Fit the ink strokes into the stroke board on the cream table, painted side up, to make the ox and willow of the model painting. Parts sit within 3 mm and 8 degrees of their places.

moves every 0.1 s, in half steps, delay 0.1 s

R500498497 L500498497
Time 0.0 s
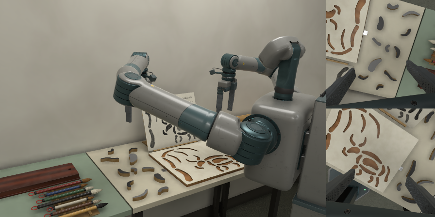C518 R583626636500600500558500582128e657573672 L475623597500600500442500418128e474566513

R500494497 L500496497
R501488496e497490500 L500488497e502492504
R501476496e497480500 L501476496e500482503
R501464496e497466500 L501464496e500468503
R501452499e497458500 L501452496e502460504
R501442499e497452500 L500444497e503452506
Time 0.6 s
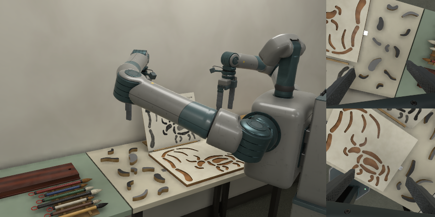C518 R583621635500600500558500582128e657568672 L475618597500600500442500418128e474561512

R500442497e496450502 L501442499e503450506
R500440497e494446500 L501440499e502448504
R500444497e496446502 L501442496e502448504
R500444497e497448500 L501444496e502450504
R501448496e497452500 L501450496e502454504
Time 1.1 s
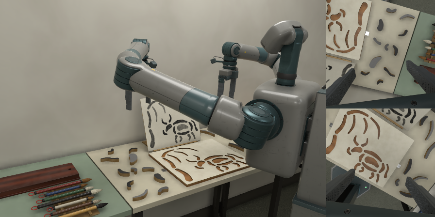C518 R582609636500600500558500582128e657557672 L475606597500600500442500418128e474549513

R501450496e497454500 L500452497e502456504
R501452496e497456500 L500452497e500458506
R500454497e496456502 L500452497e500456506
R500450497e496452502 L503450497e500454506
R501446499e497448500 L501446496e502450504
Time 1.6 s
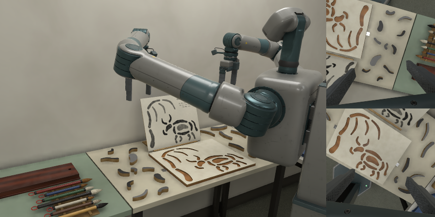C518 R582599636500600500558500582128e657546672 L475596597500600500442500418128e474539513

R503446497e497450500 L501448496e502452504
R501450496e497452500 L501450496e502454504
R501452496e496454502 L500452497e500458506
R500448497e496450502 L500448497e500454506
R500444497e496446502 L500444497e502450504
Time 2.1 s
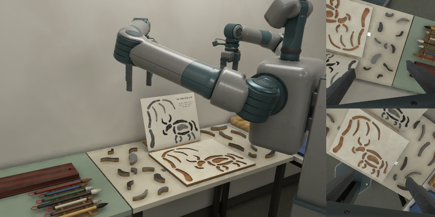C518 R583588636500600500558500582128e657535672 L475585597500600500442500418128e474528513

R500442497e497446500 L501444496e502448504
R501448496e497450500 L501448496e502452504
R501448496e496452502 L501448496e502454504
R501450496e496452502 L500448497e502452504
R500450497e496450502 L500450497e500452506
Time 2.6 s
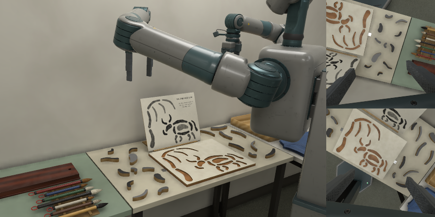C518 R583577636500600500558500582128e657524672 L475574597500600500442500418128e474517513

R500456497e499450501 L501456496e499454504
R501464496e499460501 L503466497e499464504
R501476496e497476500 L501478496e499480504
R501488496 Le502492504
hold
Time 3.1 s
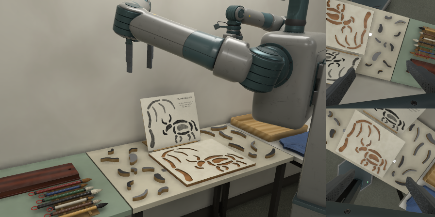C518 R583569635500600500558500582128e658517672 L475566597500600500442500418128e473510512

hold
hold
hold
hold
B503498492
B509494478
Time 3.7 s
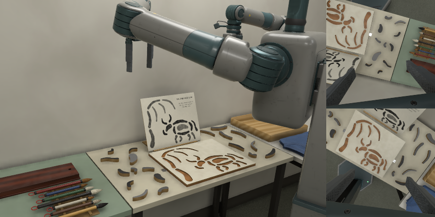C518 R583569636500600500558500582128e659517672 L475566597500600500442500418128e473509514

B517489462
B523484448
B527481438
B529479432
B529479431
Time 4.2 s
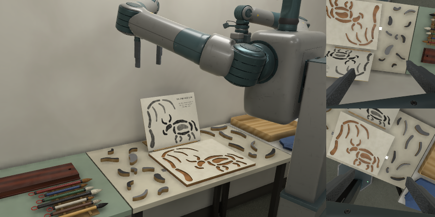C518 R601569653500600500571500570128e685517675 L488567634500600500429500430128e473510556

B527481435
B523484443
B518487455
B512491470
B506496486
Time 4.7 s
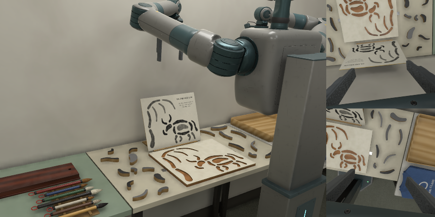C518 R627569668500600500584501554128e711516673 L514566673500600499416499446128e480509596

hold
hold
hold
hold
hold
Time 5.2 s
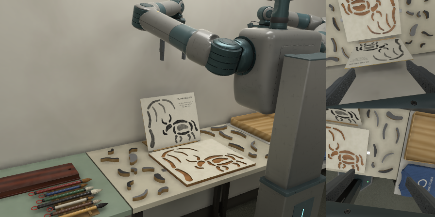C518 R628569667500600500585500553128e712516672 L515566674500600500415500447128e480509597

hold
hold
hold
hold
hold
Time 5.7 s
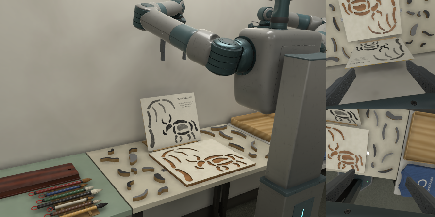C518 R629569668500600500585500553128e712516673 L515566675500600500415500447128e480509597

hold
hold
R490520508500498500500 L494506483500492500500
R477546517500496500460 L484514467500480500460
R460584532500492500460 L470526443500464500460
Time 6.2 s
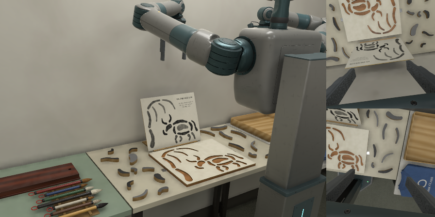C518 R628571669500600500585500553128e711518674 L515567674500600500416500445127e478510596

R446610545500490500460 L461536427500454500460
R439632555501488501460e448546536 L458542416500446500460
R436640558501488501460e438550538 L456544412500442500467
R438644560503488500477e435550539 L456544409500442500500
R438644560503488500500 L456544409500442497500
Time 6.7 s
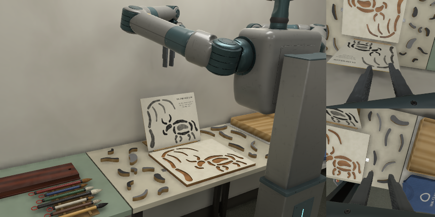C518 R616597680500600499580500560026e700527681 L506575658499600500442500419040e465513581

R436644561503488503500 L456544409499442499500e448518420
R435644563503488503500 L456544409499440499500e451518417
R435644563503488503500 L456544409500440500500e456520420
R435646563503488500500 L456544409500440500500e458522416
R435644563504488501500 L456546409500442500500e462524414
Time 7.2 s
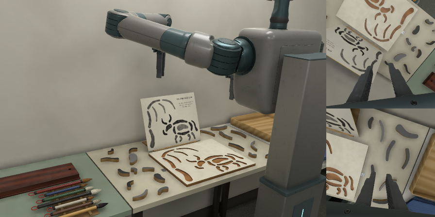C518 R603628694500600499575500567026e683541688 L496585639500600500483500401040e454517562

R435644563503488503500 L456546409499442499500e465524411
R435644563503488503500 L456546409499442499500
R435644563503488503500 L457544410499440499500
R435644563503488500500 L457544410500440500500
R438640562503488500500 L458544413500442500500
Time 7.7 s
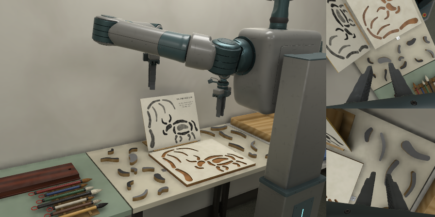C518 R589660708500600499568501573026e662559690 L487596620500600500527500404040e447523542

R446618554503490503500 L464536424500452500500
R460590542503492503500 L473528440500462500500
R477552525 L487516464500478500500
R489524512
hold
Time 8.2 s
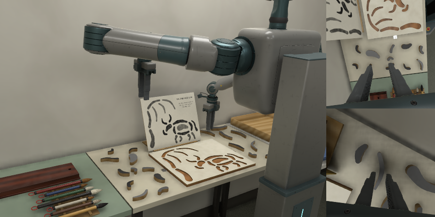C518 R579682717500600499564500577026e646572686 L480603607500600501555501416040e445527529

hold
hold
hold
hold
R501494499 L501496499
L503494497
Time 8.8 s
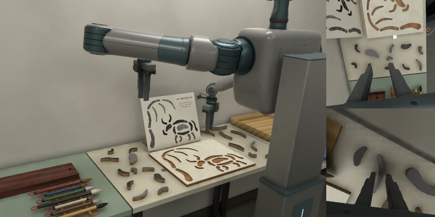C518 R579682717500600500564500577026e646572686 L480603606500600500555500417040e445527529

hold
hold
L503498500
hold
hold
R503506497
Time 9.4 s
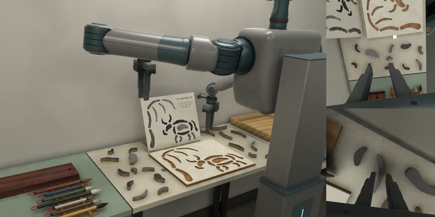C518 R579682717500600500564500577026e647571687 L480602606500600501555500416040e445527529

R506514497
R506520497500498500500
R504518498
R501514499
R501510499
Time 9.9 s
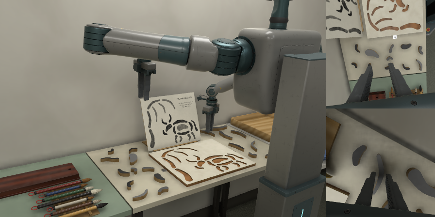C518 R579685717500600500563500578026e646574686 L480602606500600501555500416040e445527529

R501506499
hold
hold
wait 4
R504500498
hold
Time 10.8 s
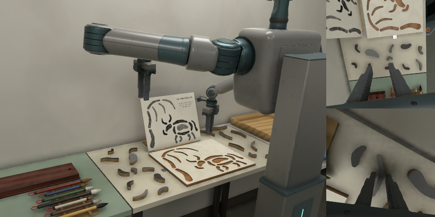C518 R579687717500600500563500578026e645574685 L480602606500600501555500416040e445527529

hold
R501498499
hold
R501498499500500500474
hold
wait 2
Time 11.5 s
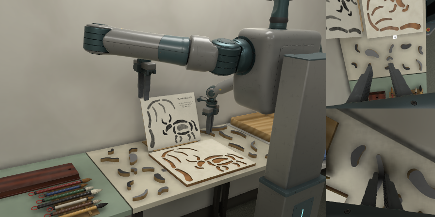C518 R579687717500600500563500578013e645575685 L480602606500600501555500416040e445527529

R501492499 L501500499
R501468499 L494512503500496500500
R503444494 L485528508500494500491
R506442476500502500500 L474552517500492500500e499518516
R510458447 L464570522500490500500
R515476409500504500500e536476508 L458584529499488501500
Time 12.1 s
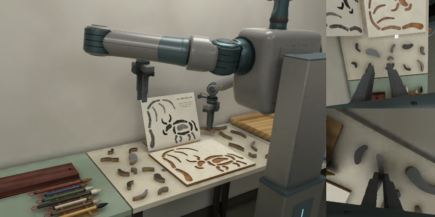C518 R580679714500600500564500577013e650569687 L476610609500600500559500419031e445530530

R512480376500506500500 L453588531500486500500
R508482354500508500500 L453590531500486500500
R501484344497508500500 L452590529501484501500
R487486342497508500500 L452590529501486501500
R474490344497508500500 L452590529501486501500
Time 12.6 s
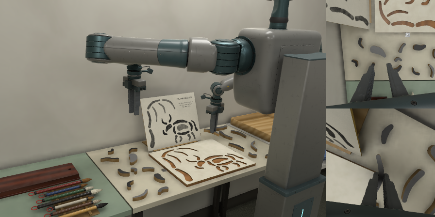C518 R581675687500600501567499574013e656567688 L466628615501600499566499425031e445539537

R459492346497508500500 L452590532501486501500e509542543
R446496351499508499500 L452590532501486501500e511542545
R428498359500508500500 L452590532501486501500e512544543
R416500367500506500500 L453590531501486501500e515550546
R403502377499506501500 L453590531501486501500e518552549
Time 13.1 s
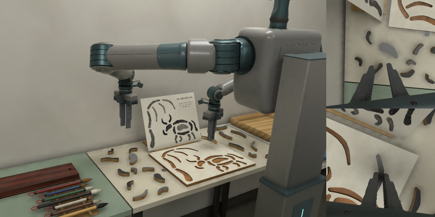C518 R570674655500600501571499570013e639574685 L455648622501600499574499433031e447549545

R393502386499506501500 L452588529501486501500
R383508397499508501500 L453590531501486501500
R375510406499508501500 L452588532503484503500
R368510416501508501500 L453588533500484503500
R369512424501508501500 L455586532500486503500
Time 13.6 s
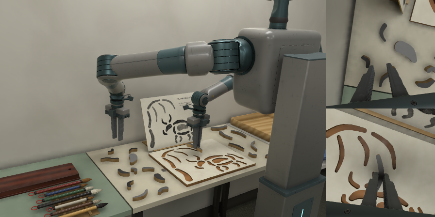C518 R545676632501600500575500566013e610582672 L444669629501600500581499441031e453561556

R387514440 L463574526501488501500
R412514458500504503500 L473556518
R448508477 L485530511503494503500
R477502490500502503500
hold
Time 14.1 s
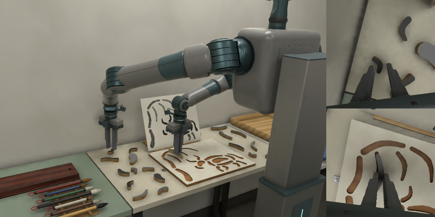C518 R524679622500600500577500563013e595585661 L437683634501600500585499447031e458571563

hold
R503498500
hold
hold
R504508501 L503504500500502500500
R504520501500502500500 L503510500
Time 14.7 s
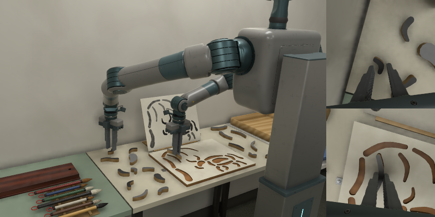C518 R523679622500600500578500563013e595585661 L437683634500600500585500448031e459571563

R504524501 L503514500
R503520500 L503516500
R503516500 L501514499499500501500
R501512499 L501510499
R501508499
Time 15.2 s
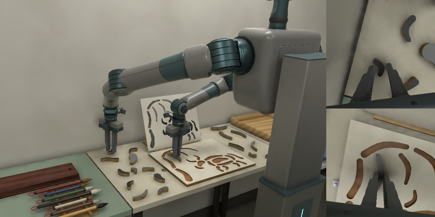C518 R524684622500600500578500562013e595588659 L437686634500600500585500447031e460574565

hold
hold
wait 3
L506496500
Le505498510
hold
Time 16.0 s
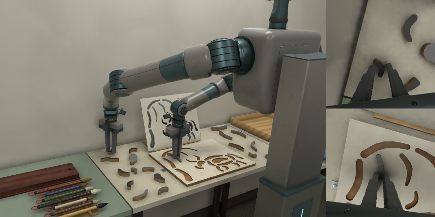C518 R524685622500600500578500562013e595588659 L437687634500600500585500447031e461574565

hold
hold
hold
R503498500500500500510 L503496497500500500477
R503498500500500500506
hold
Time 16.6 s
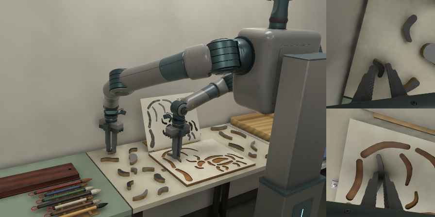C518 R524685622500600500578500562023e595588659 L437687634500600500585500447018e460573566

L503498500
R503486500 L503482500
R503466500 L503454500
R513454504 L515438495500506500500
R533458514 L540448485500514500500
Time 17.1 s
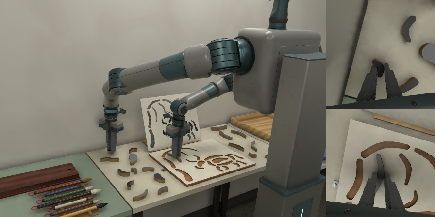C518 R523682622500600500578500562019e595586661 L437683635500600500585500447018e458569564

R562468530500498500515 L578464474500528500500
R593476546 L614476463500544500500e477468466
R616482560 L645478456499556499500
R628484565499498499500 L662482450499562499500
R632488566499496499500 L667484447499562499500
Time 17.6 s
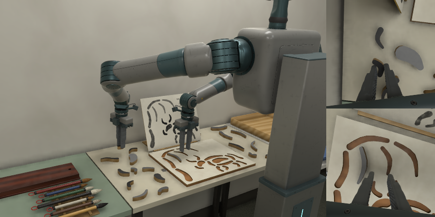C518 R540676631500600500578500563034e612581674 L458676628499600500566501425018e453562555

R633490564 L666488445499564499500e497494497
R633494564500496500500 L666492445497564497500e505500515
R634498567 L667494447497564497500e511506529
R634504567500496500500 L667498447499564499500e518514540
R634508567 L667502447499564499500e527524554
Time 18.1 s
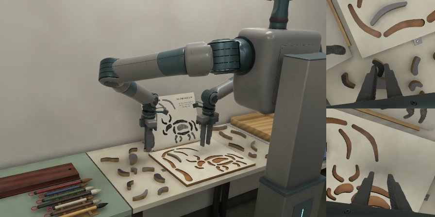C518 R569674645499600500576500565034e641576684 L493674617499600500524500403018e453562557

R632512566 L667506447499564499500e534532563
R632514566500498497500 L666508448499564499500e546538577
R632518566500496497500 L664510447499564499500e555546582
R632522566 L664512447499564499500e568550592
R620524561500496500500 L649514452500558500500e574554586
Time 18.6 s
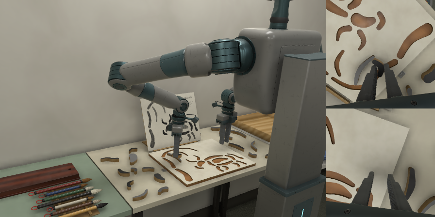C518 R597678660500600500574500567034e671570686 L529676605499600500476500403018e464571574

R599524549 L624516459501548499500e569544573
R568520532 L584514470501532499500e552532550
R535510515 L542508484500518497500e528518523
Le509504508
hold
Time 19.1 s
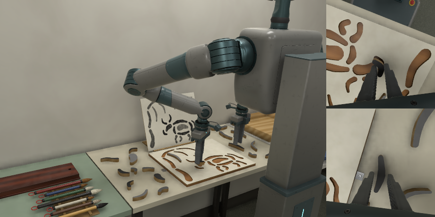C518 R614682669499600499573501568034e684567683 L550679599500600500450500414018e474578584

L500498497500500500500
hold
hold
hold
L499500499
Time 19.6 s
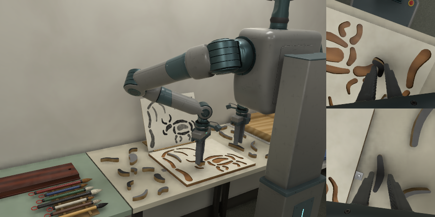C518 R614682669500600500573500568034e684568683 L550679599500600500449500414018e474578584

R497498497 L496502496
hold
R497498497
hold
hold
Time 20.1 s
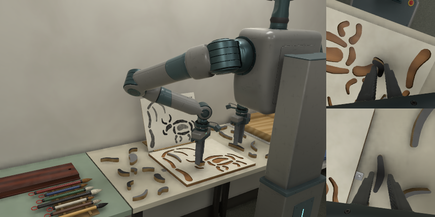C518 R614682669500600500573500568034e683568684 L550679598500600500449500414018e474578584

hold
R500506497 L497510500500502500500e500512492
R500512497 L497522500500504500500e499524483
R500518497 L497526500e500530479
R500516497 L497520500e500528479
R501514499 L499516499
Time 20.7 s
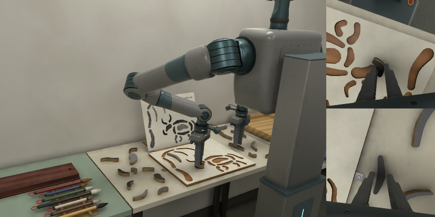C518 R614685668500600500573500568034e682569683 L550683599500600499448499415018e474582581

R501512499 L499514499
hold
hold
L500500497
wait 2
R499498499501500499476 L500500497500500500510
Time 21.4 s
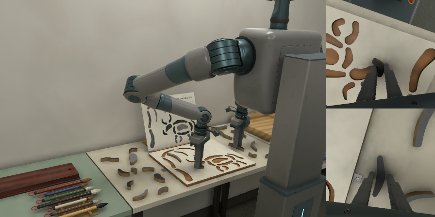C518 R614687668500600500573500568034e682570683 L549685599500600500448500415018e474584579

L500500497500500500507
hold
R500498497
R500482497 L500486497
R500456497 L500466497
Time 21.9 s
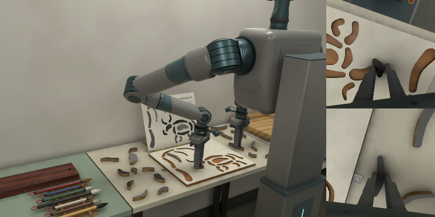C518 R614687668501600500573500568020e682570683 L549685599500600500448500415025e474584579

R495440490501506501500 L488454495
R489448476500520500500 L466458490
R481464453500538500500 L431468484500502500510e448450459
R468474434500558500500 L394476477e429436430
R461480416500572500500 L370480471e418424409
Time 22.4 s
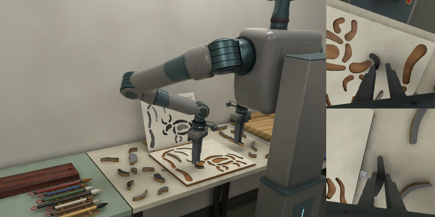C518 R612677664500600500582500557020e682569683 L542677597500600500447500415035e465575573

R456482409500580500500 L355484466e420424392
R456486403500584500500 L351488465e429430384
R457490404500586500500 L350492466500502500500e438448366
R457494404499586501500 L350498466
R454498405499586501500 L350504466
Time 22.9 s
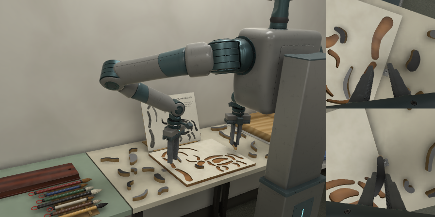C518 R602674644501600500600499499020e673582680 L511674591500600500447500415035e450562546

R456502406501586501500 L350508466501502501500e476472386
R456508406501586501500 L350514466e484480393
R456512406501586501500 L350518466
R457514404499586501500 L350522466
R460516413499578501500 L364524471499502501500
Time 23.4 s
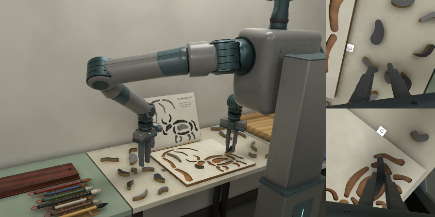C518 R592676624500600500579500439020e660602670 L477678584501600500446500416035e446556524

R470518429500564500500 L388526474
R481516453501544501500 L426522484e500498492
R492510476501524501500 L463512490e500498500
Le500500506
hold
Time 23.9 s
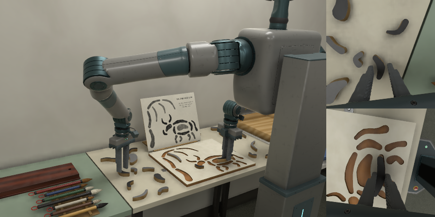C518 R586679612500600500551500414020e655612661 L458682580501600500445500417035e446555520

hold
R501498499 L503498500501500501500
hold
hold
hold
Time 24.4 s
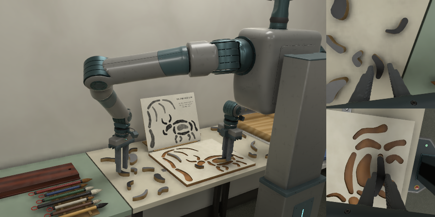C518 R586679612500600500551500414020e655612661 L458682580500600500445500417035e446556520

hold
hold
R506500503 L504496501
hold
hold
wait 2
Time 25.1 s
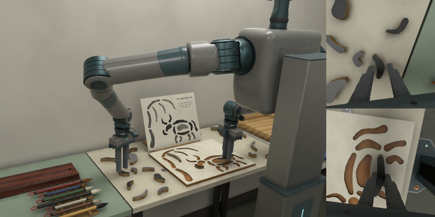C518 R587679612500600500551500414020e656612662 L458682580500600500445500417035e446556520

R503510500 L503504500
R503520500 L504512498
R503524500 L504516498
R503522500 L503516500
R503518500 L503514500
R504514498 L503512500
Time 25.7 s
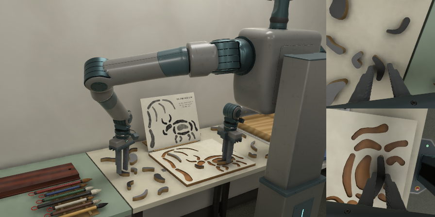C518 R587683612500600500551500414020e657613660 L459685580500600500445500417035e446558521

R503508500
hold
hold
L501498499
hold
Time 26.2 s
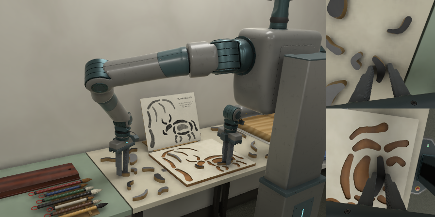C518 R587685612500600500551500414020e657614660 L459687580500600500445500417035e446558522

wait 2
R503500500500500500510 L503496500500500500475
R503500500500500500506
hold
L501498499
R501488499 L501482499
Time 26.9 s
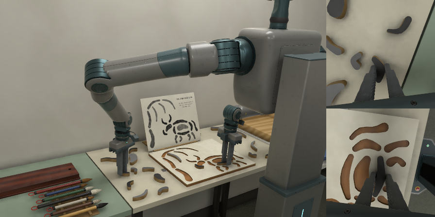C518 R587685612500600500551500414026e657614660 L459687580500600500445500417022e446558522

R501466499 L501456499
R505456510500504500500 L514442505500510500500e494466492
R513460528500512500500 L540450512500526500500
R525474555500522500500 L578468527500552500500
R535480586500530500500 L615478543500578500500e504518555
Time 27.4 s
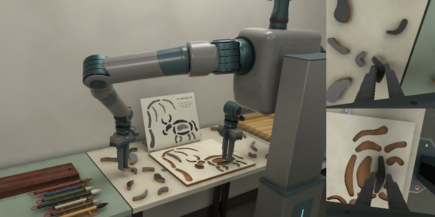C518 R588678615500600500547500412026e660610663 L462679581500600501438500422022e445554521

R546484607500538500500 L643484551497598500500
R548484619500544500500 L657484556500608500500
R551488622500546500500 L661486560500612500500
R551488622500546500500 L663488559500614500500e530514649
R551492622500544500500 L663490559500614500500e542518657
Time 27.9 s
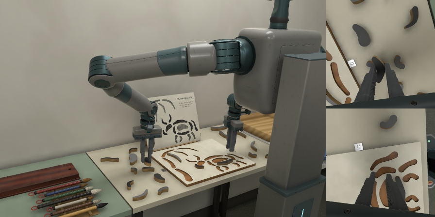C518 R597675639500600500519500402026e679600668 L493675593500600500401500486022e449559544

R550494624500544500500 L663490559499614499500e556530653
R550496624501544501500 L664492557499614499500e571532657
R550498624503546500500 L663494559501614499500e586522662
R550500624503546500500 L663498559501614499500e603508669
R550504624501546499500 L661500557501614499500e620502666
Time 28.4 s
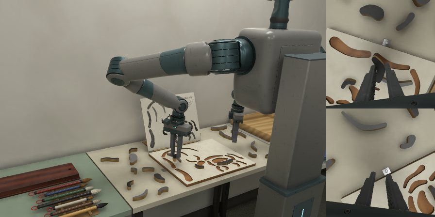C518 R608675666500600499485499401026e692590670 L528674606500600500425500567022e465563579

R550506624500544500500 L661502557501614499500e635492661
R548508622501544501500 L661504557500614500500e649492649
R548510622501546501500 L660506559500614500500e658486635
R550514621503546500500 L661508557500614500500e666486618
R550516621503546500500 L661510557501614499500e659506590
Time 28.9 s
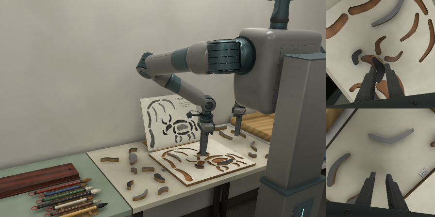C518 R619677693500600499452499412026e698585670 L563676619499600499502501600022e497561611

R548518619503544500500 L661510557501614499500e639544556
R542518608501540499500 L645512551500604497500e610576524
R533518589501534499500 L619512541501586499500e585584504
R521512560503524500500 L578510527501558499500e555566496
R513506531503512500500 L540506512503532497500e529540494
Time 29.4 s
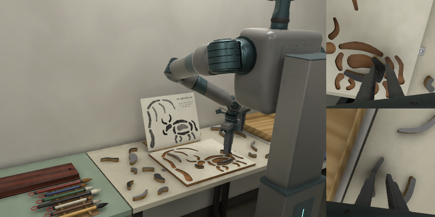C518 R629682717500600499428499430026e694585672 L595678630500600499571501570022e522574618

Le508516497
hold
hold
hold
hold
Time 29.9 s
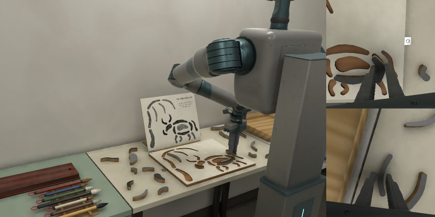C518 R630682720500600500426500433026e694586672 L598679632501600500577500563022e522575618

hold
R497496494 L496498496
L496500496
hold
hold
L500498497500500503500
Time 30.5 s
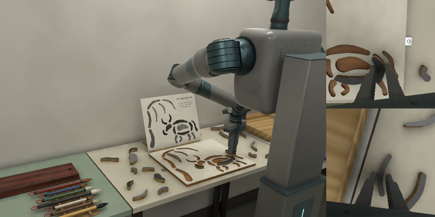C518 R629682719500600500426500433026e694586672 L598679631501600500577499563022e522576618

hold
L500498497
R500504497 L499508499
R500510497 L499518499500498500500
R500516497500502500500 L500522497
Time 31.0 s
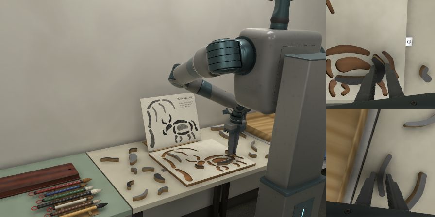C518 R629683719500600500426500433026e694586672 L598681631499600500577501564022e523576618

R500516497 L500520497
R500514497 L500516497
R500510497 L500512497
R500506497 L500508497
hold
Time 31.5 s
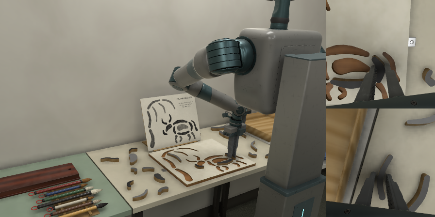C518 R629687719500600500425500433026e693588671 L598684631499600500577501564022e524579617

hold
hold
R500496497500500500480 L499498499500500500510
L499498499500500500506
hold
hold
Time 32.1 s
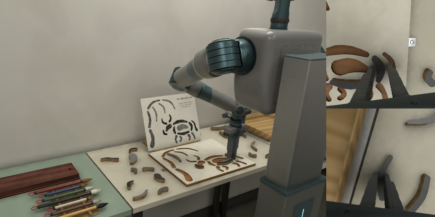C518 R629687719500600500425500433015e693588671 L598685632499600500577501564028e524579617

R499494499 L500496497
R499472499 L500480497
R497446497500498500500 L498460496
R481442485500490500500 L484456488
R457456467500480500500 L466464475500502500515
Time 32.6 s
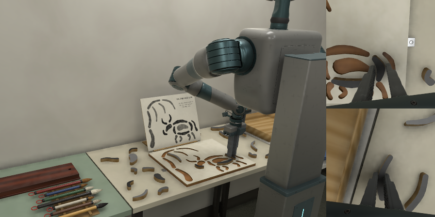C518 R629682719500600500426500433015e695585672 L598681631500600500577501564028e522576618

R422474443500466500500 L436476458500504500500
R394480423500454500500 L414482443500506500500
R374482410500444500500e429516519 L398484434
R365482405500440500500 L392486429500506500500
R364486400500438500500 L390488427500506500500
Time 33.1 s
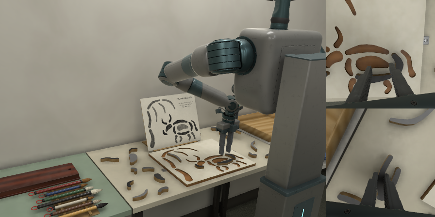C518 R607676704500600500454500411015e684587675 L579676620500600500579500562043e504571612

R362488402500438500500 L390490427500506500500
R365490402500438500500 L392492426500506500500
R364490403500438500500 L390494425499506501500
R364494400499438501500 L389498426499506501500e395492410
R362496402500440500500 L389500426497506500500e391510385
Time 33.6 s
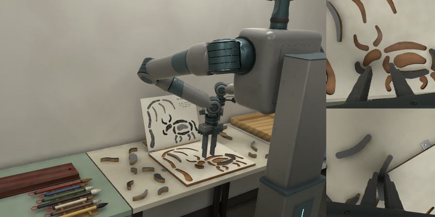C518 R580674685500600500494500400015e660592677 L558674606500600501581500558043e481567597

R362498402500440500500 L390504425499506499500e390520362
R362500402500438500500 L390506425500506500500e396520349
R362502402500438500500 L389510426e411508351
R365504402499438501500 L390512427500506500500e419502343
R364506403500438503500 L390514427500506500500e432490349
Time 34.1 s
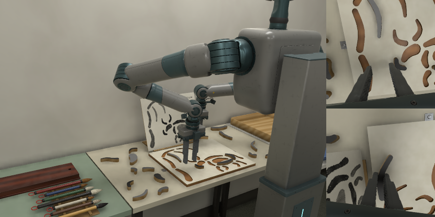C518 R549675664501600500540500408015e630595673 L533676591500600500584500555043e459570566

R366508403500438503500 L392516429500506500500e444494341
R365510402501438501500 L392518429500506503500e455486351
R367510406501440501500 L395520429e465482357
R386512418501448501500 L408520438500504500500e479484378
R412512436500460503500 L428518451500504500500e488488409
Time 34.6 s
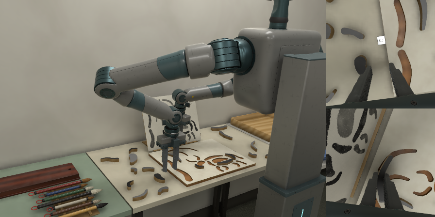C518 R519677643501600500577499436015e599593658 L509680575500600500586500551043e449567533

R449508461500476503500 L458512472e493492445
hold
L499500499
hold
hold
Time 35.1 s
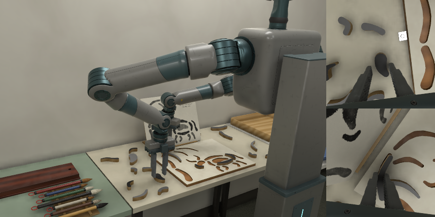C518 R510679637500600500585500448015e592593654 L502682571500600500587500549043e448566526

hold
hold
L504498498
L506498500
R506498500
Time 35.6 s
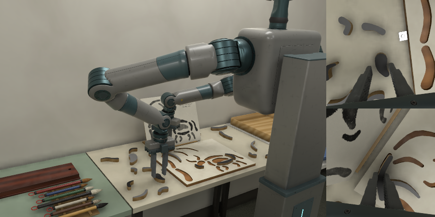C518 R510679637500600500585500448015e592593653 L502682570500600500587500550043e448566526

hold
hold
hold
R503508500 L503506500
R503518500499500499500 L504512501
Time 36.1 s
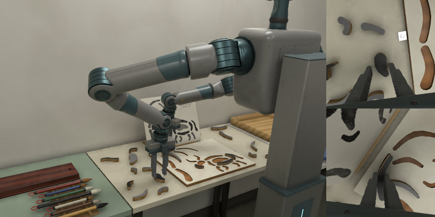C518 R511679637500600500585500448015e593593654 L502683571500600500587500550043e448567526

R503524500 L504516501
R503520500 L503516500
R503516500 L503514500
R503512500 L503512500
hold
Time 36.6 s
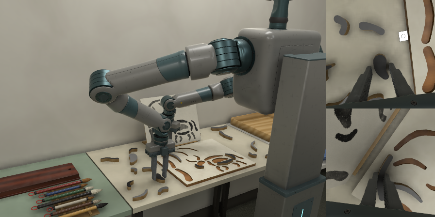C518 R511684637501600499585499448015e592595651 L502686571500600500587500549043e449569527

hold
hold
hold
R503498500500500500510 L503498497500500500476
R503498500500500500506
hold
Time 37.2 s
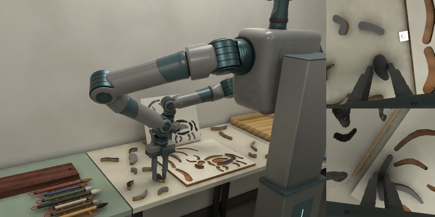C518 R511685637501600499585499448023e592595651 L502687571500600500587500550030e449569527

L503498500
R501486499 L503482500
R501466499 L503456500
R516454503501498501500 L507442504500502500500
R540458509501496501500 L517450510500508500500
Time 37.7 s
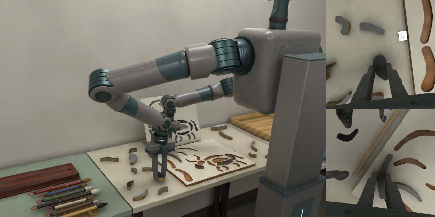C518 R511680637500600500585500448021e592593653 L502681571500600500587500549030e448566526

R578472522500494500506 L534466522499518501500
R615478534499490499500 L548478536499526501500
R642482543499486499500 L560482544500534500500
R658484546500484500500 L566484549500538500500
R665488544500484500500 L567486548500538500500
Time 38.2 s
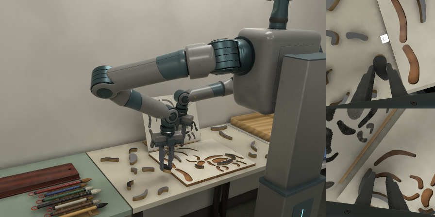C518 R534676644500600500589501455027e614592669 L512676578500600500595500532030e450567539

R666490543499484499500 L569486549500538500500
R665492544499484499500 L567490548500538500500
R665496547499484499500 L569492549500540500500
R666500546499484499500 L569496549500540500500
R666504546499484499500 L568498551501538499500
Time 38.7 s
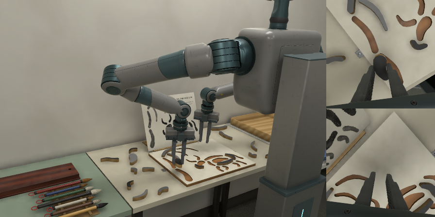C518 R570674654499600500594501466027e649587680 L527674589500600499600500502030e457570560

R665506544499484499500 L566500549501538499500
R664510546500486497500 L566502549501538499500
R664512546500486497500 L567506548501540501500
R664514546501484499500 L567508548501540501500
R664518546500484500500 L567512548500540500500
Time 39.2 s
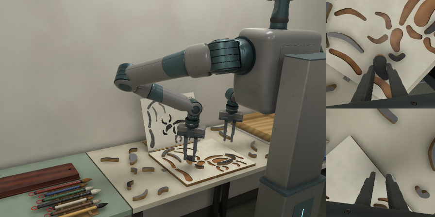C518 R605677665500600500597500477027e683579679 L541676600500600500596500473030e468571580

R662520545500484500500 L567512548500538500500
R648520540500486500500 L560514544501534499500
R622520532501488499500 L548514536501528499500
R582516520 L531512523501520499500
R542510511 L515508511
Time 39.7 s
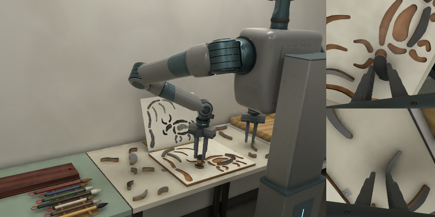C518 R635682673500600500599500487027e708570672 L553679609500600500587500451030e480572593

L504502501
hold
L500498497
R500496497500500500500
hold
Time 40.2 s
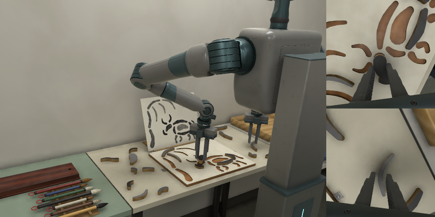C518 R637682674500600500599500487027e709569671 L554679610500600500586500449030e480572594

hold
hold
R496498499 L497498497
hold
R497498497
hold
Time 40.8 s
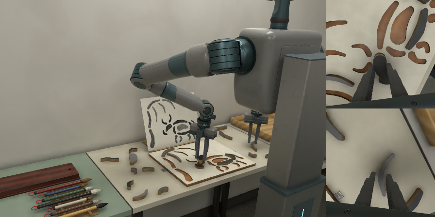C518 R637682674500600500599500487027e709570671 L554679610500600500586500449030e480572594

hold
R500506497 L499510499
R500512497 L499520499
R500518497 L500526497
R500516497 L500522497500502500500
R500514497 L500516497
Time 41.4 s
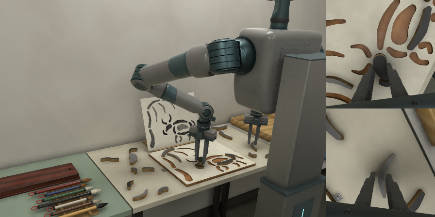C518 R637685674500600500599500487027e708571671 L554683610500600500586500449030e481575594

R500510497 L500512497
R500506497 L500508497
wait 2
R499498499
hold
R499498499500500500480 L498498496500500500510
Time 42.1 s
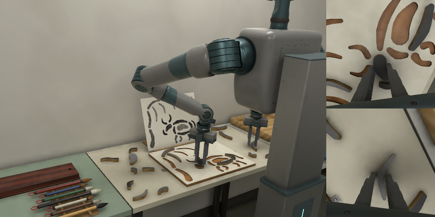C518 R637687674500600500599500487027e707572671 L554685610500600500586500449030e481576593

L498498496500500500506
hold
L499500499
R500492497 L499496499
R500468497 L499478499
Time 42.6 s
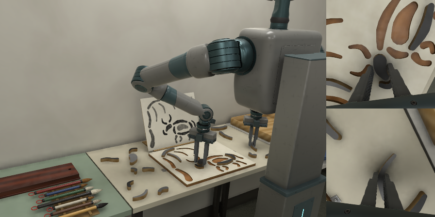C518 R637687674500600500599500487014e707572671 L553685610500600500586500449036e481576593

R497444497500502500500 L497458494500498500500
R474442493500510500500e492480512 L479454484500494500500
R448456486499524499500e466500520 L456462468500490500493
R407472478500542500500e429526530 L420472446500484500500
R374478469500556500500 L387478428500478500500
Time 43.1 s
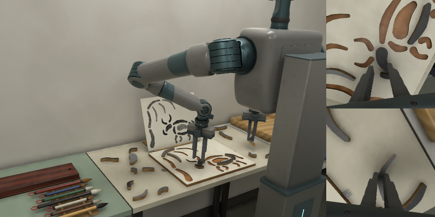C518 R629677672500600500597500475014e704570674 L547677605500600500588500453029e474570588

R350480463500566500500 L368484413500474500500
R340482462500570500500 L364486406500472500500
R340486462500572500500 L362490405500472500500
R340490462501572501500 L362494405500472500500
R341496461501572501500e347560502 L361502406500472500500e439458323
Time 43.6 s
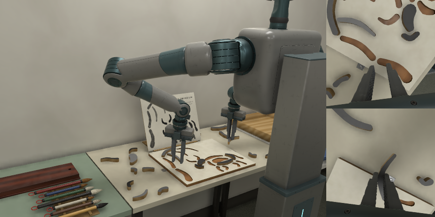C518 R595674665500600499572499430014e676584679 L517675586500600500596500472029e453561556

R340500462501572501500 L362506408500472500500e455482300
R341504464501574501500 L362512405499470501500e474500285
R340506462501574501500 L361516403499470501500e492498298
R341510464501574501500 L358520404500472503500e502480331
R345514465501570501500 L364524409500472503500e506468368
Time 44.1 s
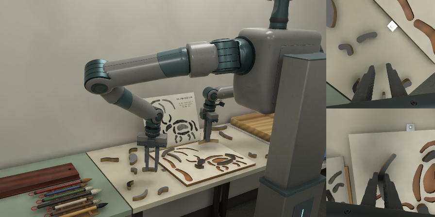C518 R560675657501600500524499403014e642595674 L487677566501600500600499494029e447557513

R370518471501560501500 L384526422501476501500
R400518477501546501500 L412524442500482500500
R443512489501528501500 L449516464499490501500
hold
R497500500
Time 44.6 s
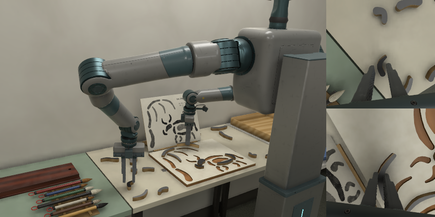C518 R539679653501600500493500400014e623600666 L468682554501600500600499506029e448554499

hold
hold
hold
hold
R504500498
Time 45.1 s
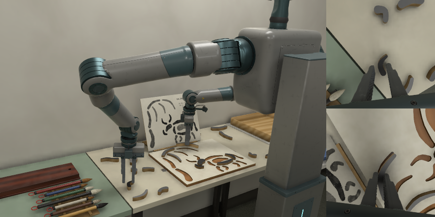C518 R539679653500600500493500400014e623600666 L468682554500600499600500506029e448554499

R506500500 L504498501
hold
R504498501
hold
hold
R503508500 L503504500
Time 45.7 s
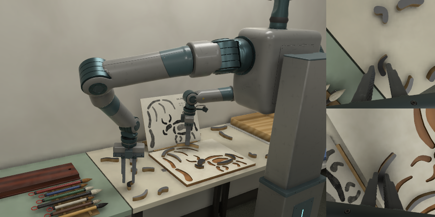C518 R540679653500600500493500400014e623600666 L469682555500600499600500506029e448554499

R504520501 L504512501503500500500
R504524498 L504516501
R503520500 L503516500
R501516499 L503514500
R503512500 L501510499
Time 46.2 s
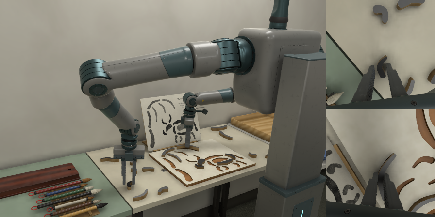C518 R540683653500600500493500400014e623602665 L469685555500600501600500506029e448556501

R503508500 L503506500
hold
hold
hold
R501498499500500503510 L501498499500500500478
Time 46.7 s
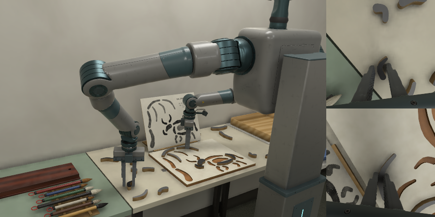C518 R540685653500600500493500400014e623602664 L469687555500600501600500506029e448556501

R501498499500500503506
R503498500500500500500
hold
R503494500 L503492500
R501476499 L503468500
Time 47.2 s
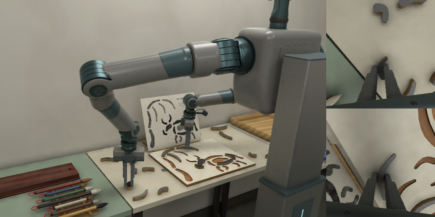C518 R540684653500600500493500400020e623602665 L469687555500600501600500506016e448556501

R504458501500502500500 L506444503500498500500
R518454513501508501500 L522442515500490500500
R537462531500516500511 L544456532499478501500
R563472552500528500500 L573472556499460501500
R583478572499538501500 L597478577499446501500e490534588
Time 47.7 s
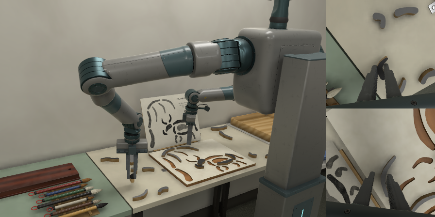C518 R545677657500600500484500401031e629599669 L475677559500600500598500518016e448554501

R598484586499544501500 L616482592500438500500e494548611
R602486590500548500500 L624484596500434500500e500556622
R605490590500548500500 L625486597501432499500e512564627
R605494590500550500500 L625492597501430499500e521568632
R606500591500550500500 L625496597501430499500
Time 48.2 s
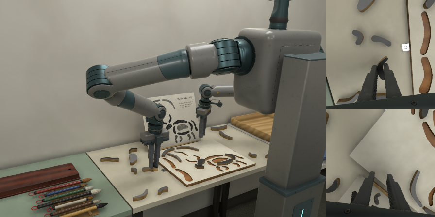C518 R566674677499600500451500413031e652597674 L500674580500600500578500562016e448566527

R606506591499548499500 L627500599501430499500
R605512593500548497500 L627504599500430500500
R605516593501548499500 L624508599500430500500
R605522590501550499500 L625512597500430500500
R602524587500548500500 L621514593500432500500
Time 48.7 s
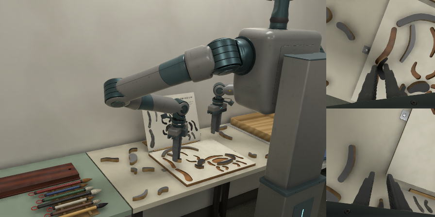C518 R589677697500600500423500437031e670594674 L527676602500600499536500593016e461584555

R586526575501540501500 L604516578503442500500
R567526558501530501500 L579518561503456500500
R540518533501518499500 L546512536503474500500
L521506516
hold
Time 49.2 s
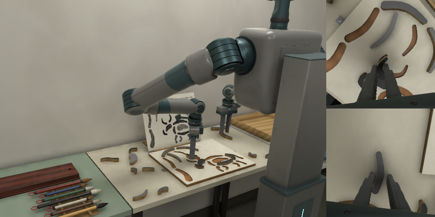C518 R603682709500600499411500455031e677594673 L543679614500600500507500600016e474595568

hold
L500498497500500500500
L500498497
hold
hold
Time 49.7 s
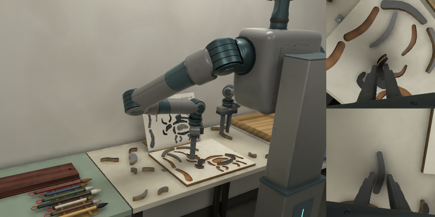C518 R603682709500600500411500455031e677594673 L543679614500600500506500600016e474595568

R498496496 L497498497
hold
hold
hold
R500506497501500501500 L500510497
R500512497 L498520496500502500500
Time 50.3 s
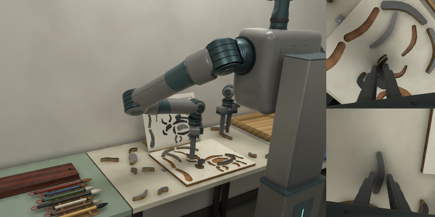C518 R602682708500600500411500455031e677594673 L543679614500600500507500600016e474595568

R500518497 L498526496
R500516497 L500520497
R499514499 L501516499
R499510499 L501512499
R500506497 L499508499
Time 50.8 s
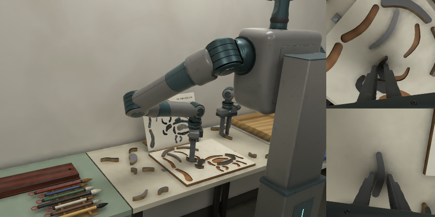C518 R602686708500600500411500455031e676595672 L543684614500600500507500600016e475597567

R500502497 L499504499
hold
hold
R500496497500500500477 L500498497500500500510
L500498497500500500506
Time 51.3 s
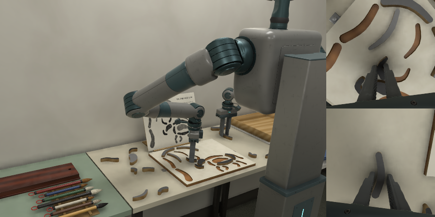C518 R602687708500600500411500455018e676596672 L543685614500600500507500600018e475597567

hold
hold
R499492499 L500496497
R499470499 L500478497
R497446494500498500500 L497460497
R483444480500484500500 L480456498
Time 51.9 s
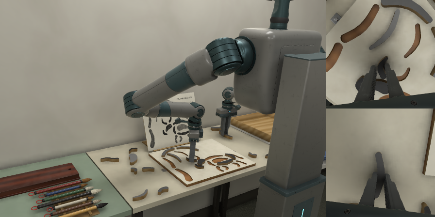C518 R602683708500600500411500455018e677594673 L543682614500600500507500600022e474596567

R465458455500464500500 L459464498500500500503e468462490
R437474421500434500500 L423476495
R413480397500410500500 L395480497500502500500
R399482379500394500500 L377484496
R390484371499388499500 L368486496500502500500
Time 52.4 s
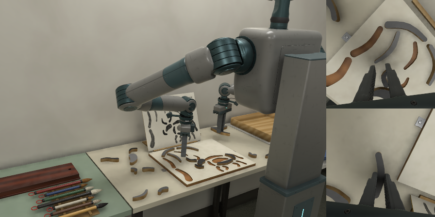C518 R588676692499600501444500417018e671593675 L526676614500600500508500600025e464587560

R390484368499386499500 L367488495500502500500
R390488368500384500500 L368490496
R392490369500384500500 L368492496500502500500
R392494369500384500500 L369496495500502500500
R392496369499386499500 L368500496
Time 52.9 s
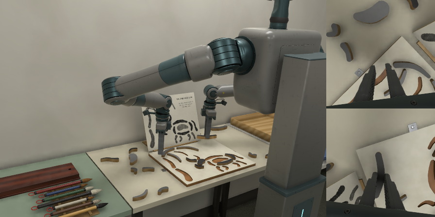C518 R564674664500600501527501404018e648595675 L497675614500600500510500600025e455576547

R392498369500386500500 L369504495501502501500
R392502369500386500500 L370506498501502501500
R393504371499384501500 L370508498501504501500
R393506371497384500500 L370512498e491482486
R393508371499384501500 L370516498
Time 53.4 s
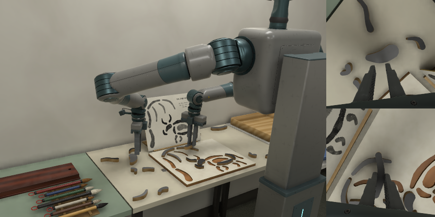C518 R540675636500600500591500459018e617593669 L468677613501600500512500599025e451571539

R395510369500384500500 L371518496500502503500
R396512373500388500500 L374518496
R413512391500404500500 L392518497
R432512417499426501500 L418518498
R462508452499456501500 L455512499
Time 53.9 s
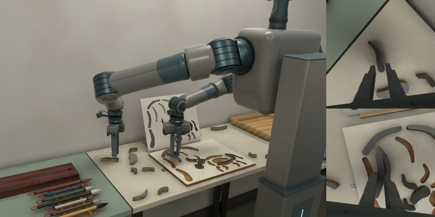C518 R518678611501600500594499535018e589590653 L442681613501600500513500599025e451572539

L482504499
R498498496500494503500
hold
L503498500500502500500
R501498499500500500500
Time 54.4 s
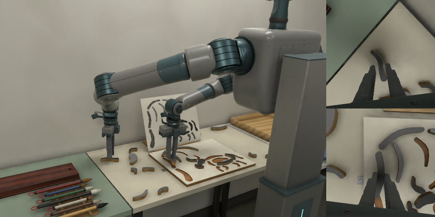C518 R516679608500600500590500543018e587589651 L440682613500600500513500599025e452572539

hold
hold
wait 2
R506498500 L506496500
L506496500
L506496500
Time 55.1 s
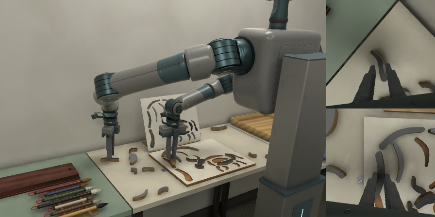C518 R516679608500600500590500543018e587589651 L440682613500600500514500599025e452572540

R504498501
L503496500
hold
hold
R501510499 L503504500
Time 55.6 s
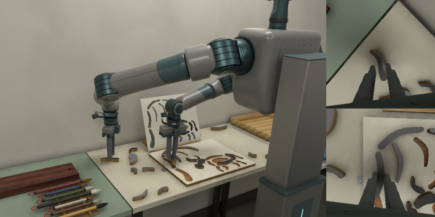C518 R517679608500600500590500543018e587589651 L440682613500600500514500599025e452572540

R501520499 L503512500
R503524497 L504516498
R503520500 L503516500
R503514500 L503514500
R503512500 L503510500
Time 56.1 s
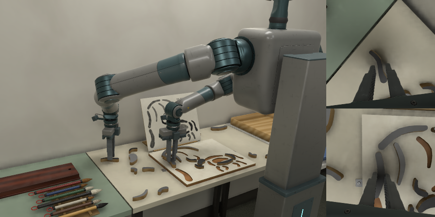C518 R516683608500600500590500543018e587592650 L440686613500600500514500599025e453574541

L503506497
R503504500
hold
hold
L503496500
R503498500500500500510 L503496500500500500475
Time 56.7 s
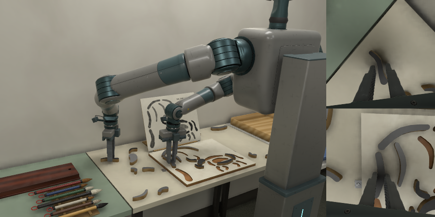C518 R516685608500600500590500543018e587592649 L440687613500600500514500599025e453575541

R503498500500500500506
hold
hold
R503494497 L503492500
R503476497 L503468500
R506460500 L506444500
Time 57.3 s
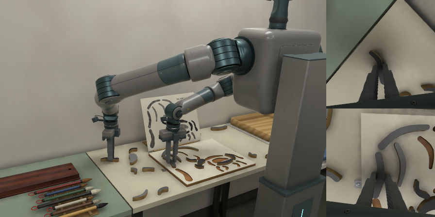C518 R517684608500600500590500543024e587592649 L440686613500600500514500599012e453574541

R522458509 L526444502500502500500e488470492
R543470518500500500540 L556460507500506500500e493478502
R575478530500500500540e558498552 L595478511499512501500
R601480540500500500539 L627482518499516501500
R618478545 L650484520500518500500
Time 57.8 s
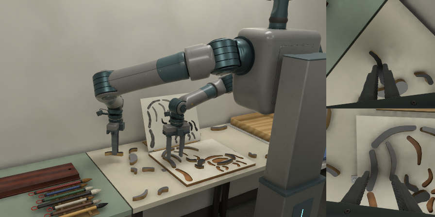C518 R525678612500600500590500543064e596589659 L451678615500600500518500598012e451570540

R624476548 L658486519500518500500
R627476548 L662488518500520497500
R626474549 L661490519500520497500
R627476550 L662490520499520499500e526524567
R627476550 L662490520500520500500e532524578
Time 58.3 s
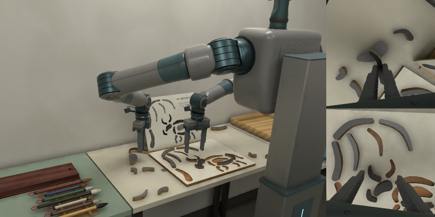C518 R551673622499600500590501543080e619585675 L484675619500600500532500595012e454574549

R628476549 L662490520500520500500
R628476549 L660492521500520500500
R628476549 L660496521499520499500
R628476549 L662498520499520499500
R626476549 L662500520501520499500
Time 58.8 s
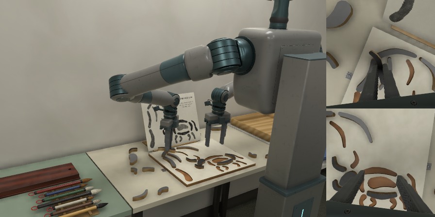C518 R579668633499600500590501543080e647579684 L519674624500600500546500589012e465581568

R626476549 L661500519501520499500
R626476549 L658502519501520499500
R627476548 L658504519500520500500
R626476549 L661506519500520500500
R624474548 L661506519500520500500
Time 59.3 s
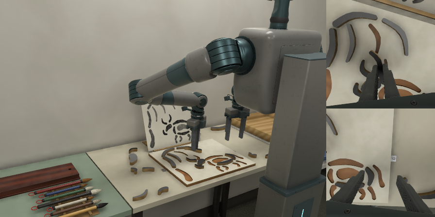C518 R606663644499600500590501543080e680568684 L554675628500600500559500581012e486590588

R624474548 L660506521501520499500
R625476546e644434455 L658508519501520499500e628522576
R625476546 L657510518501520499500
R620476547 L654510518501520499500
R602478539 L632510515501516499500
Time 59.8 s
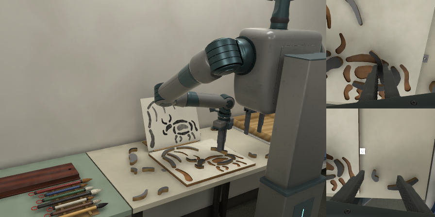C518 R634658655499600500590501543080e712555673 L589677633500600499570501571012e514595604

R579482529 L601510511501512499500
R545488516 L557506506
R519494506 L523502502501504499500
hold
L500498497
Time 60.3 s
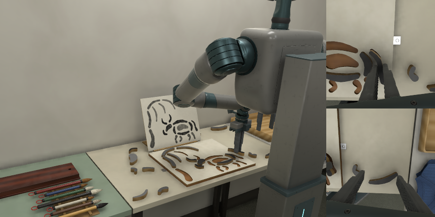C518 R647655661499600500590500543080e723550666 L606679635500600500575500566012e526597608

hold
hold
hold
R498498496 L498498496
R496498496
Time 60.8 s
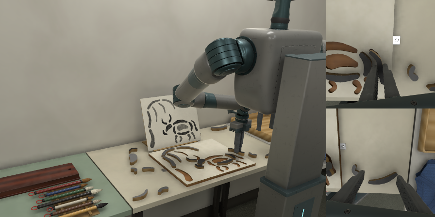C518 R647655661500600500590500543080e723550666 L606679635500600500576500565012e527597608

L496500496
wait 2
L500498497
hold
L500504497
L500514497
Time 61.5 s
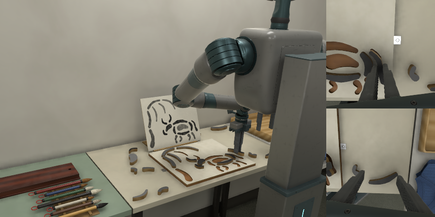C518 R647655660500600500590500543080e722550666 L606679635500600500576500566012e526597607

L500520497501498501500
L500520497
L500518497
L499516499
L499510499
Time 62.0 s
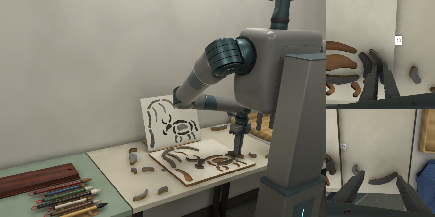C518 R647655660500600500590500543080e722550666 L606683635500600500575500566012e527599606

hold
L500506497
L500500497
hold
hold
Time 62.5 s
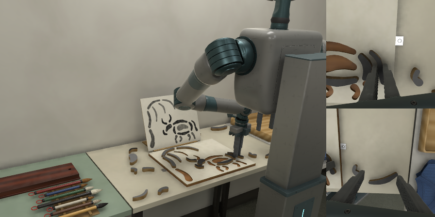C518 R647655660500600500590500543080e723550666 L605685635499600501575500566012e528599606

L500500497499502499510
L500500497499500499505
hold
L498498496500500500500
L500486497
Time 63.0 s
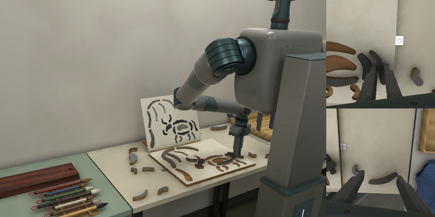C518 R647655660500600500590500543080e722550666 L605685635500600500575500566017e528600606

L500466497
L488454495
L464460486
L429472474500500500519
L392480459
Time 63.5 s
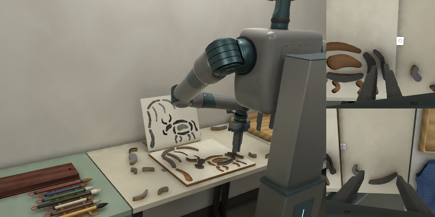C518 R647655661500600500590500543080e722550666 L601678633500600500575500566029e521596606

L366482451
L351486443
L348488441
R500498497 L347488442
L348490441
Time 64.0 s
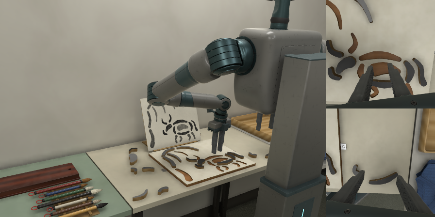C518 R647655660500600500590500543080e723550666 L569675622500600501575500566036e491591593

L347494442499502501500
L348498441
L347500442
L347502442
L346504441
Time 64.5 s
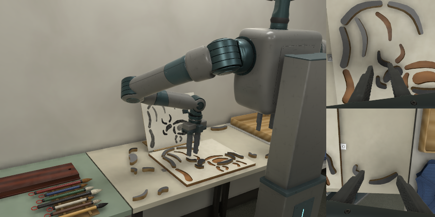C518 R647655660500600500590500543080e723550666 L533675609500600500576500565036e466581570

L346506441
L347510442
L347514442
L347516442500502500500e455446389
L347516442
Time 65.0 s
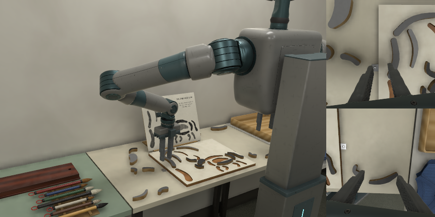C518 R647655660500600500590500543080e723550666 L503677598500600500576500565036e452570543

L347518442
L362520447
L386520456
L422516470
L459508482
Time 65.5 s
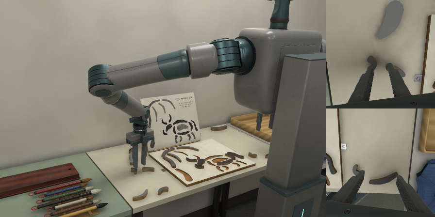C518 R646655660500600500590500543080e723550666 L475682588500600500577500564036e447563525

L487502494
hold
hold
hold
hold
hold
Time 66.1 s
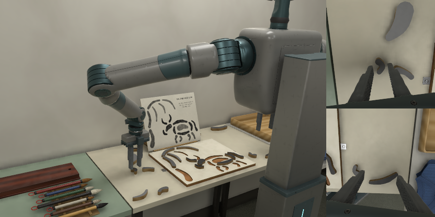C518 R646655660500600500590500543080e723550666 L473682587500600500577500564036e447563524

L500500500
hold
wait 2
L500506500
L500512500
L500516500
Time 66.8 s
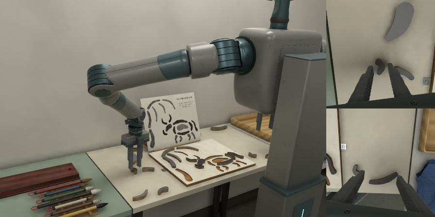C518 R646655660500600500590500543080e723550666 L473683587500600500576500564036e448564525

L501516499
L501516499
L501512499
L501508499
hold
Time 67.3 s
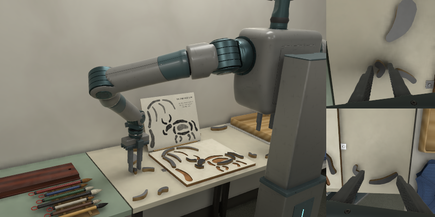C518 R646655660500600500590500543080e723550666 L473687587500600500577500564036e448566526

hold
hold
L500498497500500500475
hold
hold
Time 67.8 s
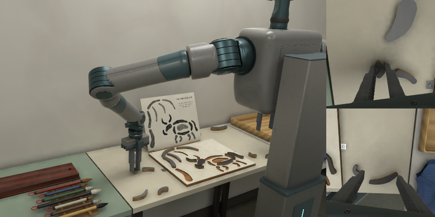C518 R646655660500600500590500543080e723550666 L473687587500600500577500564023e448566526

hold
R500500500500502500500 L501492499
R491504513500510500500 L501470499
R482510532500520500460 L506446500
R467518557500534500460 L524444503
R456526576500546500467 L554458506499504499500
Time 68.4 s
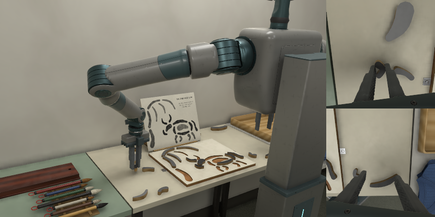C518 R644657665500600500594500534042e720551668 L474680587500600500577500564023e447563524

R448530590500554500500e437516543 L594474512499506499500e503506541
R444532598500558500500e431516543 L628480516500510500500e509520562
R442532599501560501500e431518540 L651482518500512500500
R442532599501560501500e428524537 L661486519500512500500
R444532598501560501500 L665488517500512500500
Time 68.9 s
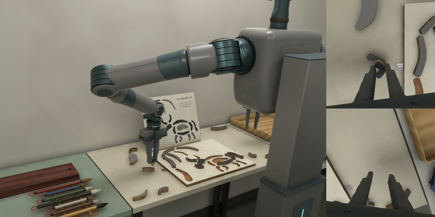C518 R632664686500600499600500491039e706555677 L500676591500600500581501559023e450567537

R444532598503560500500 L664490519501510499500
R444532598503560500500 L664492519501510499500
R441532598503560500500 L662496520499512499500
R441532598501560501500 L664500519499512499500
R441532598501560501500 L664504519500512500500
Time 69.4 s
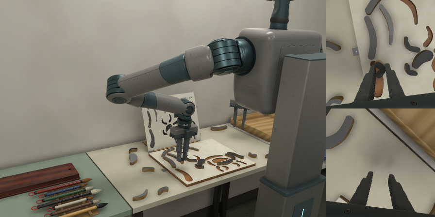C518 R618673710500600499583499444039e689562683 L539675596500600499586501551023e463582562

R444532598501560501500e403530520 L664508519501512499500
R444532598503558500500e396534516 L664510519501512499500
R442530599503558500500 L664512519501512499500
R444530595503558500500 L658514516501510499500
R451524580503550500500 L635514515501510499500
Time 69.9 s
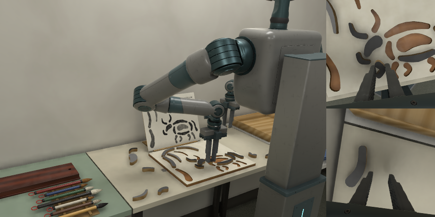C518 R607679730500600499554499416039e667570686 L571677600500600500590500544023e489597586

R462518560503538500500 L604516511
R476508535503522500500 L561510504500504500500
R489502515 L527504500
L507500498
hold
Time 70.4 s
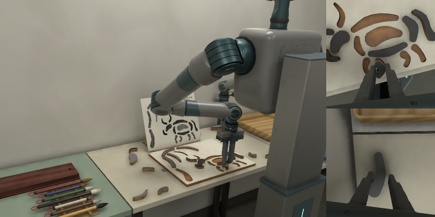C518 R602682738500600499538500408039e656574686 L585679602500600500591500541023e502602592

hold
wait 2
L497498497
hold
L497498497
hold
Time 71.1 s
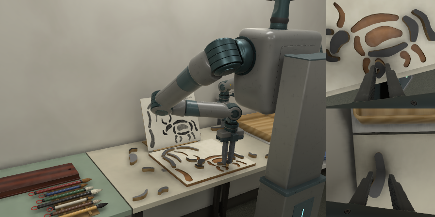C518 R602682738500600500538500408039e656574686 L585679602500600500591500541023e502602592

hold
R498504496 L498510496
R498510496 L498520496
R498516496 L498526496
R500516497 L500520497501500499500
R500514497 L501516499
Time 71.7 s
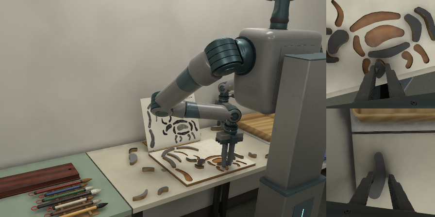C518 R602685738500600500538500408039e655576685 L585683601500600500591500541023e502603590

R500510497 L500512500
L499508499
L500504497
hold
hold
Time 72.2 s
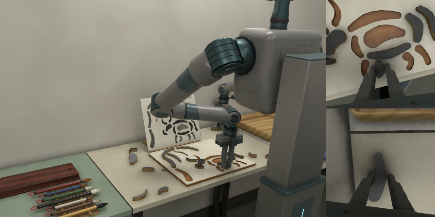C518 R602687738500600500538500408039e654577685 L585685602500600500591500541023e502604590

hold
hold
hold
R498496496
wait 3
R500496497500500500475 L500500497500500500510
L500500497500500500506
hold
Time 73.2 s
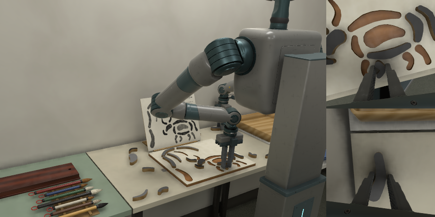C518 R602687738500600500538500408026e654577685 L585685601500600500591500541029e502604590

hold
R500480497 L499486499
R500454497 L499466499
R494440486501496499500 L491456492500496500500
R485450462500490500500 L478462483500486500500
R471468428500480500500 L457474469500474500497
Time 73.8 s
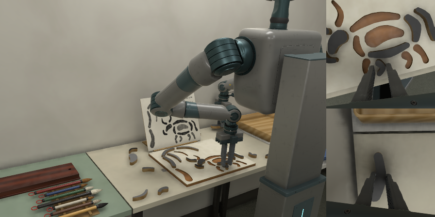C518 R601680737500600500539500408025e658572687 L584680601500600500591500542029e500602590

R454480393500470500500 L434482454500460500500
R441484366500460500500 L417486443500450500500
R435484352499456499500 L408486435500444500500
R436484347497454500500 L405488435500444500500
R436488347497454500500e470496503 L406490434500442500500
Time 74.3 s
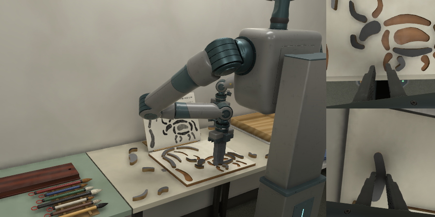C518 R590676713500600501562501421025e661569687 L569676591501600500572500570026e484603573

R434490346497454500500 L405492435499442501500
R434490346499454499500 L406492434499442501500
R434492346500454500500 L405494432499442501500
R434492346500454500500 L406496434501442501500
R434494346499454501500 L406498434500442500500
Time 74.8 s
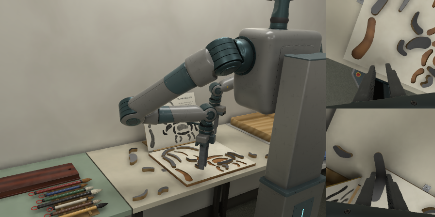C518 R576674680500600501585500447025e650570687 L548675577501600500535500594026e467599545

R434496346499454499500 L405500435500444500500
R436500347499454499500 L405502435500444500500
R436500347500454500500e388522471 L405504435500442503500
R437502349499454501500 L408506435499442501500
R436502347499454501500 L408506435500442500500
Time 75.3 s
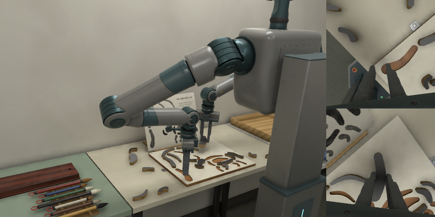C518 R561674647500600501598500480025e628575682 L527675563500600500492500600026e457588516

R436504350499454501500 L408508435500442500500
R437506349500454500500 L408510435501442501500
R437506349500456500500 L408512435499442501500
R437508349500456500500 L406514437499444501500
R436508350499454501500 L406514437500444500500
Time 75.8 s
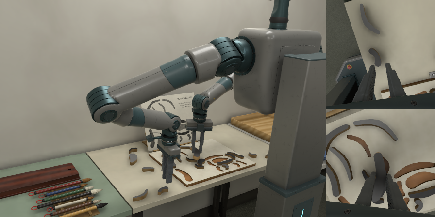C518 R546676614500600500599500514025e601582668 L506678549500600500450500587026e454571492

R436510347499454501500 L406514437501442501500
R442510361499458501500 L418514442501448501500
R453510388499466501500 L433516452500456500500
R469508424499476501500 L455512467500470500500
L478506483
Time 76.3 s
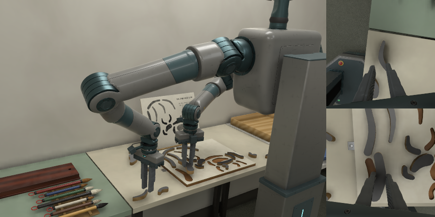C518 R533678585500600500590500544025e582586648 L488682537501600500421500562026e455560480

R496500486 L494500495
hold
hold
hold
hold
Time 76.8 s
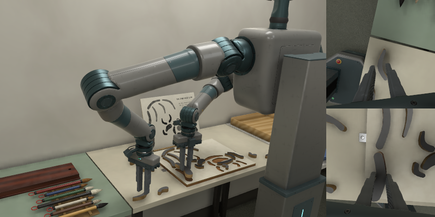C518 R532679582500600499588501547025e581586647 L486682536501600500419500558026e456559479

R503500500
R506500503 L506498500
L507498501
hold
hold
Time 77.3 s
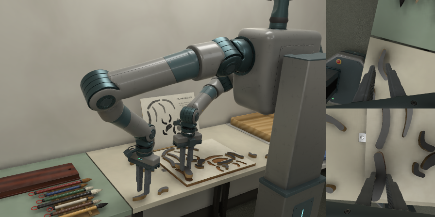C518 R532679582500600499588500547025e581586647 L486682536501600500419500558026e456559479

hold
R503510500501502499500 L503506500
R503520500 L503512500
R504524498 L503518500499500501500
R503520500 L503516500
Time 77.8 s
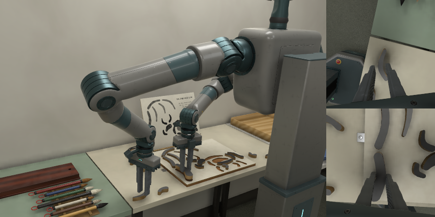C518 R533682582501600500589499546025e581588646 L486684536500600500419500558026e456561480

R501516499 L503514500
R501512499 L501512499
R501508499501500501500
hold
hold
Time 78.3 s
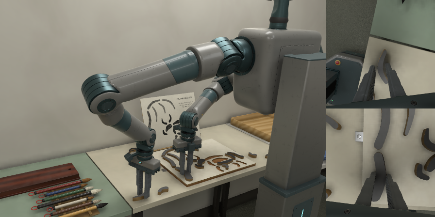C518 R533685582500600500589500546025e581589645 L486687536500600500419500558026e456563481

L503498500
hold
R503500500500500500510 L503498500501500501474
R503500500500500500506
hold
L503498500500500500500
R503494500 L503492500
R503476500 L503468500
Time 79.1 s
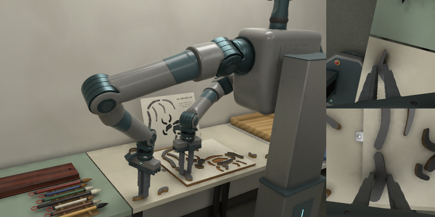C518 R533685582501600500589500546031e581589645 L486687536500600500419500558014e456563481

R506458503501502501500 L503444503500498500500
R523454513501516501500 L511444521500488500500
R548464527500534500503 L525458550500476500500e490506526
R583476551500562500500 L540474587500458500500
R611480568499582501500 L552480618500444500500
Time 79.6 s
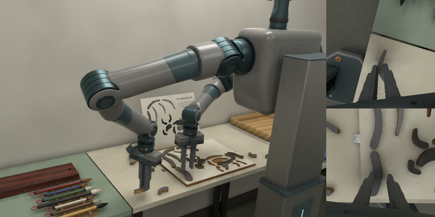C518 R537678584500600501594500535031e587587653 L488678541500600500414500551014e454562483

R630484580500598500500 L563482639500434500500
R640486584500602500500 L567484647500430500500
R643490584500606500500 L567486650500428500500
R643492584500606500500 L565490648500426500500e518594641
R641498585500606500500 L568492648500426500500e528588644
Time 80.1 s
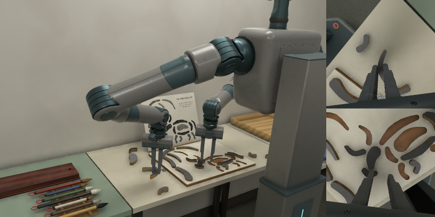C518 R565675602499600500593500463034e621594670 L501675571500600500400500503014e455582509

R641502585501606499500 L567496650501426501500e538584645
R641506585500606500500 L567498650501426501500
R643510587500606500500 L568502648501426501500
R643514587500606500500e708482497 L567504650501426501500
R643516587501606499500 L567508650501426501500
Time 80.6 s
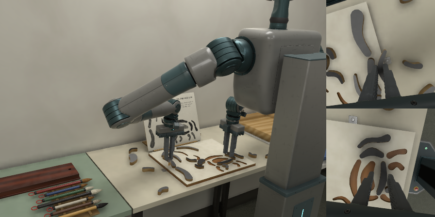C518 R596676621499600500537500407034e666596674 L516675604500600499414500449014e466600540

R641520585501606499500 L565512648503426500500
R637522581500602500500 L564514644503428500500e591544623
R617524571500588500500 L554516622503440500500
R590522555500568500500 L541514594501454501500
R552516531501540499500 L524512554501472501500
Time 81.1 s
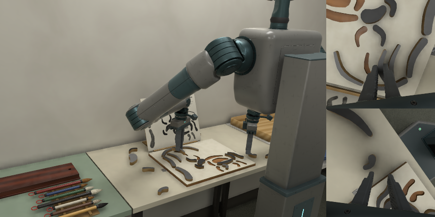C518 R625681639500600499464499407034e702587667 L529678634500600499451499413014e485609565

L508506524
hold
hold
hold
hold
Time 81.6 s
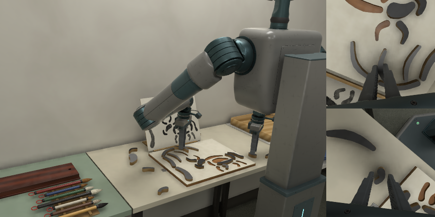C518 R629682641500600500453500412034e705586666 L531679639500600500458500409014e487610567

hold
L497498497
R497498497
hold
hold
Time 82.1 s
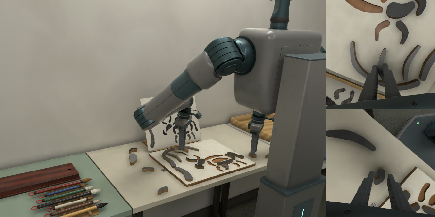C518 R629682641500600500453500412034e705586666 L531679639500600500458500409014e487610567

hold
R500506497501500501500 L498510496
R500512497 L498520496501498499500
R500516497 L498524496
R499516499 L499520499
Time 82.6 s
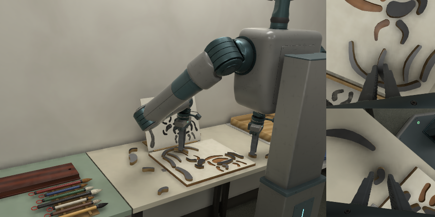C518 R629684641500600500453500412034e705587665 L531682639500600500459500409014e488611566

R500514497e492502503 L500516500
R500512497 L501514499
L500508497
hold
hold
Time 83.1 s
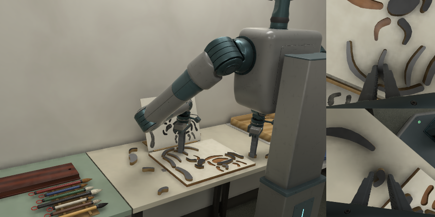C518 R629687641500600500453500412034e704587665 L531685639500600500459500409014e488612566

hold
R500498497500500500476 L500498497500500500510
L500498497500500500506
hold
hold
R499484499 L500488497
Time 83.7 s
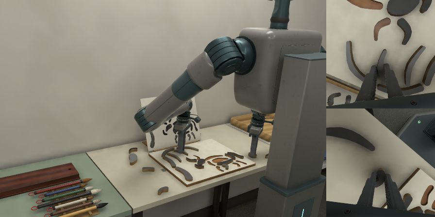C518 R629687641500600500453500412022e704587665 L531685639500600500459500409020e488612565

R499456499 L500466497
R496442496500490500500 L490454496500508500500
R489450488500472500500 L476458491500520500500
R480466477500446500500 L454468485500540500510
R470476467500418500500e455500526 L432476479500560500500
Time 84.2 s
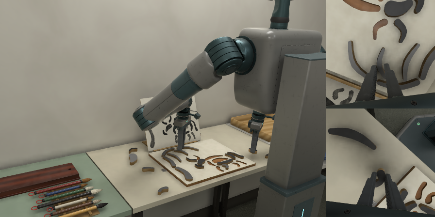C518 R628679641499600500462500408021e703584667 L529678639500600500453500412020e484608565

R463480461501398499500e438504533 L414480476500576500500
R460484458501386499500e425502538 L404484475500586500500
R460486455500382497500e418502537 L400486477500588500500
R458488454499382499500e414500535 L398488478500590500500
R458492454499380499500e407498534 L397492482500590500500
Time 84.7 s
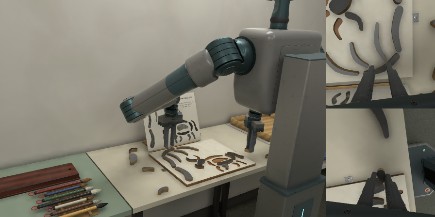C518 R620675632500600500539500408021e688585675 L510675634500600500412500453030e470596558

R460494455500380500500e402496533 L397498485500590500500
R460498455500380500500e395492532 L398502491500590500500
R458502457500380500500e391490528 L399506498500590500500
R458506457500380500500e384486524 L400510506500590500500
R460508455500380500500e378484519 L402514513500590500500
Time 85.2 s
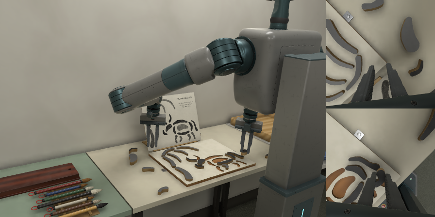C518 R611675623500600500596500474021e666584681 L487675632501600500402501519030e461586554

R460510455499380499500e372480513 L404518526501590501500
R460512455499380499500e388494501 L408520538501590501500
R464514459500392500500e406502493 L421522545501582501500
R471516466500410500500e430508491 L443524545501568501500
R482514478500438500500e459508492 L466518534501546501500
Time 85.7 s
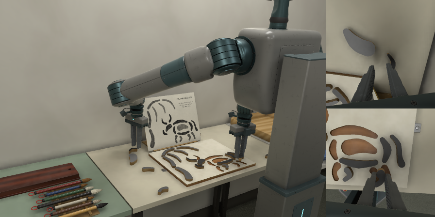C518 R602678614500600500582500557021e643583681 L467680640501600500433501574030e463583561

R492508488e480504495 L485510519500524503500
Re496502499
hold
L501498499
hold
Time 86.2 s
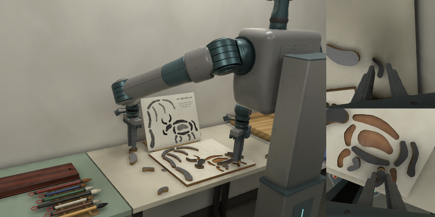C518 R600679612500600500569500573021e640584681 L464682643500600499445500584030e464583564

hold
hold
L504498498
hold
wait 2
R503510500 L503504500
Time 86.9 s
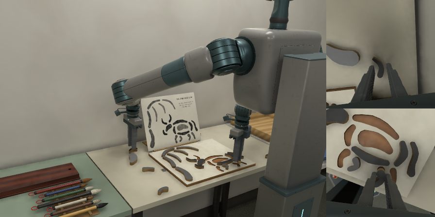C518 R600679612500600500569500572021e640584681 L464683643500600500445500584030e464583564

R503520500501498501500 L503512500
R503524500 L503516500
R501520499 L504516498
R501516499500500500500 L504514498
R501514499 L504512498
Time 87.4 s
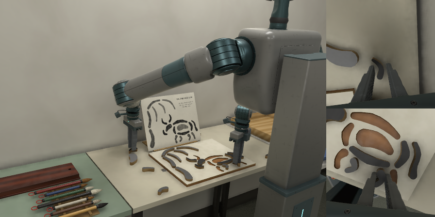C518 R600684612500600500568500573021e641587680 L465686643500600500445500584030e465585565

L501506499
R501504499
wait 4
L501496499
hold
hold
R501500499500500500510 L501496499501500499478
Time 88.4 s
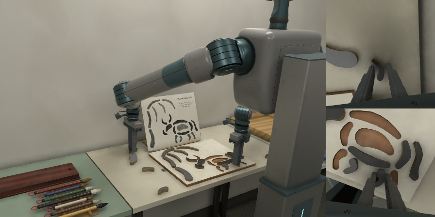C518 R600685612500600500568500573021e641587679 L465687643500600500445500584030e466585565

R501500499500500500506
hold
hold
R503488500 L501482499
R503468500 L501456499
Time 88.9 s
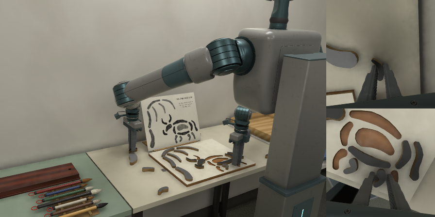C518 R600685612500600500568500573031e641587679 L465686643501600500445500584016e465585564

R505456513499502501500 L507440490501508501500
R511458532497502503500 L518450471500518500500
R515470570497504506505e582444531 L538466446500536500500e471476458
R518478608495506509500e619428532 L561476423499556501500
R510484638493510510500e644428526 L588480415500570500500
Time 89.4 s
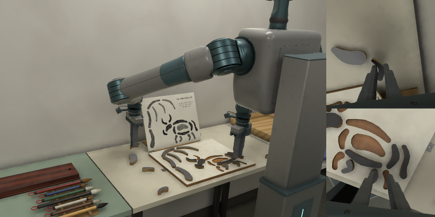C518 R602677622497600498570503571032e652577685 L469677636500600501462499592016e459579556

R499486653492510512500e628426516 L609484418499578499500
R482488657492510512500 L623486430499580499500
R467490659492510512500 L632488447499580499500
R451494655492512512500 L634494462499580499500
R438498652492512512500 L639496478499580499500
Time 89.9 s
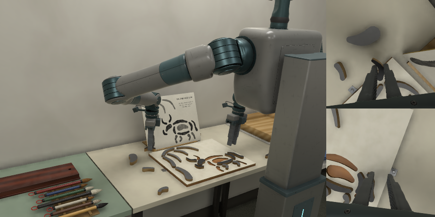C518 R598675656489599492575514565032e672562688 L495674622500600501520499598016e457579551

R429502646492512512500 L641500488497582500500
R423506644493510510500e454490509 L643502497499582499500
R416508640493510510500e437504507 L642504504499580499500
R409510636492510512500 L642508510500580500500
R404514629493510510500 L640510516500580500500
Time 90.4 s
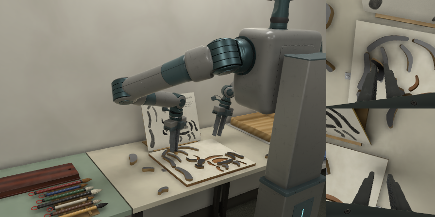C518 R581677688480597487578524558032e663561689 L526675622500600500573500568016e466583567

R403518625493510510500 L637512519500578500500
R409522612496510507500 L623514522500572500500
R424524590497508503500 L601516519501560499500
R445522561 L571514514501542499500
L538508505500522497500
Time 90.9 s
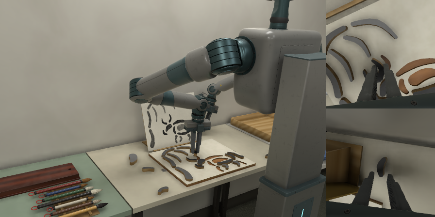C518 R563682712475595483580530551032e643572686 L551679626500600500597500524016e481587585

R489506506
L504498498500502500500
hold
hold
hold
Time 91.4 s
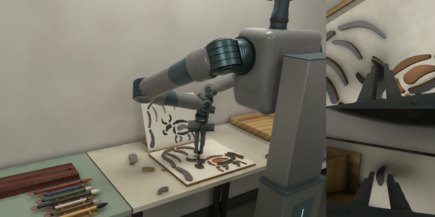C518 R561683713475596484581529551032e640573685 L553679626500600500598500520016e482587587

hold
R500496494 L497500497
hold
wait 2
R498504496500504500500 L500510497
R497510494 L500520497
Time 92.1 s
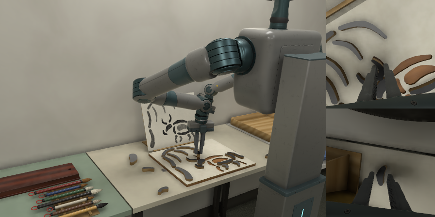C518 R561683713475596484581529551032e641573685 L552679626500600500598500520016e482587587

R497516492499504501500 L500524497501498499500
R495514493 L501520499
R497512494 L501516499
R497510494 L501512499
L500508497
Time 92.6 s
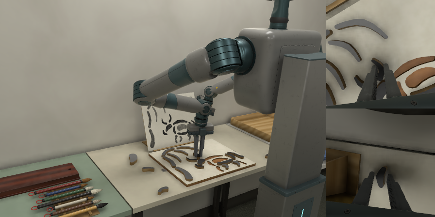C518 R560686712474595484581530549032e639576684 L553684626500600500598499521016e483590586

hold
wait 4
R500496500
hold
hold
hold
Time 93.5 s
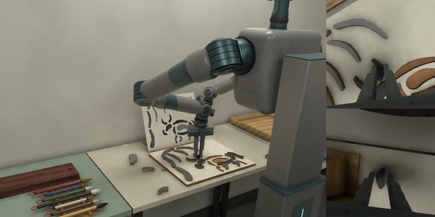C518 R560687712474595484581530549032e639576684 L553685626500600500598500521016e483590586

R500496497501500499476 L500500497500500500510
L500500497500500500506
hold
R503502494500500500500
R501496496 L500496500
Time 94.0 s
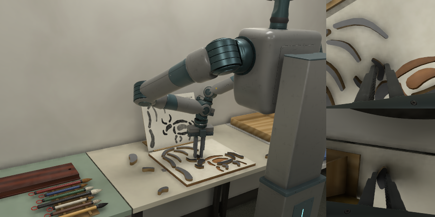C518 R560686712475596485582530550020e639576684 L552685626500600500598500521022e483590585

R501472496 L501478499
R504446493 L497458497
R519442482e536454519 L483454495
R539456463e552456520 L466464493500500500530
R568474434501500499500 L439476490
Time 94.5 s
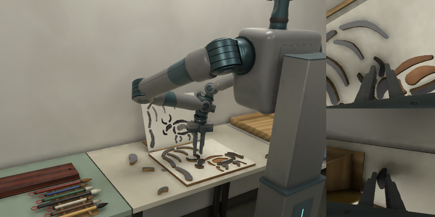C518 R563678709474596485582530550019e645569687 L550679626500600500598500521022e480586585

R588480412501498496500 L416480488
R601482392503498494500 L402484486e440458451
R600482380502498491500 L395484485500498500500
R593484368504498490500 L393488484
R580488362505498488500 L392490485
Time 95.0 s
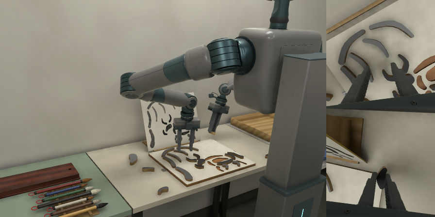C518 R583675687479597488582524551019e665558690 L530675624501600500598499522052e467578574

R564492352505498488500 L392494485
R547494350505498488500 L390498487499498501500
R524496346505498488500 L390500487
R505498345507498490500e446542497 L392504485
R480500347507498490500 L392508485
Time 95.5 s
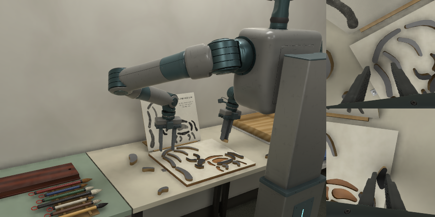C518 R592674655487599492583515553019e666562689 L506675621500600500597500523052e458571561

R463504350507498490500 L392512485
R441506357507498490500 L393514487501498501500
R430510363505498488500 L393516487
R416510370507498490500 L393518487
R411512378505498491500e332556442 L396518487e490490472
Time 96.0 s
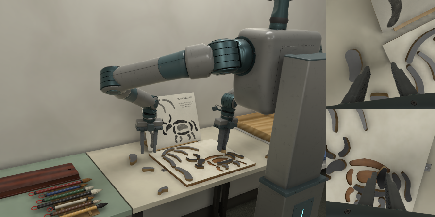C518 R579676625496600497583505555019e637577683 L482679619500600500597500524052e453569551

R419512399504500493500 L412520487500498500500
R435514425504500496500 L432520492
R463510458503500497500 L462514495
R486504479
hold
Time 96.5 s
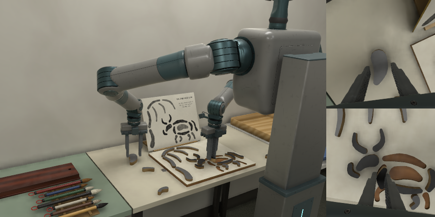C518 R566678610500600500583500555019e615584674 L468683617501600500597499524052e452568548

hold
hold
hold
hold
R503500503 L504496498
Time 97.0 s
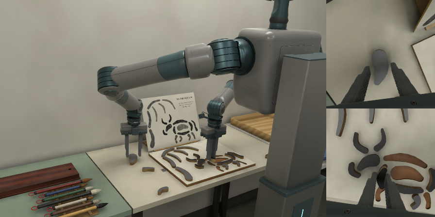C518 R566678609500600500583500556019e615584674 L468683617500600500597500524052e452568547

L506496500
hold
hold
R503500500
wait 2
R504510498500502500500 L503504500
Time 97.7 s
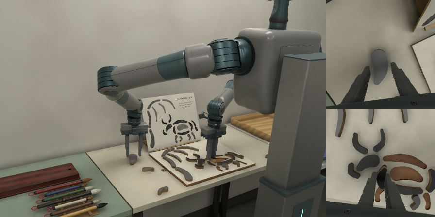C518 R566679610500600500583500556019e615584674 L469682617500600500597500524052e452568548

R504520498500504500500 L503512500
R504524498 L503516500
R501520499 L503516500
R503516497 L503514500
R501512499 L503510500
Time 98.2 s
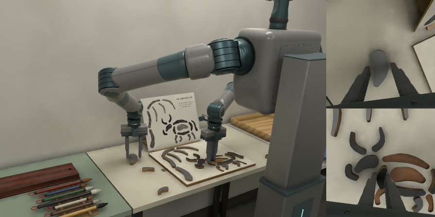C518 R567683610500600500584500554019e616587672 L469685617500600500597500524052e453570548

R503508500 L503506500
hold
hold
hold
R503504500
R504504498
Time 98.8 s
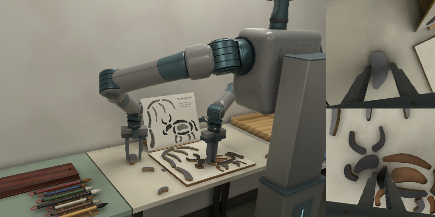C518 R567684610500600500584500554019e616587672 L469687617500600500597500524052e453571549

R503504497
R501504499
hold
R500504500
R500504503
hold
R502504504
R503504503
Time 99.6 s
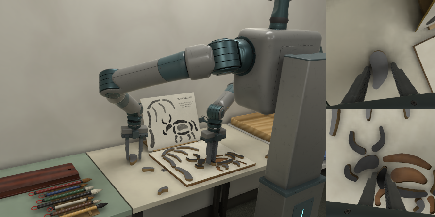C518 R567684610500600500584500554019e616587672 L469687617500600500597500524052e453571549

R504504501
hold
R504504498
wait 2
R503506500
R503504500
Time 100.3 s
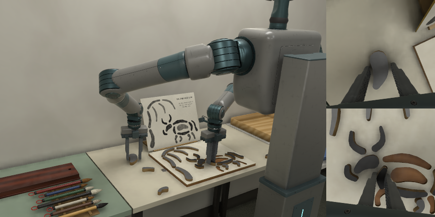C518 R567684610500600500584500554019e616587672 L469687617500600500597500524052e453571549

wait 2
R504504498
R504504496
hold
R501504496
R499504499
R497504500
R497504503
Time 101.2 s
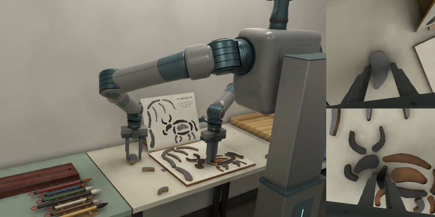C518 R567684610500600500584500554019e615587672 L469687617500600500597500524052e453571549

R500504506
R503504506
R504504504
R506504503
R508504500
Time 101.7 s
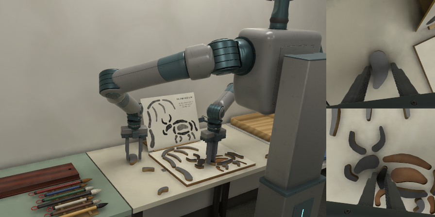C518 R566684610500600499584501554019e616587673 L469687617500600500597500524052e453571549

R507504498
R507504495
R503506497
R503506500
R503504500
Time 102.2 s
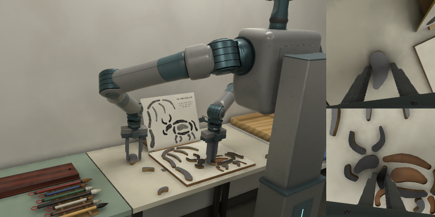C518 R567684610500600500584500554019e616587672 L469687617500600500597500524052e453571549

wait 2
R503500500
R503498500
R501498501
R503498503
hold
R501500501
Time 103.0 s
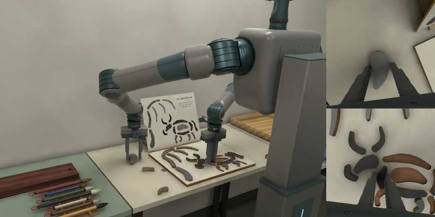C518 R567684610500600500584500554019e616587672 L469687617500600500597500524052e453571549

R501504501
hold
R503504500
R503504500
hold
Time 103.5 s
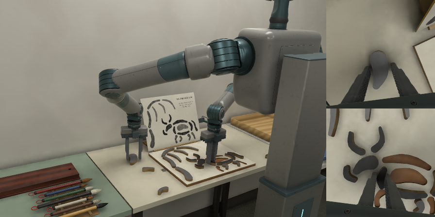C518 R567684610500600500584500554019e616588672 L469687617500600500597500524052e453571549

hold
hold
R501498499500500500510 L501498499501500501475
R501498499500500500506
hold
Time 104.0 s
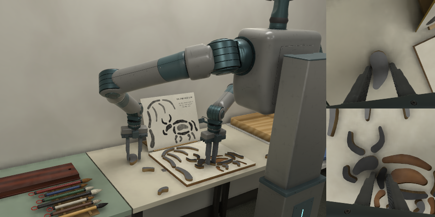C518 R567685610500600500584500554029e616588672 L469687617500600500597500525039e453571548

hold
R503496500 L503492500
R503478500 L503468500
R507460501 L507444501500498500500
R523454510500508500500 L528442501500488500500
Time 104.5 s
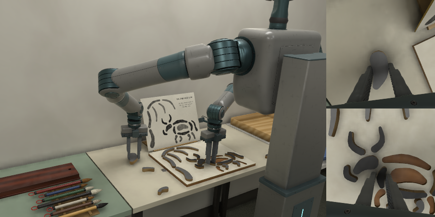C518 R567682610500600500584500554025e616586673 L469683617500600501597500525039e452569547

R548464519500516500509 L555456502500474500500
R582474534500528500500 L595472502499452499500
R611480550500536500500 L629478506499434499500e516518536
R630484559500542500500 L652482508500422500500
R638488563500544500500 L662484509500416500500
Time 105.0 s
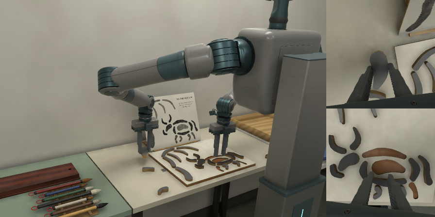C518 R584676618500600500593500536034e636583680 L489676618500600500582500558039e454570551

R639490561500546500500 L662488506500414500500
R639494561500546500500e675468513 L662490506500414500500
R639496561500546500500 L662494506500414500500
R638500563501546499500 L663496508500414500500
R638506563501548499500 L662500506500414500500
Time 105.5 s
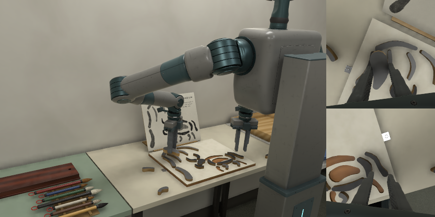C518 R614675632499600500600501502034e675577682 L524674620499600500531500595039e465584564

R639510561501548499500 L662502506501414499500
R639514561500546500500e663442451 L662506506501414499500
R638516563500546500500e650436445 L660510505501414499500
R638520563500546500500e633436440 L660514505500414500500
R632522560500546500500 L655514505500416500500
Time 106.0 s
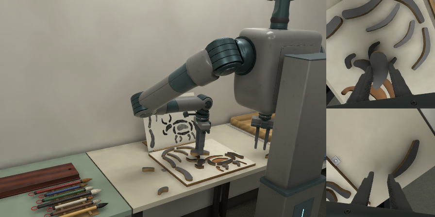C518 R644678646499600500594500467034e711565671 L559676622500600500467500595039e488603577

R613524551501538499500 L633516505501428499500
R588522540501530499500 L602514504501444499500e593550520
R551514522501518499500 L559510500501466499500
R522506509 L525504499
hold
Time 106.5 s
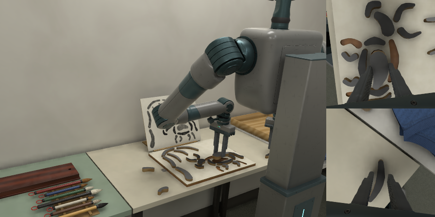C518 R662682654500600500585500448034e724558663 L580679623500600500434500575039e506614581

hold
hold
hold
hold
hold
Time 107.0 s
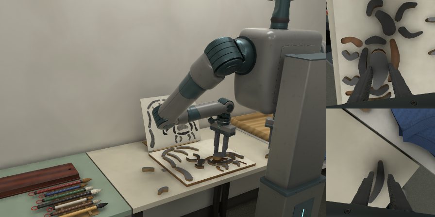C518 R662683654500600500585500448034e724558663 L580679623500600500434500575039e506614581

R498498496
L497500497
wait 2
L500498497
hold
R498500496 L500504497
R498506496 L500514497
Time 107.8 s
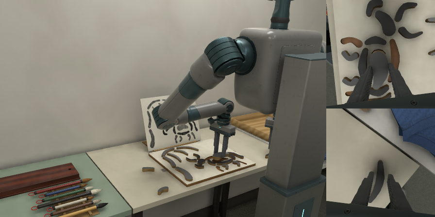C518 R662683654500600500585500448034e724558663 L580680623500600500434500575039e506614581

R498514496 L498522496
R500516497 L500520497
R500516497 L500518497
R499512499 L500514497
R499508499 L500510497
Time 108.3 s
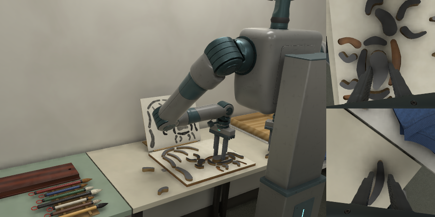C518 R662686654500600500585500448034e722560664 L580684622500600500434500575039e506616579

hold
hold
L499500499
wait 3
R500498497500500500476 L500498497500500500510
L500498497500500500506
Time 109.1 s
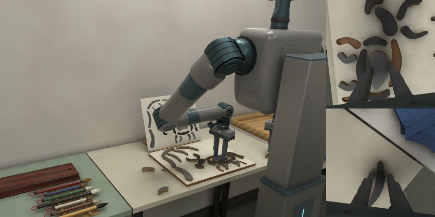C518 R662687654500600500585500448034e722561664 L580685622500600500434500575039e506616579

hold
hold
R500494497 L500496497
R500470497 L499478499
R497446497500498500500 L496458496
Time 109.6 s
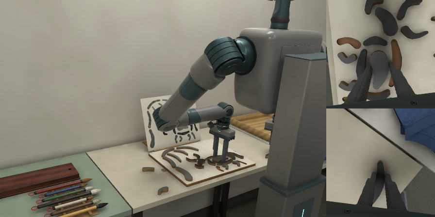C518 R662686654500600500585500448021e723560664 L580684622500600500434500575045e506616579

R478442494500482500500 L484454482
R454458485500462500500 L466464461500500500486
R421472474500434500500e439516547 L439476434500502500500
R392480464500410500500e404528567 L414480414
R371482461500394500500e369532581 L399484397
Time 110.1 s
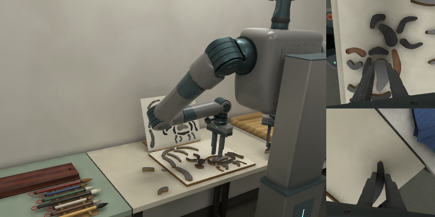C518 R650677650499600500598501479021e716560669 L571677613500600500435500576031e496613573

R365484458500388500500e355536576 L394486390500502500500
R363486457500386500500e352542565 L394490388499504501500
R365488456500386500500 L396492389499504501500
R365492456500384500500 L396496389
R365494458501384501500 L396500389499502499500
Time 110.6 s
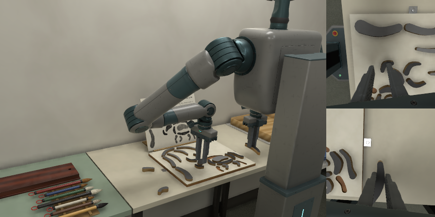C518 R620674642500600500579500561021e683568684 L548675590500600500436500577031e474607548

R363498457500384500500 L393506389500504500500e418430361
R363502457500384500500 L394510388
R363506457500384500500e317500502 L394514388
R365508458501386501500e325498487 L394516388500502500500
R366512457500386503500 L396518389499504501500
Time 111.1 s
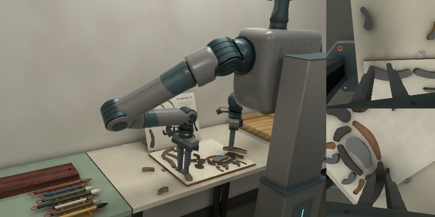C518 R590675633501600500504500600021e642568687 L524677566500600500438500578031e458590516

R369512460500388503500 L397520393
R389514467500404500500 L413524408
R415514474500426500500 L431522430500502500500
R451510485500456500500 L463514458
R480506492499478501500
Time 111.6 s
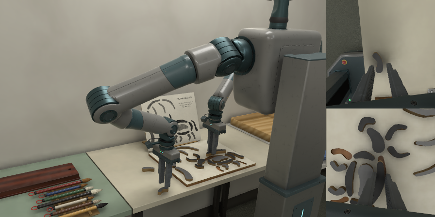C518 R568679626501600500442500581021e612564681 L506682548500600500440500580031e455574494

hold
hold
R503498500
hold
hold
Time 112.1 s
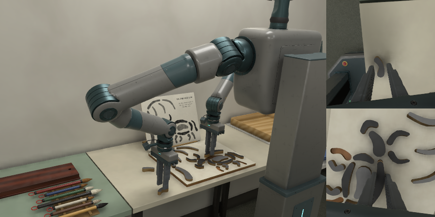C518 R567679626500600500439500579021e612563680 L506682547500600500440500580031e455574493

R503498500
R504498501 L503498503
hold
hold
hold
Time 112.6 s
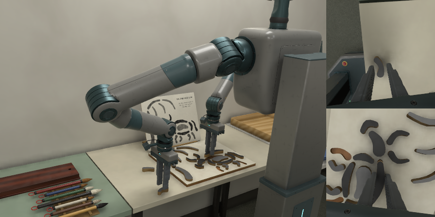C518 R567679626500600500439500579021e612563680 L506682548500600500440500580031e455574494

R503510500 L504506498
R503520500501500501500 L504514498
R504524498 L504518498
R503520500 L501518499
R503516500 L501514499
R503514500 L503512500
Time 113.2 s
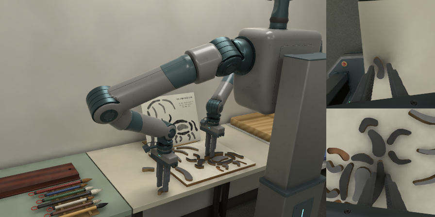C518 R567683626500600500439500579021e612567680 L506685548500600500440500580031e455576494

hold
hold
hold
hold
R501498499500500500510 L501498499500500500478
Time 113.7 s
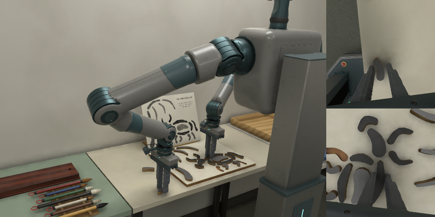C518 R567685626500600500439500579021e612568679 L506687548500600500440500580031e456577495

R501498499500500500503
hold
hold
R503488500 L504482498
R503468500 L503456500
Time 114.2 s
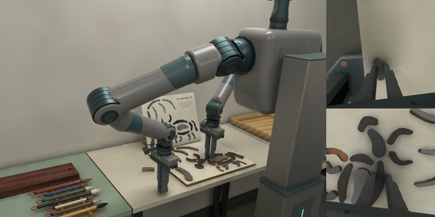C518 R567684626500600500439500579024e612567679 L506686547500600500440500580018e456576494

R513456504500502500500 L515442508500494500500
R529458510500506500500 L534448522500484500500
R558466520500514500540 L563462544500470500500e504544555
R585464531500520500540 L595472568500454500500e516584590
R607460540500524500540 L617478585499442501500e533614619
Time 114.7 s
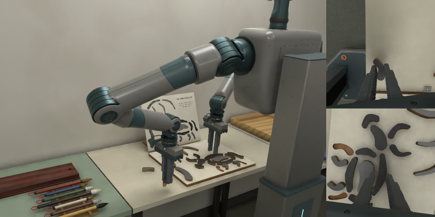C518 R575676629500600500445499583060e620562684 L514677554500600500428500569018e456580501

R620454544500526500519 L633482594499436501500e555632633
R622452544500528500500 L638488595500432500500e576636636
R622452544500528500500 L638492595500432500500e594632634
R622454541499528499500 L638498595500432500500e611626628
R621452542499528499500e676472503 L638502595500432500500e627616618
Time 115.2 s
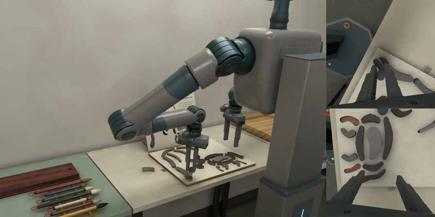C518 R601666639499600500463499593079e651553691 L543675575500600499404500526018e472609529

R622454544499528499500e685474490 L639508597503432500500e640606608
R622454544501528499500e695478472 L638512595503432500500e648594596
R610456540501524499500e676478460 L626516587503438500500e640576578
R591464531501520499500 L600520572501448501500e619554557
R560476520500514500500 L567518548501464499500e582532534
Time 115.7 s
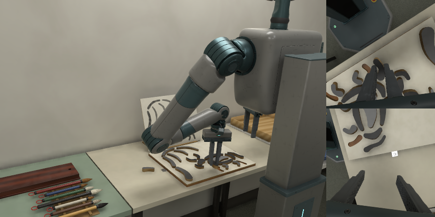C518 R626657648499600500482500598079e690548685 L572678594500600499402499479018e503629549

R529486510 L532510524
L510504507501494499500
R499496499
hold
hold
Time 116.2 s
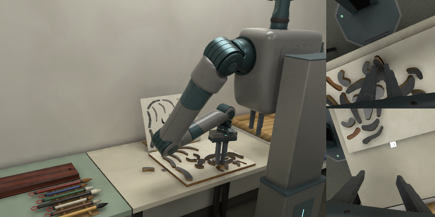C518 R629655650499600500485500599079e696547683 L576679598500600500404500471018e508631551

L500510497
L498520496501502501500
L497524497
L497520497
L499516499
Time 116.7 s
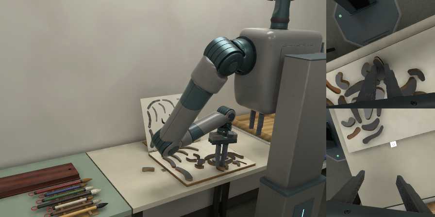C518 R630655650499600500485500599079e696547683 L576683598499600500404499471018e508631550

L500514497
hold
L500504497
hold
hold
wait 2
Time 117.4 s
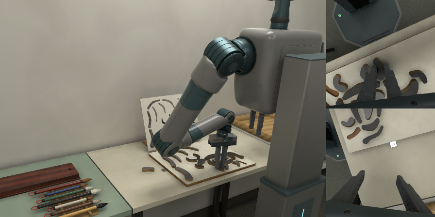C518 R630655650499600500485500599079e696547683 L576685598500600500404500471018e508631549

hold
L497500497
hold
hold
L500500497500500500510
L500500497500500500506
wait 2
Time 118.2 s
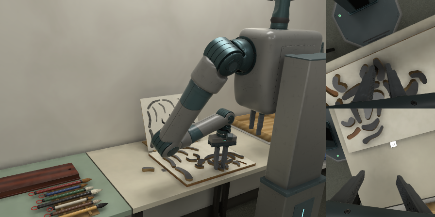C518 R630655650499600500485500599079e696547683 L575685597500600500404500471024e508631549

L500486497
L499466499
L486454498500494500500
L460456496500484500500e461478508
L423466492500466500504e430466488
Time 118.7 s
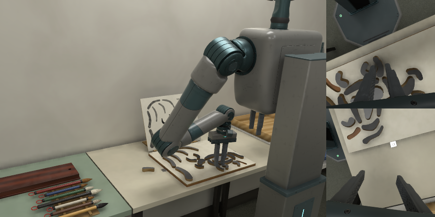C518 R630655650499600500485500599079e696547683 L573679597500600500405500468024e506630550

L383474491500448500500e410460456
L355480487500436500500e408462422
L341486485500428500500e412462404
L335490485500426500500
L332498485500426500500
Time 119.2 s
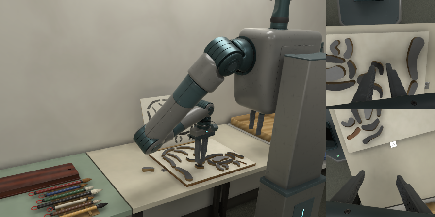C518 R630655650499600500485500599079e696547683 L544675595500600500429500429028e487622534

L331504487500426500500
L332512485501426501500
L332516488500426503500e452452422
L334522487500426503500e460454431
L346526488501432501500
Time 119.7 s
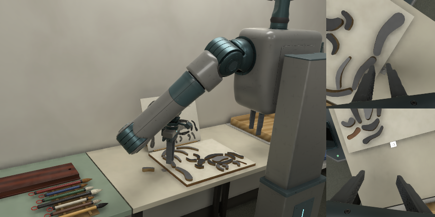C518 R630655650499600500485500599079e697547683 L507678593500600500478500402028e475611515

L375530489501444501500
L415526493501462501500
L456516495
L486504498501492501500
L499500499
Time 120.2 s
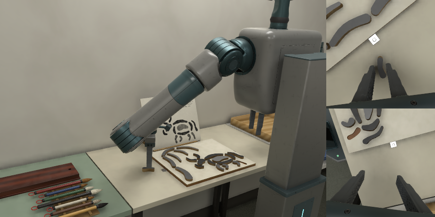C518 R630655650499600500485500599079e696547683 L489682592500600500506500400028e472608509

L501498499
hold
hold
hold
L503498500
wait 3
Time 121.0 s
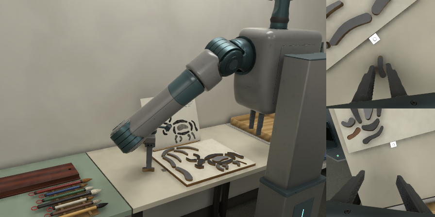C518 R630655650499600500485500599079e696547683 L489682592500600500506500400028e472608509

L503506497
L503512497500502500500
L503518497
L501518499
L501516499
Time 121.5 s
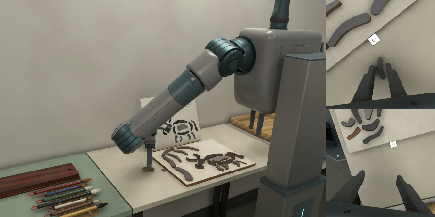C518 R630655650499600500485500599079e696547683 L490685592500600500505500400028e473609509

L501512499
hold
hold
hold
L501498499500500500479
hold
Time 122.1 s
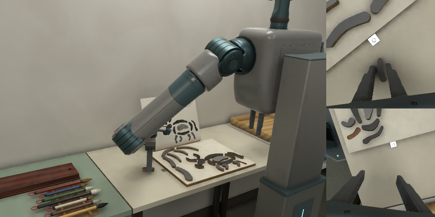C518 R630655650499600500485500599079e696547683 L490687592500600500505500400028e474610509

hold
hold
R503498500500502500500 L499494499
R509494502500506500500 L499470499
R517488508500514500500 L503446500
R529486516500524500500 L524444503500504500500
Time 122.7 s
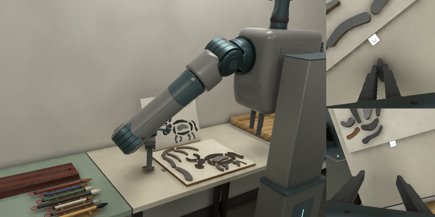C518 R631654651499600500488500599079e699546682 L490683592500600500505500400014e473609509

R539488522500534500500e565498467 L551460509500508500500
R548492527501540499500e576508458 L591474518500514500500
R551496530501540499500 L620480525500520500500
R552500531500542500500 L643484530500524500500e545550576
R550506529500540500500 L650486531499524499500e555552585
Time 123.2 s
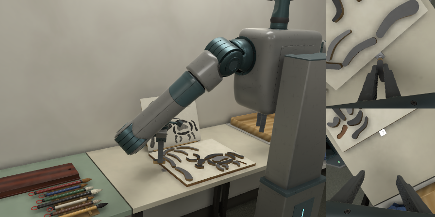C518 R640653657500600500516500599079e714546673 L509676596500600500494500400014e477615517

R542510525500536500500 L653488531499526499500e564554590
R532512518500526500500 L653488531500526500500e567548596
R517508510500516500500 L653492531500526500500e556532608
L652492532500524500500e544512621
L653496531500524497500e539496633
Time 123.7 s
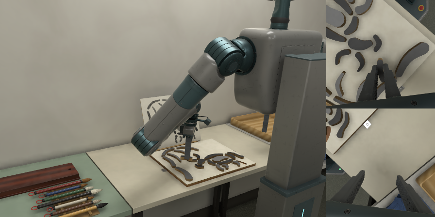C518 R647655661500600500534501594079e720546669 L543674603499600500475500403014e490623539

R500498497 L653500531500526497500e544488639
R500498497 L652502529500526497500e560492633
L652506529499526499500e585502618
L653506528499526499500e595498616
L654508529501526499500e603494610
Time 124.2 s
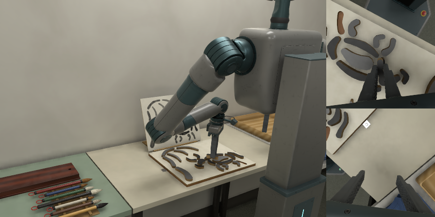C518 R647655661500600500534500594079e720546669 L576675610499600499457499410014e505623567

L653510531501526499500e611494595
L649514530501524499500e620498576
L626514525501520499500e609500556
L597512518501516499500e584500538
L556508510
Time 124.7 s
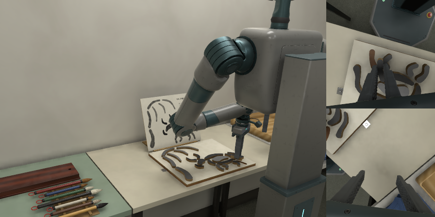C518 R647655661500600500534500594079e720546669 L606679617499600499443499418014e529622583

hold
L506500500
hold
hold
hold
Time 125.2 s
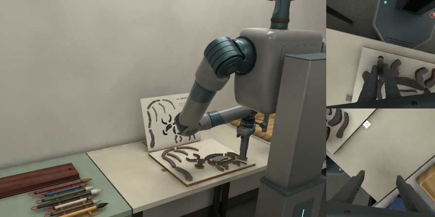C518 R647655661500600500534500594079e720546669 L609679617500600500441500419014e531622584

L500498497
L498498496
R496498496
hold
hold
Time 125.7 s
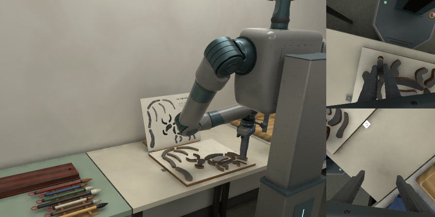C518 R646655660500600500534500594079e720546669 L609679617500600500441500419014e531622584

hold
hold
L500508497500502500500
L500520497
L498524496
L500520497
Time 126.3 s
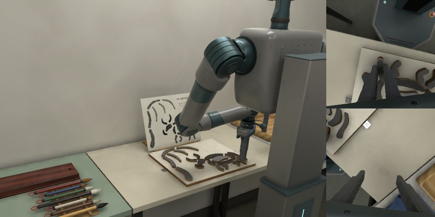C518 R646655660500600500534500594079e720546669 L609682617500600499440499420014e532623583

L500516497
L500514497
hold
hold
hold
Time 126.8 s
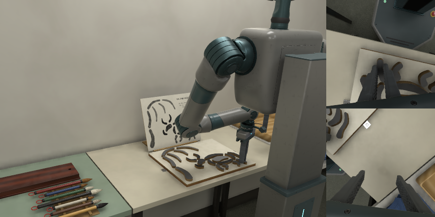C518 R646655660500600500534500594079e720546669 L609685617500600500440500420014e532624582

hold
L500498497501502499510
R500498497 L500498497500502500506
L499498499500500500500
hold
L500488497
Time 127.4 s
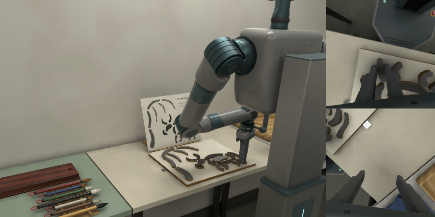C518 R646655660500600500534500594079e720546669 L609685617500600500440500420020e531624582

L500468497
L491452498
L474450498e475484513
L449448497500500500540e448476512
L420438495500500500540e414450527
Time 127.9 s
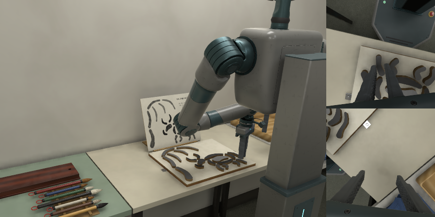C518 R647655660500600500534500594079e720546669 L605676617500600500440500420038e528621584

L401426493500500500540e385418544
L389418494500500500520e371390553
L396422492e386402537
L415434493e411428514
L443456491
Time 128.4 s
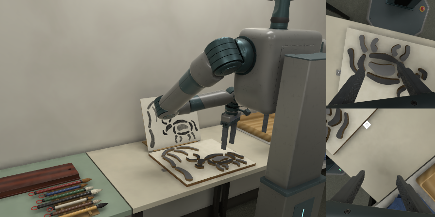C518 R646655661500600500534500594079e720546669 L584661616501600501440501420080e503603591

L470476494499500501500
hold
L496496499
L499498499
hold
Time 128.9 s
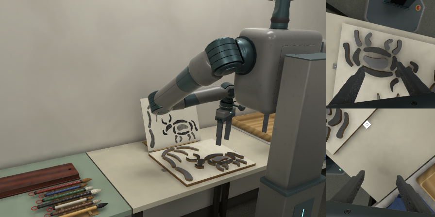C518 R647655661500600500534500594079e720546669 L580658616500600500440500420080e500601591

hold
hold
hold
hold
hold
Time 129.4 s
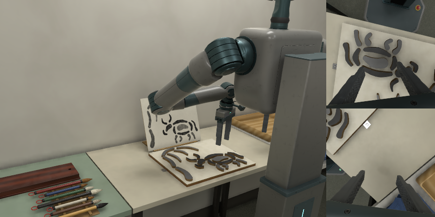C518 R646655660500600500534500594079e720546669 L580658616500600500440500420080e500601591

hold
hold
hold
hold
hold
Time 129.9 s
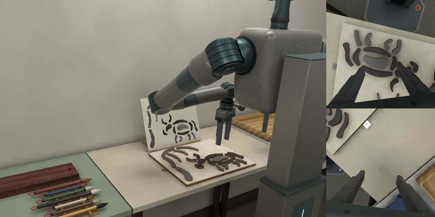C518 R647655660500600500534500594079e720546669 L580658616500600500440500420080e500601591

done
